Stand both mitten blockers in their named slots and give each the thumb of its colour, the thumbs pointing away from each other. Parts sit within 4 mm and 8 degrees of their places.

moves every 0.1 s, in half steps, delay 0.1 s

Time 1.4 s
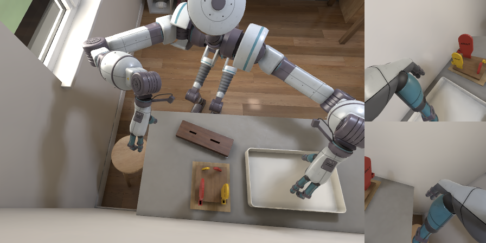C567 R456707323500600500454500411119t521486652i530630654m506630655e393691425 L609702279500600500546500589119t521513652i530370654m506370654e684719364

hold
R500496500e501510496 L500496500
R500484500e505518488 L500484502e503482503
R500470502e510518483 L500470502e504466507
R500456502e515506484 L502456501e503454505
R500448502e515496484 L500448502e500452502
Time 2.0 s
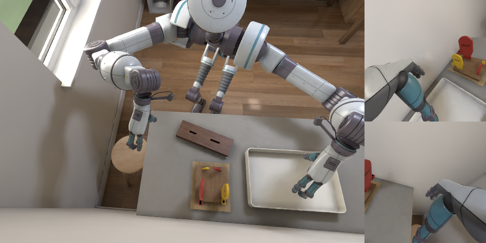C567 R456701323500600500454500411119t521486652i530630654m506630655e395693422 L609696279500600500546500589119t521513652i530370654m506370654e684713364

R500446500e516492482 L500444500498500500500e492460494
R502452500e515488486 L500450498e492466494
R500454498e512482491 L500456498e493464496
R500456500e513478493 L500458500e496462499
R500454500498500500500e513476493 L500454502e495460497
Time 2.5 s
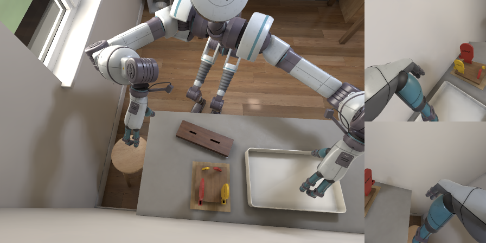C567 R456688323500600500454500411119t521486652i530630654m506630655e398689419 L609683279499600499546501589119t521513652i530370654m506370654e683703363

R500454500e511478493 L500454500e495460497
R500462500e511480493 L500460500e496464499
R500462500e513478493 L500462498e496464499
R500458500e515476492 L501458498e496460499
R500454500e518478489 L500454500e495458497
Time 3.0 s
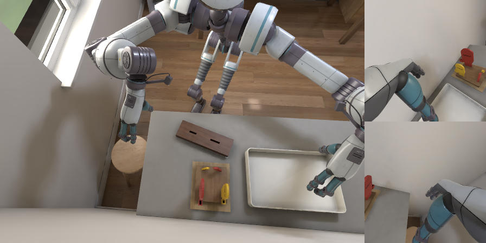C567 R456677323500600499454499411119t521486652i530630654m506630655e401685418 L609673279500600499546501589119t521513652i530370654m506370654e682695362

R500458500e518482489 L500458500e496460499
R500470498502500500500e518488491 L500468500e501462504
R500486498e517502492 L500484498502500500500e501472506
R500500498e514516490 L500498498e500488502
Re507514494
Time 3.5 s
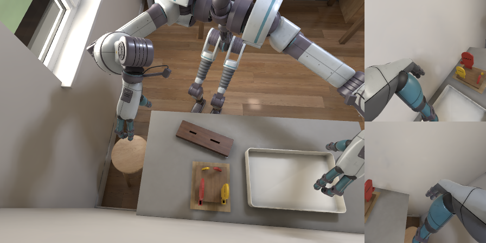C567 R456670323501600500454501411119t521486652i530630654m506630655e406683415 L609665279500600500546500589119t521513652i530370654m506370654e681685363

R500500498
hold
hold
B499499499
B496495494
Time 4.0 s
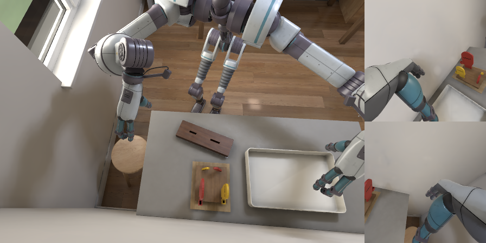C567 R456670323500600500454500411119t521486652i530630654m506630655e406683415 L609665279500600500546500589119t521513652i530370654m506370654e681685363

B491489485
B485482475
B480475466
B476470460
B473468456
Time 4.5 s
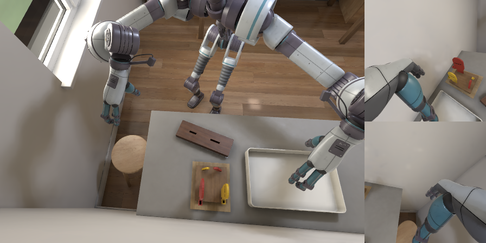C567 R439670341500600501447501415119t521486652i530630654m506630655e398683433 L588665284499600501553500585119t521513652i530370654m506370654e670685363

B471467455
B472467455
B474469458
B477473462
B481478468
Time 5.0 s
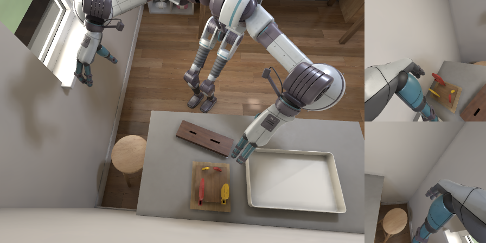C567 R408670387501600500433500425119t521486652i530630654m506630655e383683488 L545664305500600500567500574119t521513652i530370654m506370654e636685368

B486483477
B492490487
hold
hold
hold
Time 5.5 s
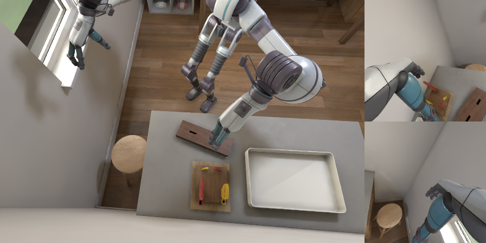C567 R402670399501600500430500428119t521486652i530630654m506630655e381683502 L535665311500600500570500571119t521513652i530370654m506370654e629685370

hold
hold
hold
hold
hold
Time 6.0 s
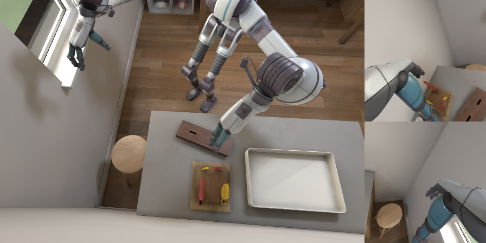C567 R402670399500600500430500429119t521486652i530630654m506630655e381683501 L535665311500600500570500571119t521513652i530370654m506370654e629685370

hold
hold
L496508491498506499500t500499500i500501500m500501500
L490520478495514495500t500496501i500504501m500504500
L482536461492522492500t500493501i500507501m500508500
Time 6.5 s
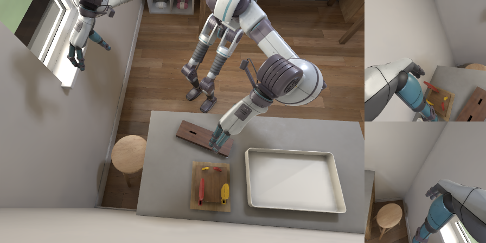C567 R402670399500600500430500429119t521486652i530630654m506630655e381683501 L534667309501600498574500568119t521512652i530372654m506371654e627686369

L477546448490530492500t500491501i500509501m500510500
L475554442487534491500t500489500i500510500m500511500
L475556440485534491500t500489500i500510500m500511500
L475556442484536492500t500489500i500510500m500511500
L477556442484536494500t500489500i500510500m500511500
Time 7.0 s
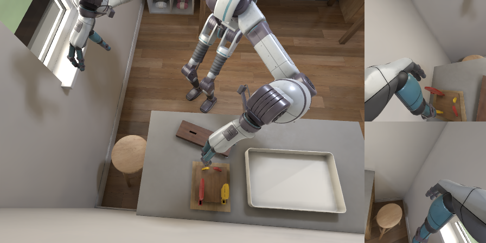C567 R402670398500600500430500429119t521486652i530630654m506630655e381683501 L528679295507599488589500546091t522498653i530386655m506386654e621691367

L477556442484534494500t500489500i500511500m500511500
L477560442483534496500t500488500i500510500m500511500
L477562442483536496500t500489500i500511500m500511500
L479566441483536496500t500490500i500511500m500512500
L480568443483534498500t500491500i500511500m500512500
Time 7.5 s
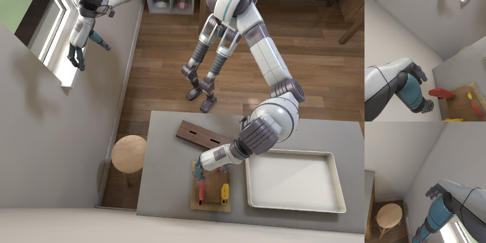C567 R402670399500600500430500429119t521486652i530630654m506630655e381683501 L521696277504595470599500511054t522480653i530405655m506405655e611699364

L481572449484530500500t500491500i500511500m500511500
L486560460488522501500t500491500i500506500m500505500
L492544475492514500500t500501500i500502500m500501500
L497520488t500495499i500506499m500503499
L498506499t499500500i500502500m500501500
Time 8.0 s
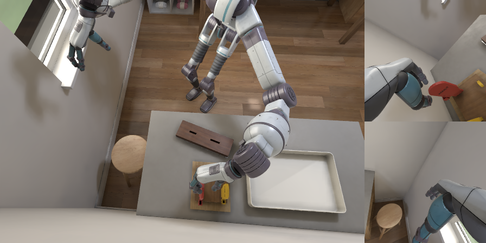C567 R402670398500600500430500428119t521486652i530630654m506630655e381683501 L518710268497592461600500493037t522472653i530415655m506414654e607705364

Lt500499500
Lt501492499i500505499m500503500
L498502500500502500500t500499500i500499500m499500500
L490510502t500499500m500499500
L483524506500502500500m500498500
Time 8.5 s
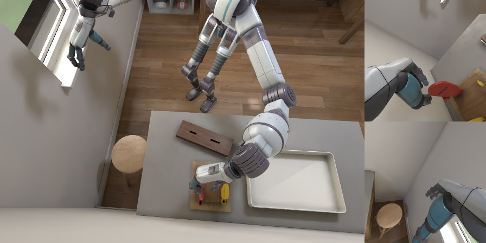C567 R402670399500600500430500428119t521486652i530630654m506630655e381683501 L517710268497592461600500492030t522467653i530417655m505416654e606705364

L483544506500502500500
L487560505500502500500
L494570501
L498568500
L500554500
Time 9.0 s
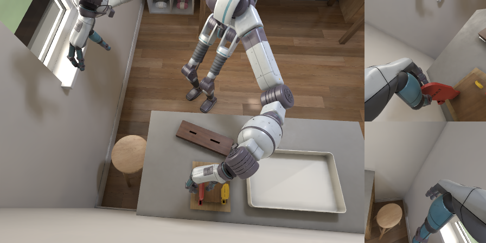C567 R402670399500600500430500429119t521486652i530630654m506630655e381683501 L514724269497592461600500491032t522468653i530416655m506415654e607710366

L500538500
L500518500
hold
hold
hold
Lt500499500i500502500m500501500
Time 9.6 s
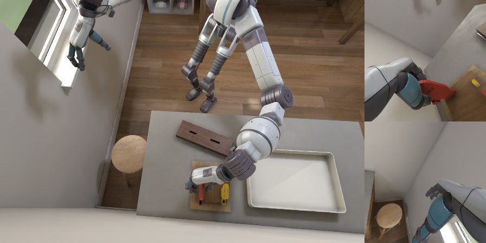C567 R402670399500600500430500428119t521486652i530630654m506630655e381683501 L514730269496592461600500491032t522468653i530416655m506415654e608713367

Lt500495500i500505500m500505500
Li500506500
Li500506500m500505500
Lt500497500i500506500m500505500
Lt500497500i500506500m500505500
Lt500497500i500506500m500505500
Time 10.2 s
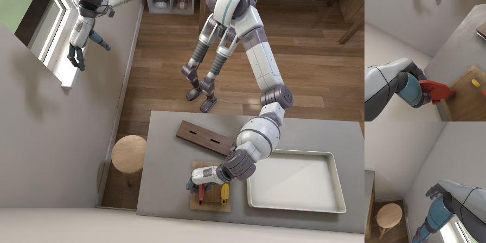C567 R402670399500600500430500429119t521486652i530630654m506630655e381683501 L514730269496592461600500491019t522463653i530424655m506422654e608713367

Lt500496500i500506500m500505500
Lt500496500i500506500m500505500
Lt499496500i500506500m500505500
Lt499496500i500505499m500505500
Lt500501500i500501499m500505500
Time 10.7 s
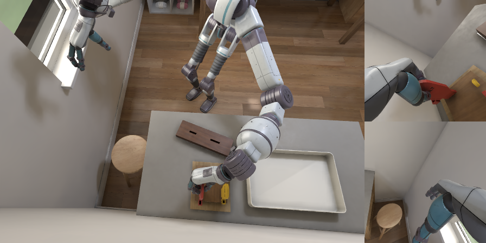C567 R402670399500600500430500429119t521486652i530630654m506630655e381683501 L514730269496592461600500491008t522459653i530432655m506429654e608713367

Lt500499500i500503499m500502500
Lt501490498i500508498m500501499
Lt502481494i500513496m500503498
Lt502475491i499516493m500506496
L500500500i499516493
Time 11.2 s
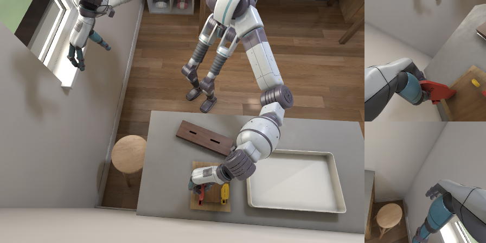C567 R402670399500600500430500429119t521486652i530630654m506630655e381683501 L514730269496592461600500491004t522457653i530434655m506432654e608713367

L500488500t502476492i499517493m501507497
L500474500
L500462502
L501456506500498500500
L502462508500496500500
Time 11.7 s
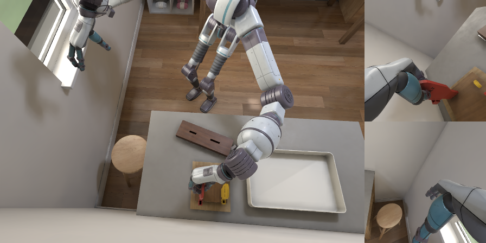C567 R402670398500600500430500429119t521486652i530630654m506630655e381683501 L514724270497592461600500492003t522457653i532434655m506432655e608711366

L502472508500496498500
L501486506
hold
hold
hold
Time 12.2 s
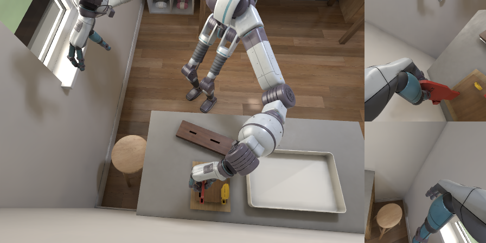C567 R402670399500600500430500428119t521486652i530630654m506630655e381683501 L514720271498592461600499494003t522457653i532434655m506432655e608709366

L503490512500494502500
L504480524500486502500e531488509
L508468539500478502500
L509464553500472500500
L509464562498468500500
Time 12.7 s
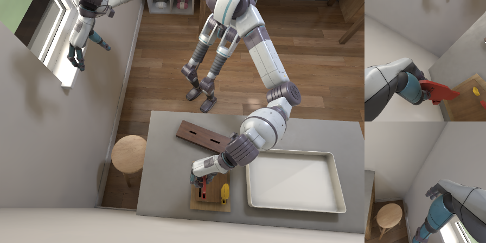C567 R402670398500600500430500428119t521486652i530630654m506630655e381683501 L516715278503592461600500509003t522457653i532434655m506432655e617706369

L511466563499466502500
L514472565500464502500
L516478564500464502500
L516486564500464502500
L518490564500466500500
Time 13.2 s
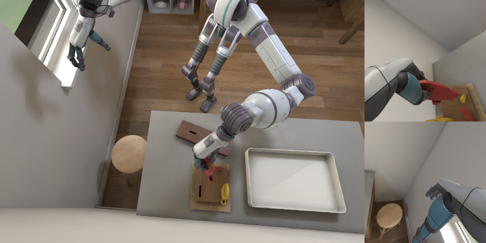C567 R402670399500600500430500428119t521486652i530630654m506630655e381683501 L521708295514592463591502540003t522457653i532434655m506432655e630699374

L520496563500466500500
L522502563500464500500
L522508563500464500500t503476491i497517493m500508496
L524512562500464500500
L524514562500464500500
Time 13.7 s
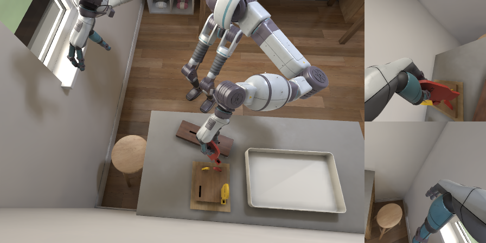C567 R402670399500600500430500428119t521486652i530630654m506630655e381683501 L527709312525592469574503568003t521457653i529434655m506432654e638692378

L524516562500464500500
L525520562500464500500
L527526559500464498500
L524532556500466498500
L521538552500470498500
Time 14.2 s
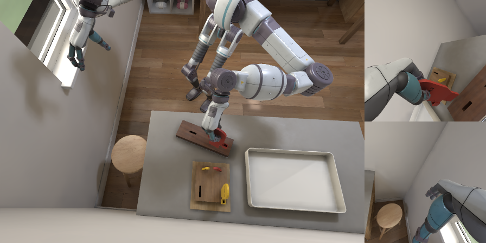C567 R402670399500600500430500429119t521486652i530630654m506630655e381683501 L534715328533591477548505587003t521456653i529433655m506432654e640691379

L518538539502476500500
L513532526502484500500
L505518513
L501508506500498498500
L500500500
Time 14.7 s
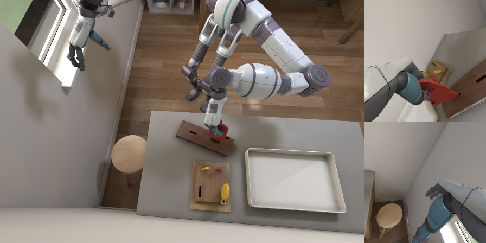C567 R402670399500600500430500428119t521486652i530630654m506630655e381683501 L537721335536591481537505593003t521456653i529433655m506432654e640694380

hold
L500500500502500500500
L504502499502502501500
L503504497500506502500e527444508
L504502499501508504500e530438511
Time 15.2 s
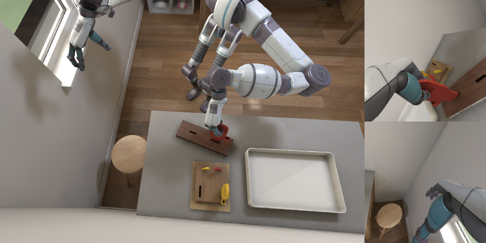C567 R402670398500600500430500428119t521486652i530630654m506630655e381683501 L537722334535592481539504592003t521456653i529433655m506432654e642690380

L504502499501508504500e526464514
L504504499501506504500e515486513
L501506498e510500508
L500510498500502502500e508506506
L498514500e503508503
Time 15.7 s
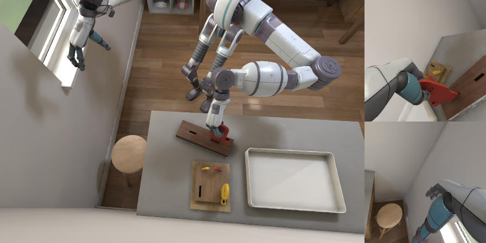C567 R402670399500600500430500429119t521486652i530630654m506630655e381683501 L538723334532593480542505590003t521456653i529433655m506432654e646685383

L500518500
L500526500
L500530500
L500528500
L500520500
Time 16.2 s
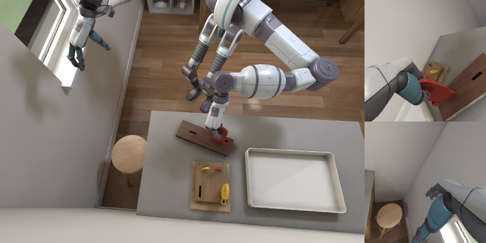C567 R402670399500600500430500429119t521486652i530630654m506630655e381683501 L538729334532593480543505590003t521456653i529433655m506433654e647688384

L500510500
hold
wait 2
Lt502486496i500511496m500504498
L498500500t500498500i500502500m500501500
Lt500501500i500499500m500499500
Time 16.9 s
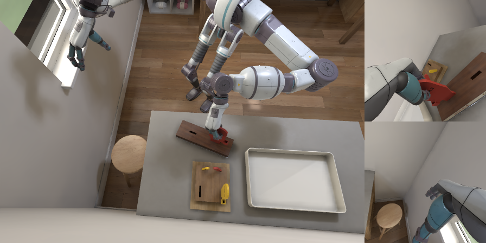C567 R402670399500600500430500428119t521486652i530630654m506630655e381683501 L538731334532593480543505590004t521457653i529433655m505432654e647689384

L500500500
Lt500500499i500499499m500499499
L500498500i500499500m500499500
L500482500t501503500i500496500m500495500
L500460500t501507500i500489499m500491500
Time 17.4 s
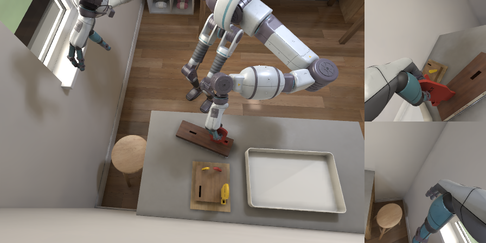C567 R402670398500600500430500429119t521486652i530630654m506630655e381683501 L538731334532593480543505590008t521459653i529431656m505430654e646689384

L500434500t501510500i501485500m500489500
L501416496500502500500t500510500i501488499m500489500
L503414477500512500500t500505500
L506426457501524498500t500501500
L507454447501528498500t500498500
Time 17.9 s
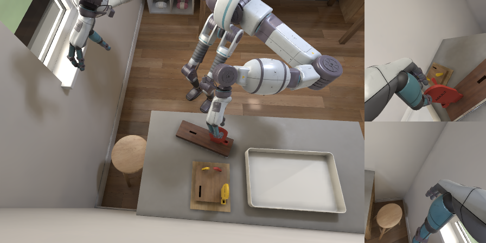C567 R402670399500600500430500429119t521486652i530630654m506630655e381683501 L538712331531593478548505588033t521470653i530416654m505416654e646686383

L506478449502526500500
L505494462500520500500t500499500
L504496476498514499500
L501498489
L500498498500502500500
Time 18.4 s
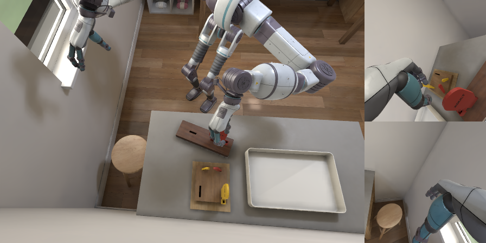C567 R402670398500600500430500428119t521486652i530630654m506630655e381683501 L540707321527592473564503577032t521468653i530416654m505416654e646693384

hold
hold
L500502492500504500500
L502500481500510500500
L504500466500516500500
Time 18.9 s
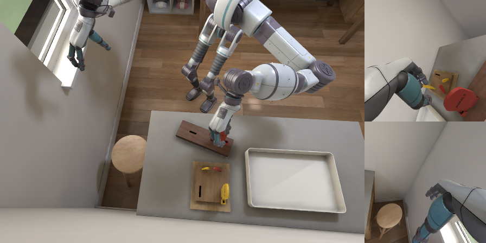C567 R402670399500600500430500428119t521486652i530630654m506630655e381683501 L539707320527593473565503576032t521468653i530416654m505416654e646693384

L504500456500522500500
L505504445500530498500
L507506436500534498500
L506508431500536500500
L506508431500536500500
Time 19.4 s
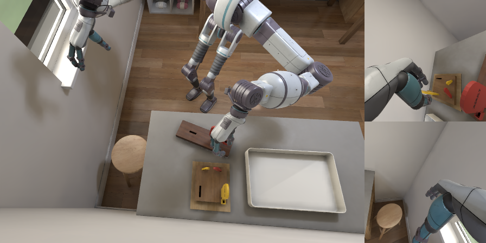C567 R402670399500600500430500428119t521486652i530630654m506630655e381683501 L540708308521592468580502560032t521468653i530416654m505416654e646696385

L506512431500536500500
L506514431500536500500
L504514431500536500500
L505516435500534498500e496420483
L507514447498526500500e495444487
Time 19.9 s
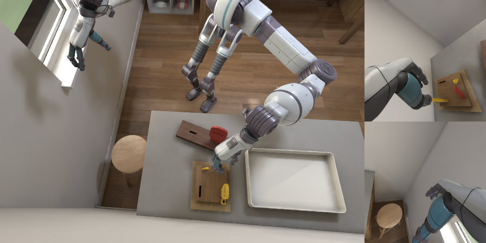C567 R402670399500600500430500429119t521486652i530630654m506630655e381683501 L541712287509592463596501527032t521468653i530416654m505416654e645683381

L509508461498518500500e487498489
L503512470500516500500e473544484
L503510470500514500500e467558483
L503516468500514500500e463562482
L504522458500520498500e451560477
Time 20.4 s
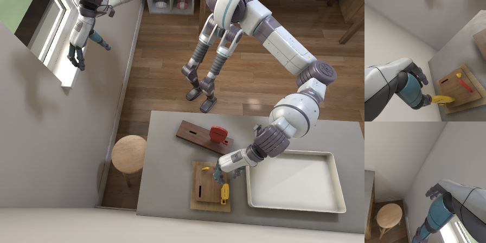C567 R402670399500600500430500428119t521486652i530630654m506630655e381683501 L542714278503592461599501511032t521468653i530416654m505416654e640688379

L504530450500526498500
L502530456500524498500
L501526469500516498500
L501514485
hold
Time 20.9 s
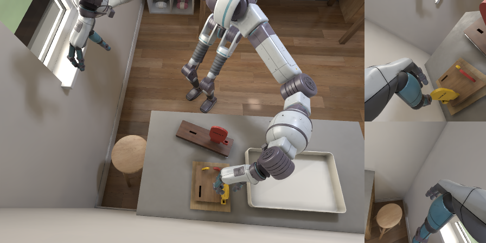C567 R402670398500600500430500429119t521486652i530630654m506630655e381683501 L541721267496592461600501491032t521468653i530416654m505416654e627701372

hold
hold
L501514498
L501532498
L500552500
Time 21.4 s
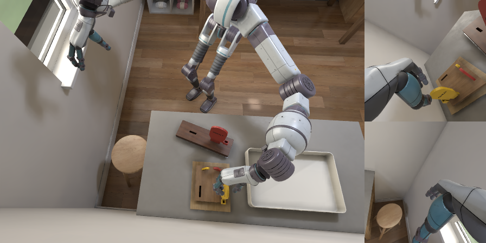C567 R402670399500600500430500429119t521486652i530630654m506630655e381683501 L542723267497592461600500492032t521468653i530416654m505416654e627702373

L500562500
L502566500
L502564500
L502552500
L502536500
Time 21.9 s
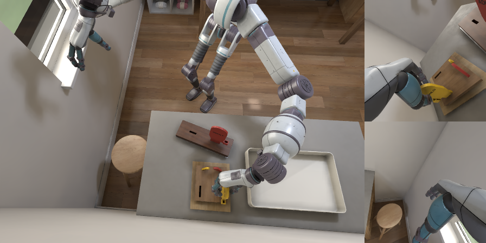C567 R402670399500600500430500428119t521486652i530630654m506630655e381683501 L542739267496592461600500492032t521468653i530416654m505416654e628707375

L500516500
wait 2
L500500500
Lt500498500i500501500m500501500
Lt500495500i500504500m500505500
hold
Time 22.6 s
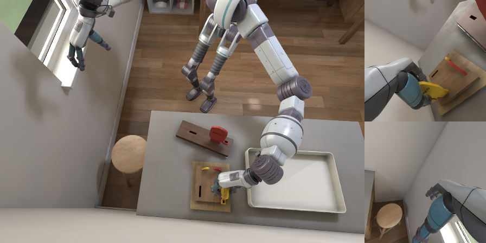C567 R402670399500600500430500429119t521486652i530630654m506630655e381683501 L542743267497592461600500492032t522468653i530416654m505416654e628708376

Lt500496500i500504500m500505500
Lt500496500i500504500m500505500
Lt500496500i500504500m500505500
Lt500496500i500504500m500505500
Lt500496500i500504500m500505500
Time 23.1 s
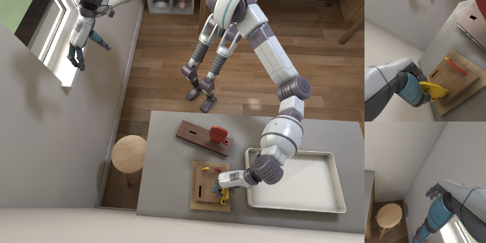C567 R402670399500600500430500429119t521486652i530630654m506630655e381683501 L542743267497592461600500492016t522461653i529423654m505424654e628708376

Lt500496500i500504500m500505500
Lt499496500i500504500m500505500
Lt499496500i500504500m500505500
Lt500501500i500504500m501500500
Li500505500
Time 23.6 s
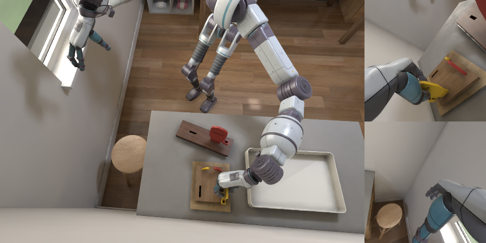C567 R402670399500600500430500428119t521486652i530630654m506630655e381683501 L542743267497592461600500492007t521457654i529428654m505430655e628708376

Li500505500m500499499
Lt500495499i500501499m500502499
Lt501485496i500505497m500505498
Lt502477492i500510495m500507497
Lt502477492i500513495m500508497
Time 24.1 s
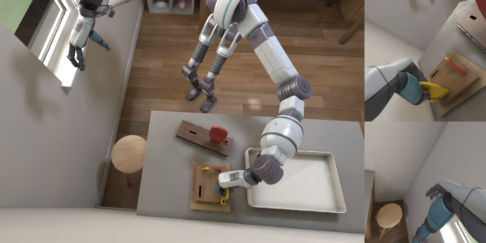C567 R402670399500600500430500428119t521486652i530630654m506630655e381683501 L542743267497592461600500492004t522456653i530431654m506430654e628708376

L500498500
L500486500t502479493i499514495
L500474500
L500462502500502500500
L499458504
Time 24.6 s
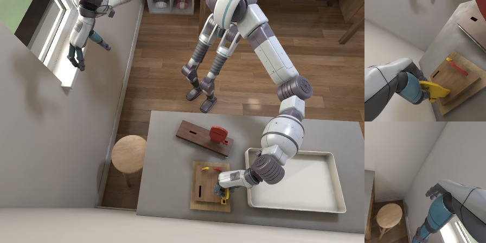C567 R402670398500600500430500429119t521486652i530630654m506630655e381683501 L542738267496592461600500491003t522455653i529431654m505431654e628707375

L498462507500504500500
L498472507500504498500
L499486502
L500494500
hold
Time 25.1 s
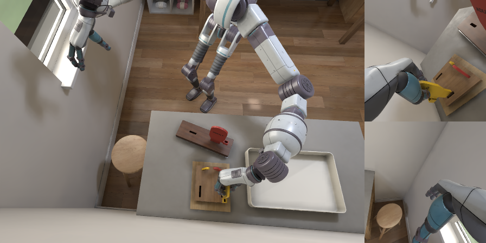C567 R402670399500600500430500429119t521486652i530630654m506630655e381683501 L542732268496592461599499489003t522455653i529431654m505431654e628705374

hold
L494488510500508502500
L489478521500516500500
L483466533498524500500
L479460542498530500500
L477458547500536500500e494488493
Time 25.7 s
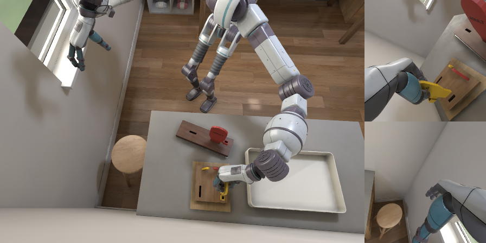C567 R402670398500600500430500429119t521486652i530630654m506630655e381683501 L539727273490592461597500476003t522455653i529431654m505431654e628704374

L473460550500538500500
L474466552500538500500
L472472552500538502500
L474478554500540502500
L475486558500540500500
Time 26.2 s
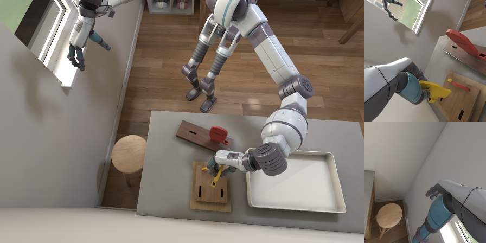C567 R402670399500600500430500429119t521486652i530630654m506630655e381683501 L531717287477591465583500445003t522455653i529431654m505431654e625703372

L476494560500538500500
L474500562500538502500
L475506564500540502500
L476510563500540502500
L475512566500538502500
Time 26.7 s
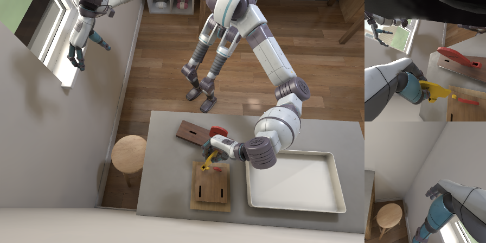C567 R402670399500600500430500429119t521486652i530630654m506630655e381683501 L525717303465590474559500419003t522455653i529431654m505431654e622706371

L473514566500538502500t501480493m501508496
L473516566500540502500e485514498
L473518566500540502500
L473516564500538502500e484508496
L471518565502538501500e490494492
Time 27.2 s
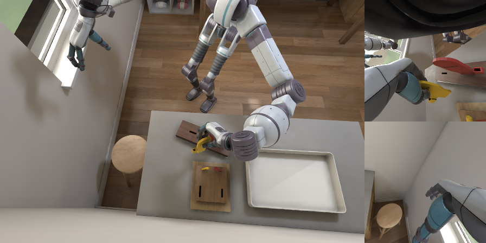C567 R402670399500600500430500429119t521486652i530630654m506630655e381683501 L518720321456589487528499404003t522455653i529431654m506431654e619710371

L472516562502538501500e489488490
L474520560500538502500e487488489
L478518553500538502500e483490488
L481518548502540500500e480484484
L485518539501538496500e477476481
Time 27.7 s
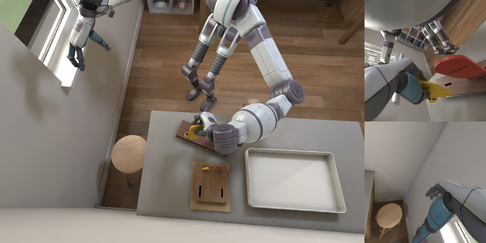C567 R402670399500600500430500429119t521486652i530630654m506630655e381683501 L511725338453588503493500400003t522455653i529431654m506431654e616706368

L489520531501538494500e474474480
L493522522501536494500e473480482
L494526518499532494500e471488484
L497524511499524494500e479490489
L498520509499516494500e485492491
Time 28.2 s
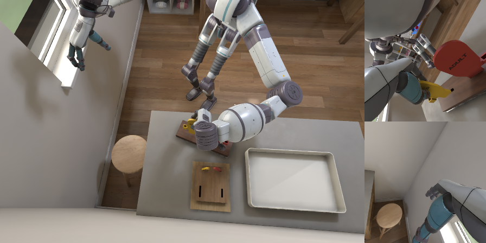C567 R402670399500600500430500429119t521486652i530630654m506630655e381683501 L509731345461591517462500408003t522455653i529431654m506431654e610701364

L500512502499508496500
L500504502
hold
hold
L499504506500502498500
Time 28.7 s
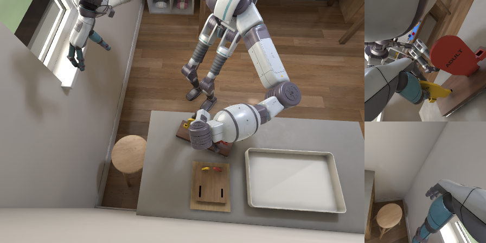C567 R402670399500600500430500428119t521486652i530630654m506630655e381683501 L509733346464591518457501410003t522455653i529431654m506431654e609701363

L499508511e501490498
L498510509500502498500e506484499
L500508502e506484499
L502512500
L502518500
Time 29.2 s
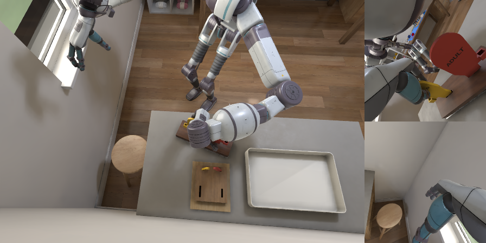C567 R402670399500600500430500429119t521486652i530630654m506630655e381683501 L509735348465592518455501410003t522455653i529431654m506431654e609699363

L500524498
L500528500
L500528500
L500524500
L500514500498500500500
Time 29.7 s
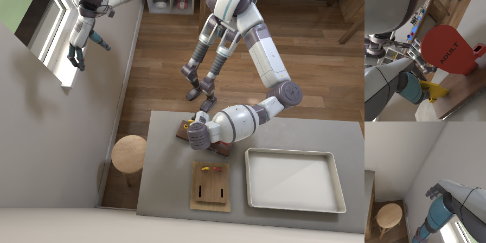C567 R402670399500600500430500428119t521486652i530630654m506630655e381683501 L509741347465592519455501410003t522455653i529431654m506431654e610700364

hold
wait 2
Lt501485495i500510496m500507497
L500500500t500495499i500503499m500502499
Lt500501500i500499500m500499500
hold
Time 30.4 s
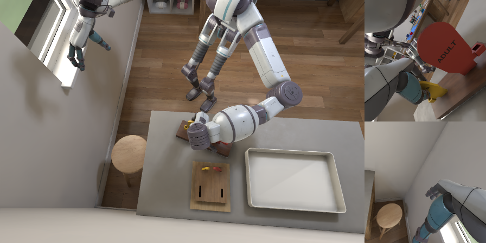C567 R402670399500600500430500429119t521486652i530630654m506630655e381683501 L509743347465592518455500410006t521457654i529430655m506430654e610701364

Li500499500m500499500
L500498500t500500499i500499500m500499500
L500484500t500503500i500497500m500497500
L500462498t500507500i500493500m500492500
L500434498t500510500i500490500m500490500e496476493
L501418496502498500500t500509500i500489500m500489500e497456488
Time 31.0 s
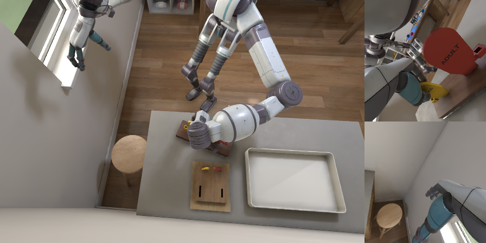C567 R402670398500600500430500429119t521486652i530630654m506630655e381683501 L509735347465592518456500410019t521463653i529423655m506423654e610698363

L509424479505488497500i500493500e504454491
L519444460507478494500
L523474449505474495500
L521496450503476495500
L515506461501482496500
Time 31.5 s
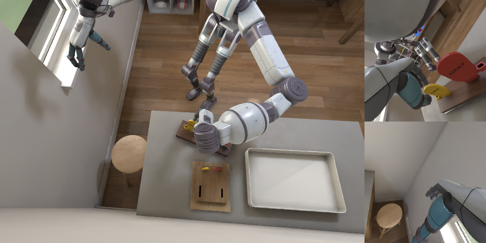C567 R402670398500600500430500428119t521486652i530630654m506630655e381683501 L513723337466593515472505404032t521468653i529416655m506416654e611691362

L510504473500488498500
L505502486500494498500
hold
hold
hold
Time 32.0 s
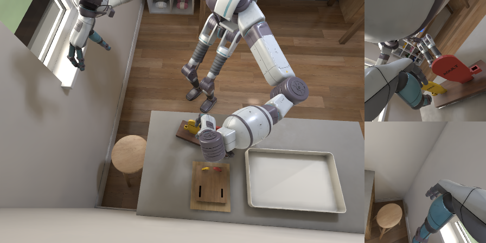C567 R402670399500600500430500428119t521486652i530630654m506630655e381683501 L514724334467593514477506403032t521468653i529416655m506416654e611691362

Lt500501501i500498501m500501500
Lt500511502i499487503m500509495
Lt500526502i496475502m502526473
Lt501534500i494463498m502528453
Lt500534497i493467495m504516451
Lt500523496m502505470
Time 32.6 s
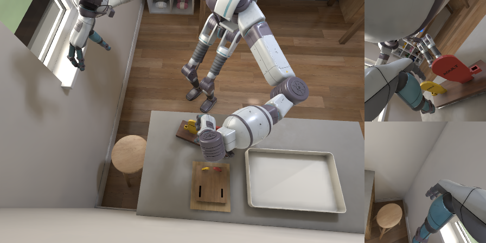C567 R402670399500600500430500429119t521486652i530630654m506630655e381683501 L514724334467593514477506403070t521502655i524378655m508445609e611691362

Lt500512497i498492498m500502488
Lm500501493
hold
L500500498500498500500t500494502i500502501
L503504489500496500500t500490502i500505502
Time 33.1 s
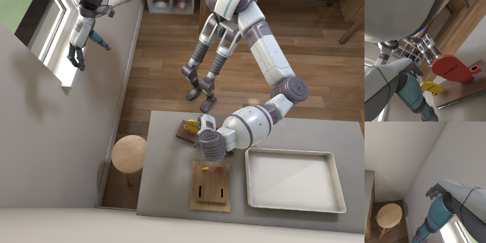C567 R402670399500600500430500429119t521486652i530630654m506630655e381683501 L514724334467593514477506403085t521514652i522370653m508445593e611691362

L511508477500492498500t500487501i500508502
L517516459501486494500t500488500i500510501
L525522442500480492500t500491499i500509500
L534528428500478490500t500491500i500508499e493494496
L542532418501478485500t500491500i500508499
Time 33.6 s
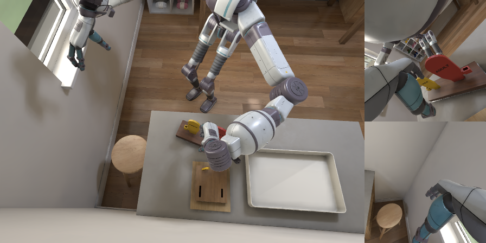C567 R402670399500600500430500428119t521486652i530630654m506630655e381683501 L519729321470595510491507401059t521495653i522386655m508445593e610691362

L547536414500480484500t500489500i500509500
L547540416500482484500t500489500i500510500e468498487
L546542421500486484500t500490500i500510500e465480484
L542540430501490485500t500491500i500511500e463468482
L530532447501494487500t500491500i500511500e464470486
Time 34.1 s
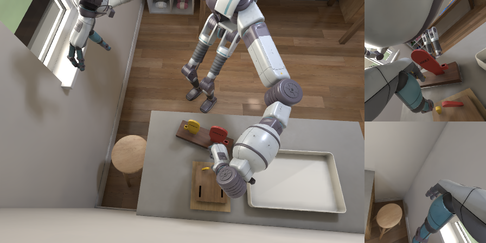C567 R402670398500600500430500429119t521486652i530630654m506630655e381683501 L532739300482598509507510401036t521480653i522401655m508445593e601689358

L520522466500496490500t500492500i500511500e473480490
L510512483t500491500i501511500e486490495
Lt500491500i501511500e500494500
Lt500492500i500505500
Lt500497500i500505500
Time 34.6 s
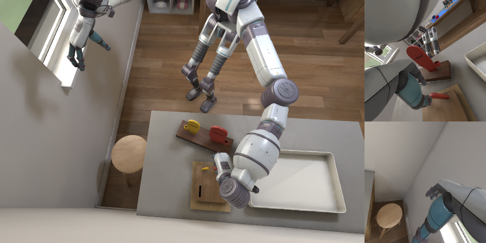C567 R402670399500600500430500428119t521486652i530630654m506630655e381683501 L535742295486599508509510401016t521467653i523417655m508445593e598686357

Lt500501500i500501500
Lt500496499i501507499m500500499
Lt500499500i500502500m500501500
L498502499t500496499i500504499m500500499
Lt501491498i501509498m500500497
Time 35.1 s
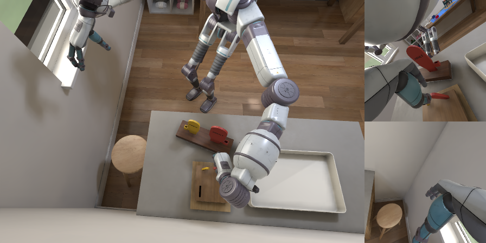C567 R402670399500600500430500428119t521486652i530630654m506630655e381683501 L535742295486599508509509401010t521465653i523421655m508446593e598686357

L498500500t500499500i500499500m500500501
Lt500502501m500500501
Lm500500502
L500508500
L502520500
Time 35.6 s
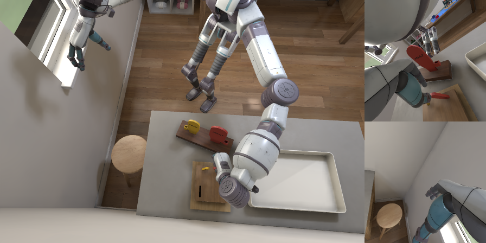C567 R402670399500600500430500428119t521486652i530630654m506630655e381683501 L535743295486599508509509401010t522464653i523420654m508446593e597686357

L502536500
L503550497
L503552497
L502540500
L500524500
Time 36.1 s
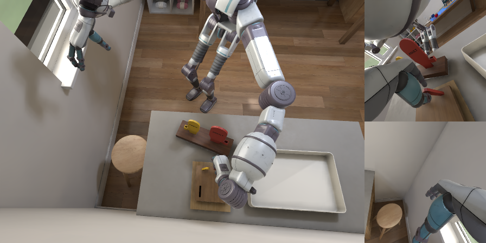C567 R402670398500600500430500428119t521486652i530630654m506630655e381683501 L535754295486599509509510401010t522464653i523420654m509446593e596690357

hold
hold
hold
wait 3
L502500500
hold
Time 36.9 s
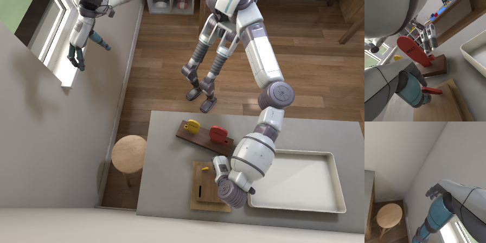C567 R402670399500600500430500428119t521486652i530630654m506630655e381683501 L535755295486599508509510401010t522464653i523420654m509446593e596691357

hold
hold
Lt500495500i500502501
Lt500494500i500503501
Lt500494500i501505500
Lt500495500i501507500
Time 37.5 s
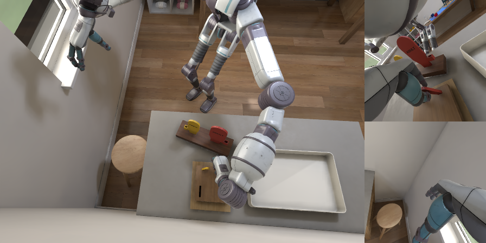C567 R402670399500600500430500428119t521486652i530630654m506630655e381683501 L535755295486599508509510401004t522459653i524423655m509446593e596691357

Lt500495500i501507500
Lt500495500i501506500
Lt500495500i501507500
Lt500496498i501506498
Lt501489496i502513495m500500497
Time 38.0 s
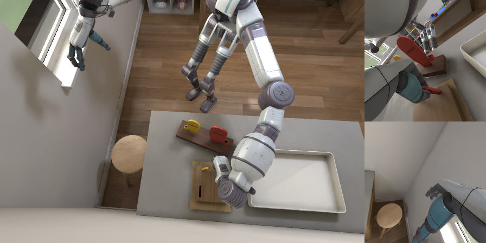C567 R402670399500600500430500428119t521486652i530630654m506630655e381683501 L535755295486599508509510401000t522455654i525430656m508446593e596691357

Lt502482493i503518492m500501496
L500494500t502480493i503519492
L498482500m500500496
L499468502m500500496
L499460502m500500496
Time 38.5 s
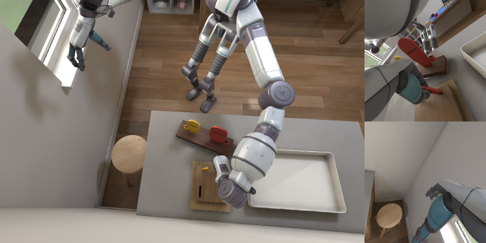C567 R402670398500600500430500429119t521486652i530630654m506630655e381683501 L535751295486599508509510401000t521454653i525431655m509446587e596690357

L500460502500498500500m500500496e511480501
L502468501500494500500
L502480501m500500496
L500492502500498502500
Lt503481493m500499497
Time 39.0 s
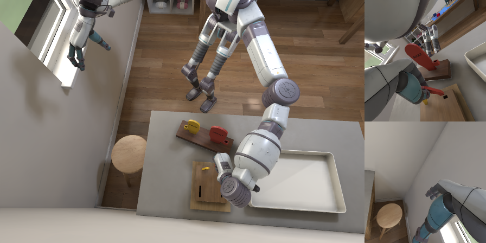C567 R402670399500600500430500429119t521486652i530630654m506630655e381683501 L535744296486599508512509401000t521454653i525431655m509446581e599687357

hold
hold
L502492501500492500500m500499499
L505484505500484500500
L511474510500476500500
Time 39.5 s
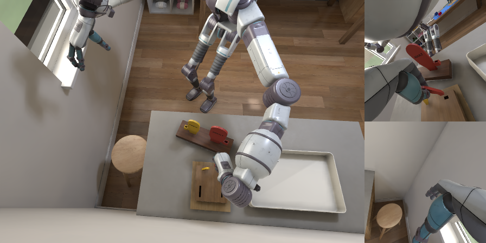C567 R402670398500600500430500429119t521486652i530630654m506630655e381683501 L535743296485599507515509402000t521454653i525431655m509445579e600687358

L514470513500470502500
L516470515500464502500
L516472515500462502500
L514474515499460502500
L514476513499460504500
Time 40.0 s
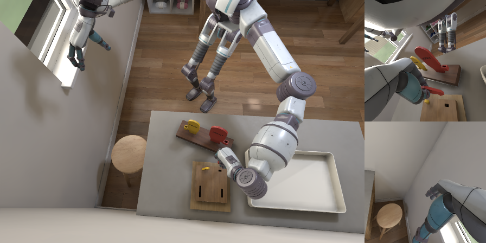C567 R402670399500600500430500428119t521486652i530630654m506630655e381683501 L539736299484599501547509412000t521454653i525431655m509444579e618683364

L514480515501462504500
L514480515501462504500
L514480515500460502500
L514482513499460502500
L514484513499462502500
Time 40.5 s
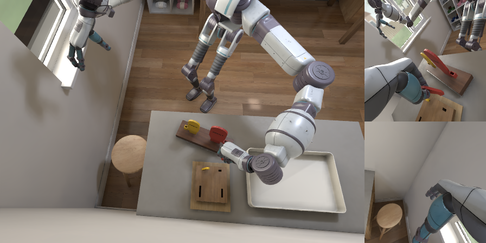C567 R402670398500600500430500428119t521486652i530630654m506630655e381683501 L542731302483598495572509431000t521454653i525431655m509444579e632679371

L514484515499462502500
L512484516500460502500
L512488514500460502500
L512488514499462502500
L512488514499462502500
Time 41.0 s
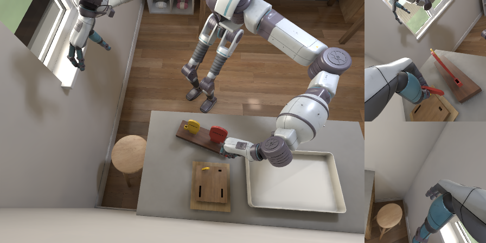C567 R402670399500600500430500428119t521486652i530630654m506630655e381683501 L546727306486598488593509464000t521454653i525431655m509444579e649669384

L512490514499462502500
L512492514500462500500e539480540
L512492514500462500500
L509492512499462502500
L509494512499462502500
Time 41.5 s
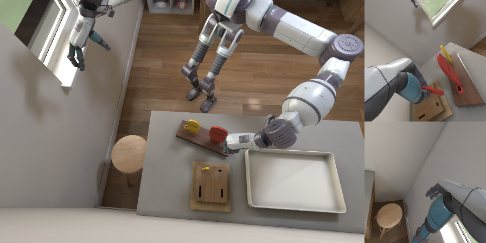C567 R402670399500600500430500428119t521486652i530630654m506630655e381683501 L549725309490598484599509495000t521454653i525431655m509444579e657665392

L509492512500462500500
L509494512500462500500
L509496512500462500500
L509496512498462500500t504481494
L509496512498462500500
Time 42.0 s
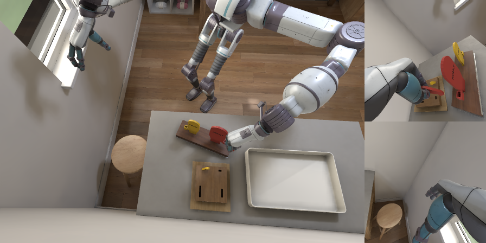C567 R402670399500600500430500429119t521486652i530630654m506630655e381683501 L552723312497598482594509533000t522454653i525431655m509444579e664656402

L507496513500462500500
L509498512500462502500e511484520
L507500513500462502500
L509500510500460500500
L509502510500460500500
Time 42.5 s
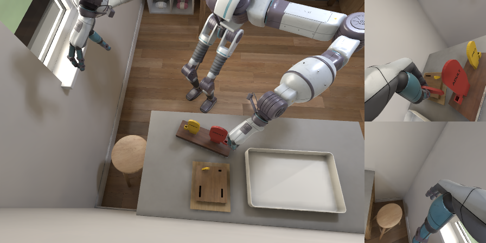C567 R402670399500600500430500429119t521486652i530630654m506630655e381683501 L554723315503598482577510563000t522454653i525431655m509444579e666651406

L507504513500460500500
L507504513500462500500
L507506511500462500500
L505510513500462500500
L505516513500462500500
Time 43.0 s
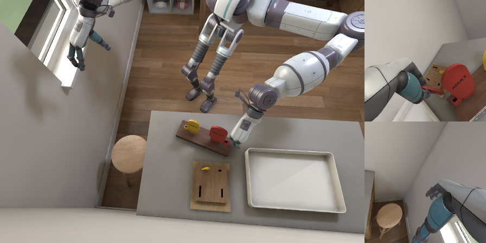C567 R402670399500600500430500429119t521486652i530630654m506630655e381683501 L557725318508598484550510586000t522454653i525431655m509444579e665652406

L503522514500462500500
L503526514500466500500e488524478
L501528512500474500500
L502524508500482500500
L501516504
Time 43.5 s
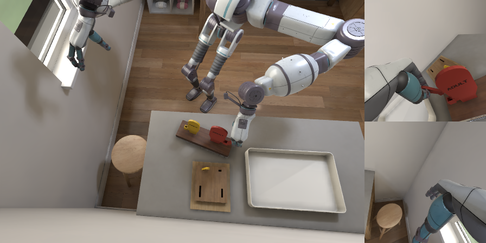C567 R402670399500600500430500429119t521486652i530630654m506630655e381683501 L557730321511598486526510596000t522454653i525431655m509444579e663656402

hold
L498500500500500498500
hold
L500500500
hold
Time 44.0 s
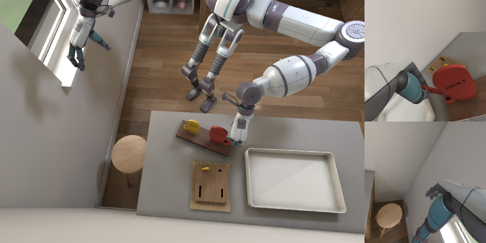C567 R402670399500600500430500428119t521486652i530630654m506630655e381683501 L557731322512598486524510596000t522454653i525431655m509444579e663656401

hold
hold
L502500501
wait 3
L492506516502500500500
L487512530501498498500
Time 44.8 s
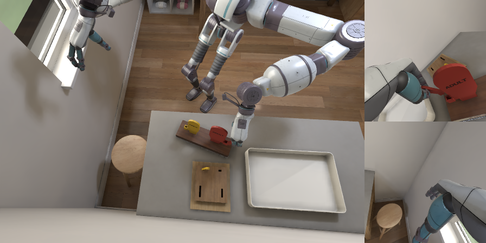C567 R402670399500600500430500429119t521486652i530630654m506630655e381683501 L558731322512598486524510596000t522454653i525431655m509444579e663656401

L490512525
L494512510
L500514500
L502516500
L500514500
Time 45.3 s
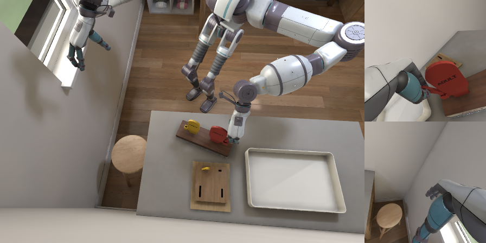C567 R402670399500600500430500429119t521486652i530630654m506630655e381683501 L556735326513598487524510597000t522454653i525431655m509444579e662657399

L500510500
L498508500
hold
hold
hold
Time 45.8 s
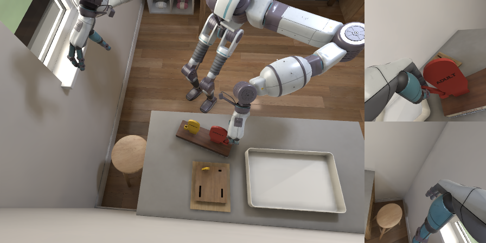C567 R402670399500600500430500428119t521486652i530630654m506630655e381683501 L556736326513598487523510597000t521453653i525430655m509444579e662657399

L499514502
L499522502
L496526501
L494526501
L496520501t505482494
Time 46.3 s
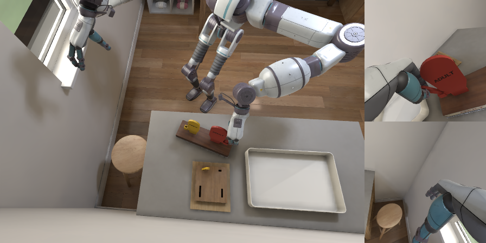C567 R402670399500600500430500428119t521486652i530630654m506630655e381683501 L556739326513598487523510597000t521453653i525430655m509444579e661658398

hold
L499506502
L498504500
L498504500
hold
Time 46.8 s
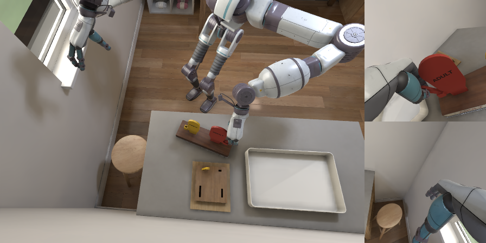C567 R402670399500600500430500429119t521486652i530630654m506630655e381683501 L556740326513598487523510597000t521453653i525430655m509444579e661658398

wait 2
L498504500t503491497i501510497
L498502500t499500500i500501500
Lt500501500i500499500
hold
L500502500t501501500i500499500
L500498500
L500482500t501505500i500495500m500500501
L500462498500502500500t501509500i499491499m500499504
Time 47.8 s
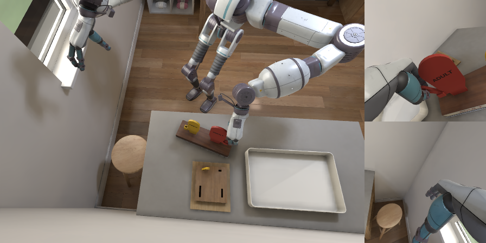C567 R402670398500600500430500429119t521486652i530630654m506630655e381683501 L556739326513598487524510597000t521456653i524427656m509444579e661657398

L497438497500510500500m500501508
L492428494500520500500i499495500m500504507
L489440488498530499500t500502500m500501507e516490523
L488462486498536499500m500500506
L488482486500534498500i500501500
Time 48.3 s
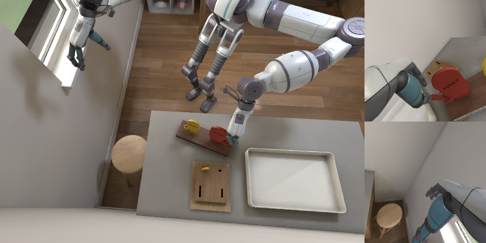C567 R402670399500600500430500429119t521486652i530630654m506630655e381683501 L553724324512598483543510590011t522464653i523419655m509446590e664654403

L491490488500528500500
L491496490498520500500m500500502
L495496495498514500500m500500501
L498498499500508500500
hold
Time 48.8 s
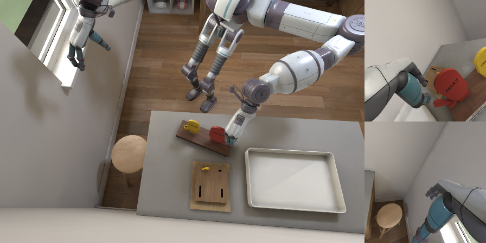C567 R402670399500600500430500428119t521486652i530630654m506630655e381683501 L552723322509598481557510581011t522464653i523419655m509446593e665653404

hold
L499502496500504500500
L497500495500510500500
L494498493498518500500
L492498492498524499500
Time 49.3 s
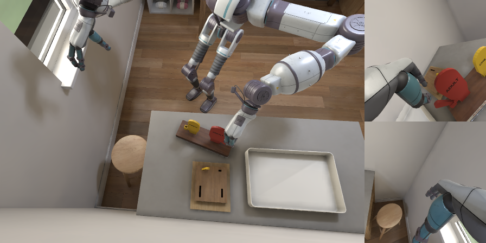C567 R402670399500600500430500429119t521486652i530630654m506630655e381683501 L551723321508598480562510578011t522464653i523419655m509446593e665653405

L491500488498530499500
L488502484500536498500
L488502484498538499500e497506495
L486502485498538500500
L486504485498538500500
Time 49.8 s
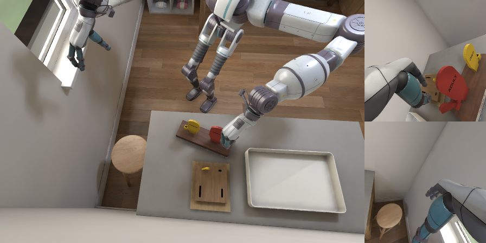C567 R402670399500600500430500429119t521486652i530630654m506630655e381683501 L547723317503597476584511553011t522464653i523419655m509446593e664653404

L488504484498538500500
L488504484498540500500
L488504484498540499500
L486506485498538499500
L486508485498538500500
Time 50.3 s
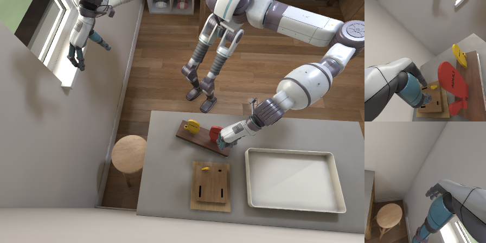C567 R402670399500600500430500428119t521486652i530630654m506630655e381683501 L544724313494597475597511520011t522464653i523419655m509446593e661657399

L488510484498538500500
L488508484496538501500
L488508484496538501500
L488508484498538500500
L486510485498540500500
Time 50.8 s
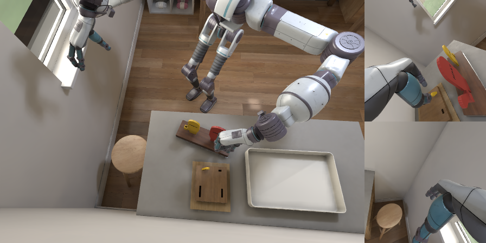C567 R402670399500600500430500428119t521486652i530630654m506630655e381683501 L540726310485596475599512488011t522464653i523419655m509446593e657663393

L486510485498538500500
L488512484498538500500
L488510484496538501500
L486512485496538501500
L486512485498538500500
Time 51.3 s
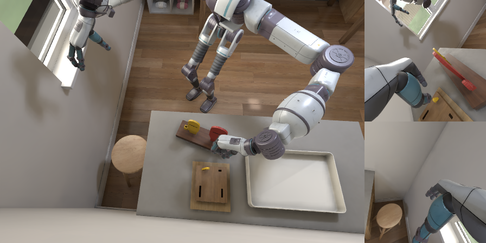C567 R402670399500600500430500429119t521486652i530630654m506630655e381683501 L536728306475595480586513451011t522464653i523419655m509446593e646671382

L486514485498538500500
L486514483498538500500
L486514485498538500500
L486514485498538500500e443520462
L486516485498536500500e439522461
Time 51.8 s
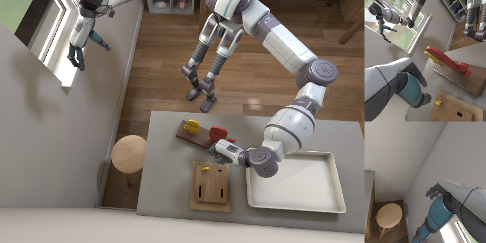C567 R402670398500600500430500429119t521486652i530630654m506630655e381683501 L532732302467594489564513424011t522464653i523420655m509446593e633679372

L486514483498536500500e435526462
L486520485500538500500e432526465
L486520483498538500500
L484524483498538500500
L484528485499538502500
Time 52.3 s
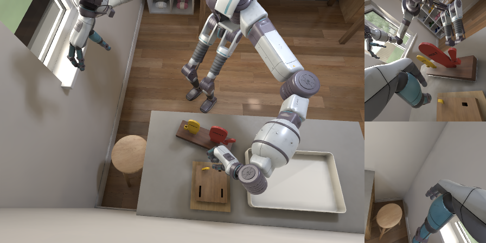C567 R402670399500600500430500429119t521486652i530630654m506630655e381683501 L528736299463593500533513407011t522464653i523420655m509446593e615685363

L486532485500536500500
L488536486500532500500
L489534490500526500500
L492528494500518498500
L497514497
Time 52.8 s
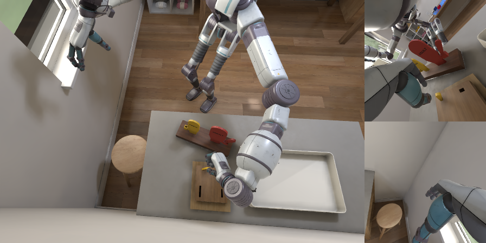C567 R402670398500600500430500429119t521486652i530630654m506630655e381683501 L525744296462592510508514401011t522464653i523420655m509446593e600690358

L500504498498502499500
hold
hold
L500514500
L500530500
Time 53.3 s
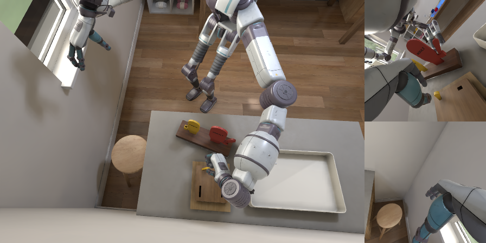C567 R402670399500600500430500428119t521486652i530630654m506630655e381683501 L525746296463592510506513401011t522464653i523420655m509446593e598691358

L500548498e494510501
L500554498
L500548500
L500534500
L500516500
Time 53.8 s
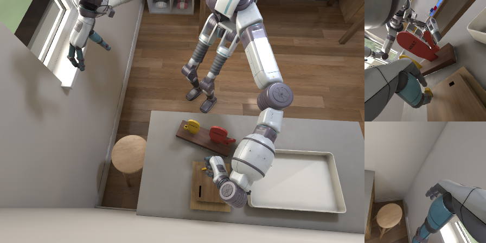C567 R402670398500600500430500429119t521486652i530630654m506630655e381683501 L525757296463592510506514401011t522464653i523420655m509446593e596694358

hold
hold
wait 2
Lt500497500i500505500
Lt500495500i501506500
Li501506500
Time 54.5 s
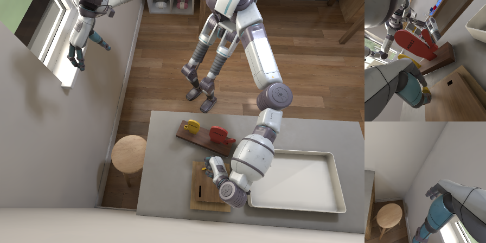C567 R402670399500600500430500428119t521486652i530630654m506630655e381683501 L525758296463592510506513401009t522463653i523422655m509446593e596695358

Lt500495500i501506500
Lt499496500i500506500
Lt499496500i500506500
Lt500496500i501506500
Lt500499499i500503499
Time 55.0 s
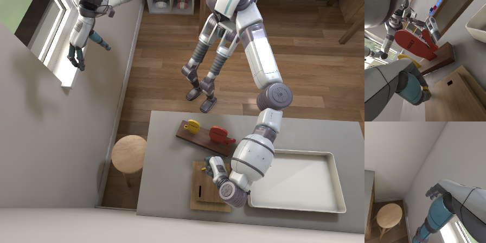C567 R402670399500600500430500428119t521486652i530630654m506630655e381683501 L525758296463592510506513401000t521457653i524430656m509446593e596695358

Lt501492498i501509497m500500498
Lt502485495i503515494m500501496
Lt503480493i504519492
Lm500500496
L500494500i502520492m500500496
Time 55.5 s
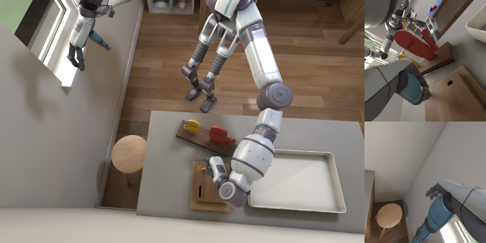C567 R402670399500600500430500429119t521486652i530630654m506630655e381683501 L525758296463592510506513401000t521455653i526432655m509447589e596695358

L502482500t502482494m500500496
L502468500m500500496
L500460502500498500500
L499462504m500500496
L497468505500496500500
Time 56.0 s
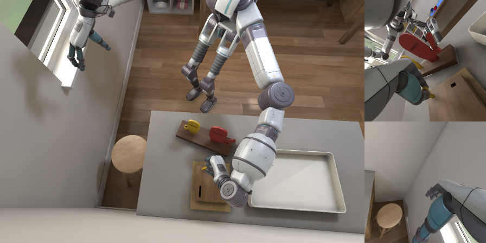C567 R402670399500600500430500428119t521486652i530630654m506630655e381683501 L525751296463592509507513401000t521455653i524432655m509446583e598692358

L497478503t503481494m500499497
L500490500502496500500
L500498500502498501500
Lm500499498
hold
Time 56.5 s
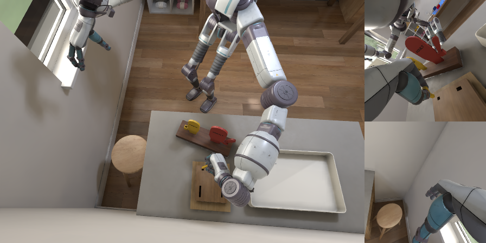C567 R402670399500600500430500428119t521486652i530630654m506630655e381683501 L525747297462592509510514401000t521455653i524432655m509445580e599692358

hold
L497494505500494500500
L493484512500484498500e535484508
L488476519500474498500
L486470526500468500500
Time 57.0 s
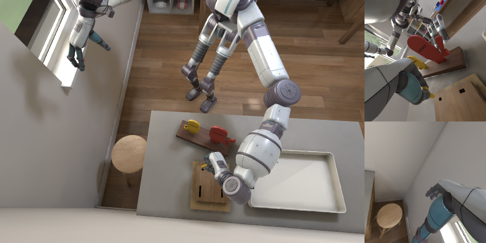C567 R402670398500600500430500428119t521486652i530630654m506630655e381683501 L523745298463593505520513403000t521455653i524432655m509444578e605689360

L485470531500462502500
L482470529500460502500
L480474530500460502500
L481478531502460501500
L481480531502460501500
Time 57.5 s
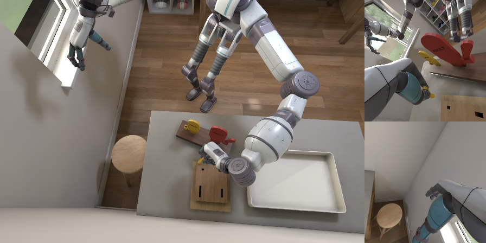C567 R402670399500600500430500428119t521486652i530630654m506630655e381683501 L518738306464593492552513416000t521455653i524432655m509444578e623685367

L480480530500460502500
L480482530500460502500
L481484531500460502500
L479486530500460502500
L479486530500460502500
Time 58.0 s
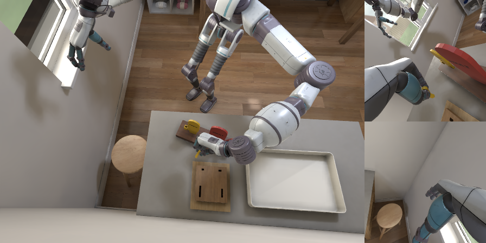C567 R402670399500600500430500428119t521486652i530630654m506630655e381683501 L514734312469593481577513437000t521455653i524432655m509444578e634680373

L480488530502460501500
L480488530502460501500
L479490530500460500500
L479490530500460500500
L478492528500460502500
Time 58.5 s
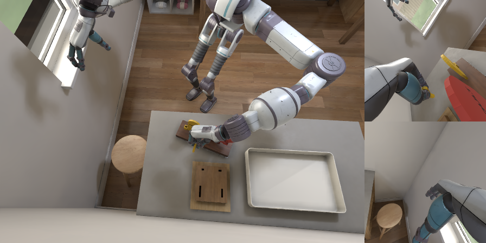C567 R402670399500600500430500428119t521486652i530630654m506630655e381683501 L508731321479594472595513473000t521455653i524432655m509444578e643674379

L478492528500460502500
L478494528500462502500
L476494529500462500500
L478494528500460500500
L476494529500460502500
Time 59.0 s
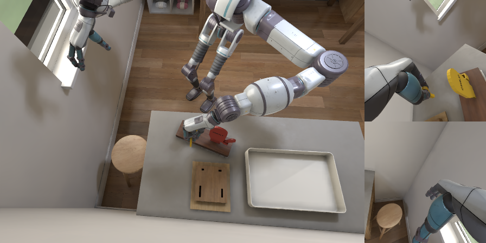C567 R402670399500600500430500429119t521486652i530630654m506630655e381683501 L503729328490594467599513509000t521455653i524432655m509444578e643674379

L478496528500460502500
L478498526500460500500
L478498526500460500500e467518475
L478500526500460500500e458518471
L478500526500460500500e453520468
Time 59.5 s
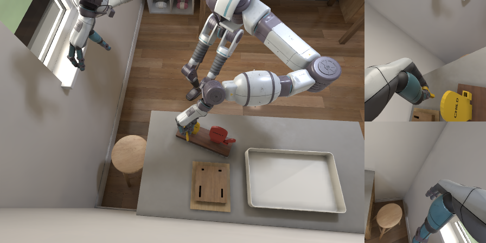C567 R402670399500600500430500428119t521486652i530630654m506630655e381683501 L498729335502594466589514543000t521455653i524432655m509444578e636678374

L480502526500460500500
L480502528500460500500
L480504528500458500500
L480506528502460500500
L482510527501460498500
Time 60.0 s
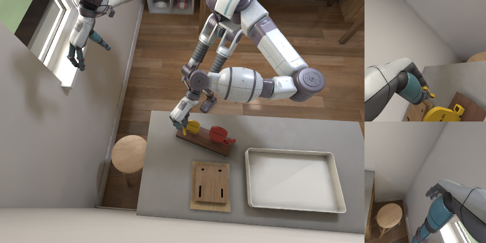C567 R402670399500600500430500429119t521486652i530630654m506630655e381683501 L493729342512594469567515572000t521455653i524432655m509444578e621685366

L487514530501460498500
L489520531501460498500
L494526532500460498500t504481493
L497532532500464498500e432532484
L500534525501472496500
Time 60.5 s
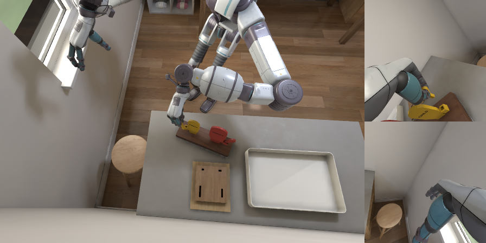C567 R402670399500600500430500429119t521486652i530630654m506630655e381683501 L491734350521595475538515591000t521455653i524432655m509444578e603694360

L502530518501482496500
L504520509501490498500
L503508503
hold
hold
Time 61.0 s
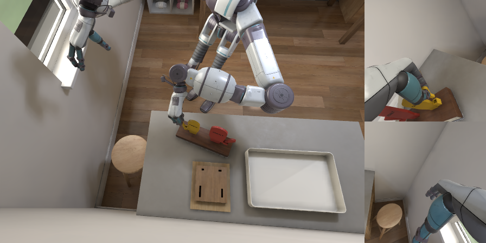C567 R402670399500600500430500428119t521486652i530630654m506630655e381683501 L492738352524595478530514594000t521455653i524432655m509444578e599697359

hold
hold
hold
L500500498
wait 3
L511502510498500500500
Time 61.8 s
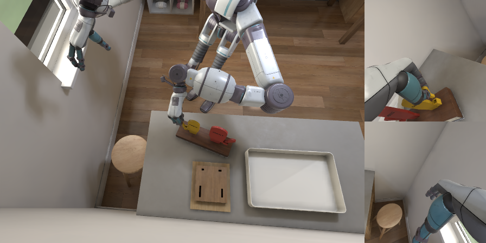C567 R402670399500600500430500429119t521486652i530630654m506630655e381683501 L492738352524594478530514594000t521455653i524432655m509444578e599697359

L520506516498500499500
L517508512498502499500
L507510504
L500514500500500500500
L498516499
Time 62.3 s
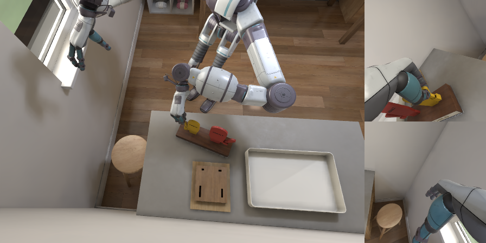C567 R402670399500600500430500428119t521486652i530630654m506630655e381683501 L495740354525594476531516594000t521455653i524432655m509444578e601698360

L498514499
L500510500
L500508502
hold
hold
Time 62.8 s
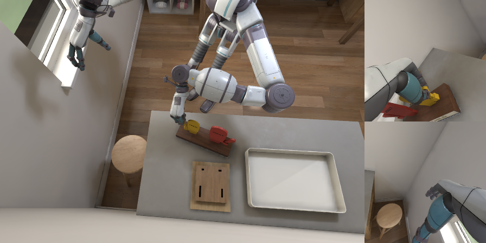C567 R402670399500600500430500429119t521486652i530630654m506630655e381683501 L494742355524594476531516594000t521455653i524432655m509444578e601699360

L501504498
L501506498
L501512496502500500500
L502520493506500499500
L502526491505500497500
L502528493505500497500
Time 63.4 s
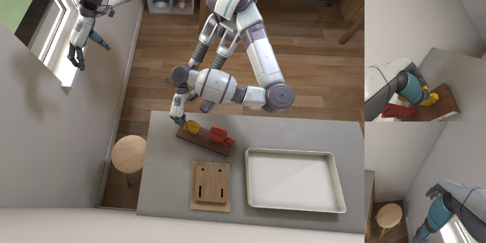C567 R402670399500600500430500429119t521486652i530630654m506630655e381683501 L494744354525594478531514594000t521455653i524432655m509444578e601699360

L503520495e502498501
Le504496501
L503506497
L502504500
hold
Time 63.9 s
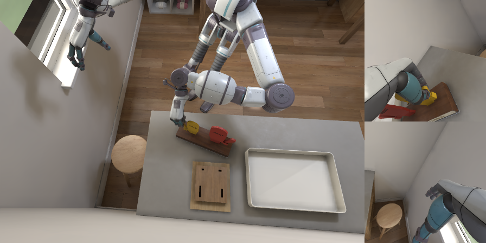C567 R402670399500600500430500429119t521486652i530630654m506630655e381683501 L494746353526594480531512594000t521455653i524432655m509444578e601699360

L502504500
Lt505482494
hold
Lt503486496i502515495
L502502500t501495499i501505499
Lt499500500i500499500
Lt500500499
Lt500500499i500499499
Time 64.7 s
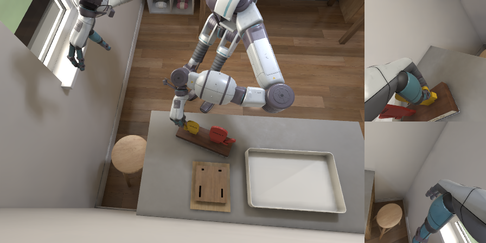C567 R402670399500600500430500428119t521486652i530630654m506630655e381683501 L494746353526594480531512594000t521456653i524430656m509444578e601699360

Lt501501500
L500496500t501503500i500498499
L500480500t501508501i499491500m500501503
L498458499t500511500i498488500m500501505
L485432489503500505500t500507500i499491500m500503507e490474492
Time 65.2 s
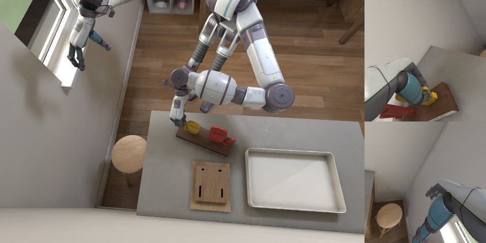C567 R402670398500600500430500428119t521486652i530630654m506630655e381683501 L494743353526594480531512594006t522461653i524425655m509445580e601698360

L470412480508500508500t500502500i500497500m500500509e483468488
L454410474511498510500t500498500m500499506e471474484
L446420472509498512500i500501500m500500504e459482485
L451440477507498511500m500500503e462488489
L465460484504498507500m500500503e473494492
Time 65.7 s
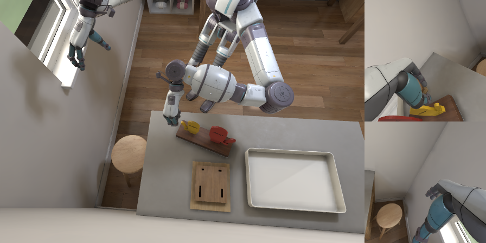C567 R402670399500600500430500429119t521486652i530630654m506630655e381683501 L485724349519597486530508595012t522465653i524419655m509446589e595693357

L482480494e484496496
Lm500499502
L500500500
hold
hold
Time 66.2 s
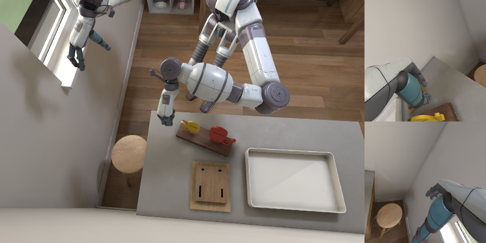C567 R402670399500600500430500428119t521486652i530630654m506630655e381683501 L480719347516598488529507596012t522465653i523419655m509445593e591692356

hold
hold
hold
hold
hold
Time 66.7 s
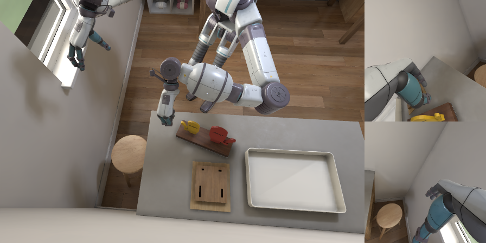C567 R402670399500600500430500429119t521486652i530630654m506630655e381683501 L480719347516598488529507596012t522465653i523420655m509445593e591692356

hold
hold
hold
hold
hold
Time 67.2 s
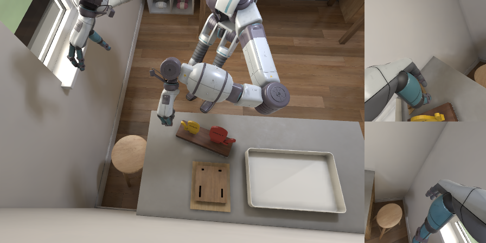C567 R402670399500600500430500428119t521486652i530630654m506630655e381683501 L480719347516598488529507596012t522465653i523420655m509445593e591692356

done
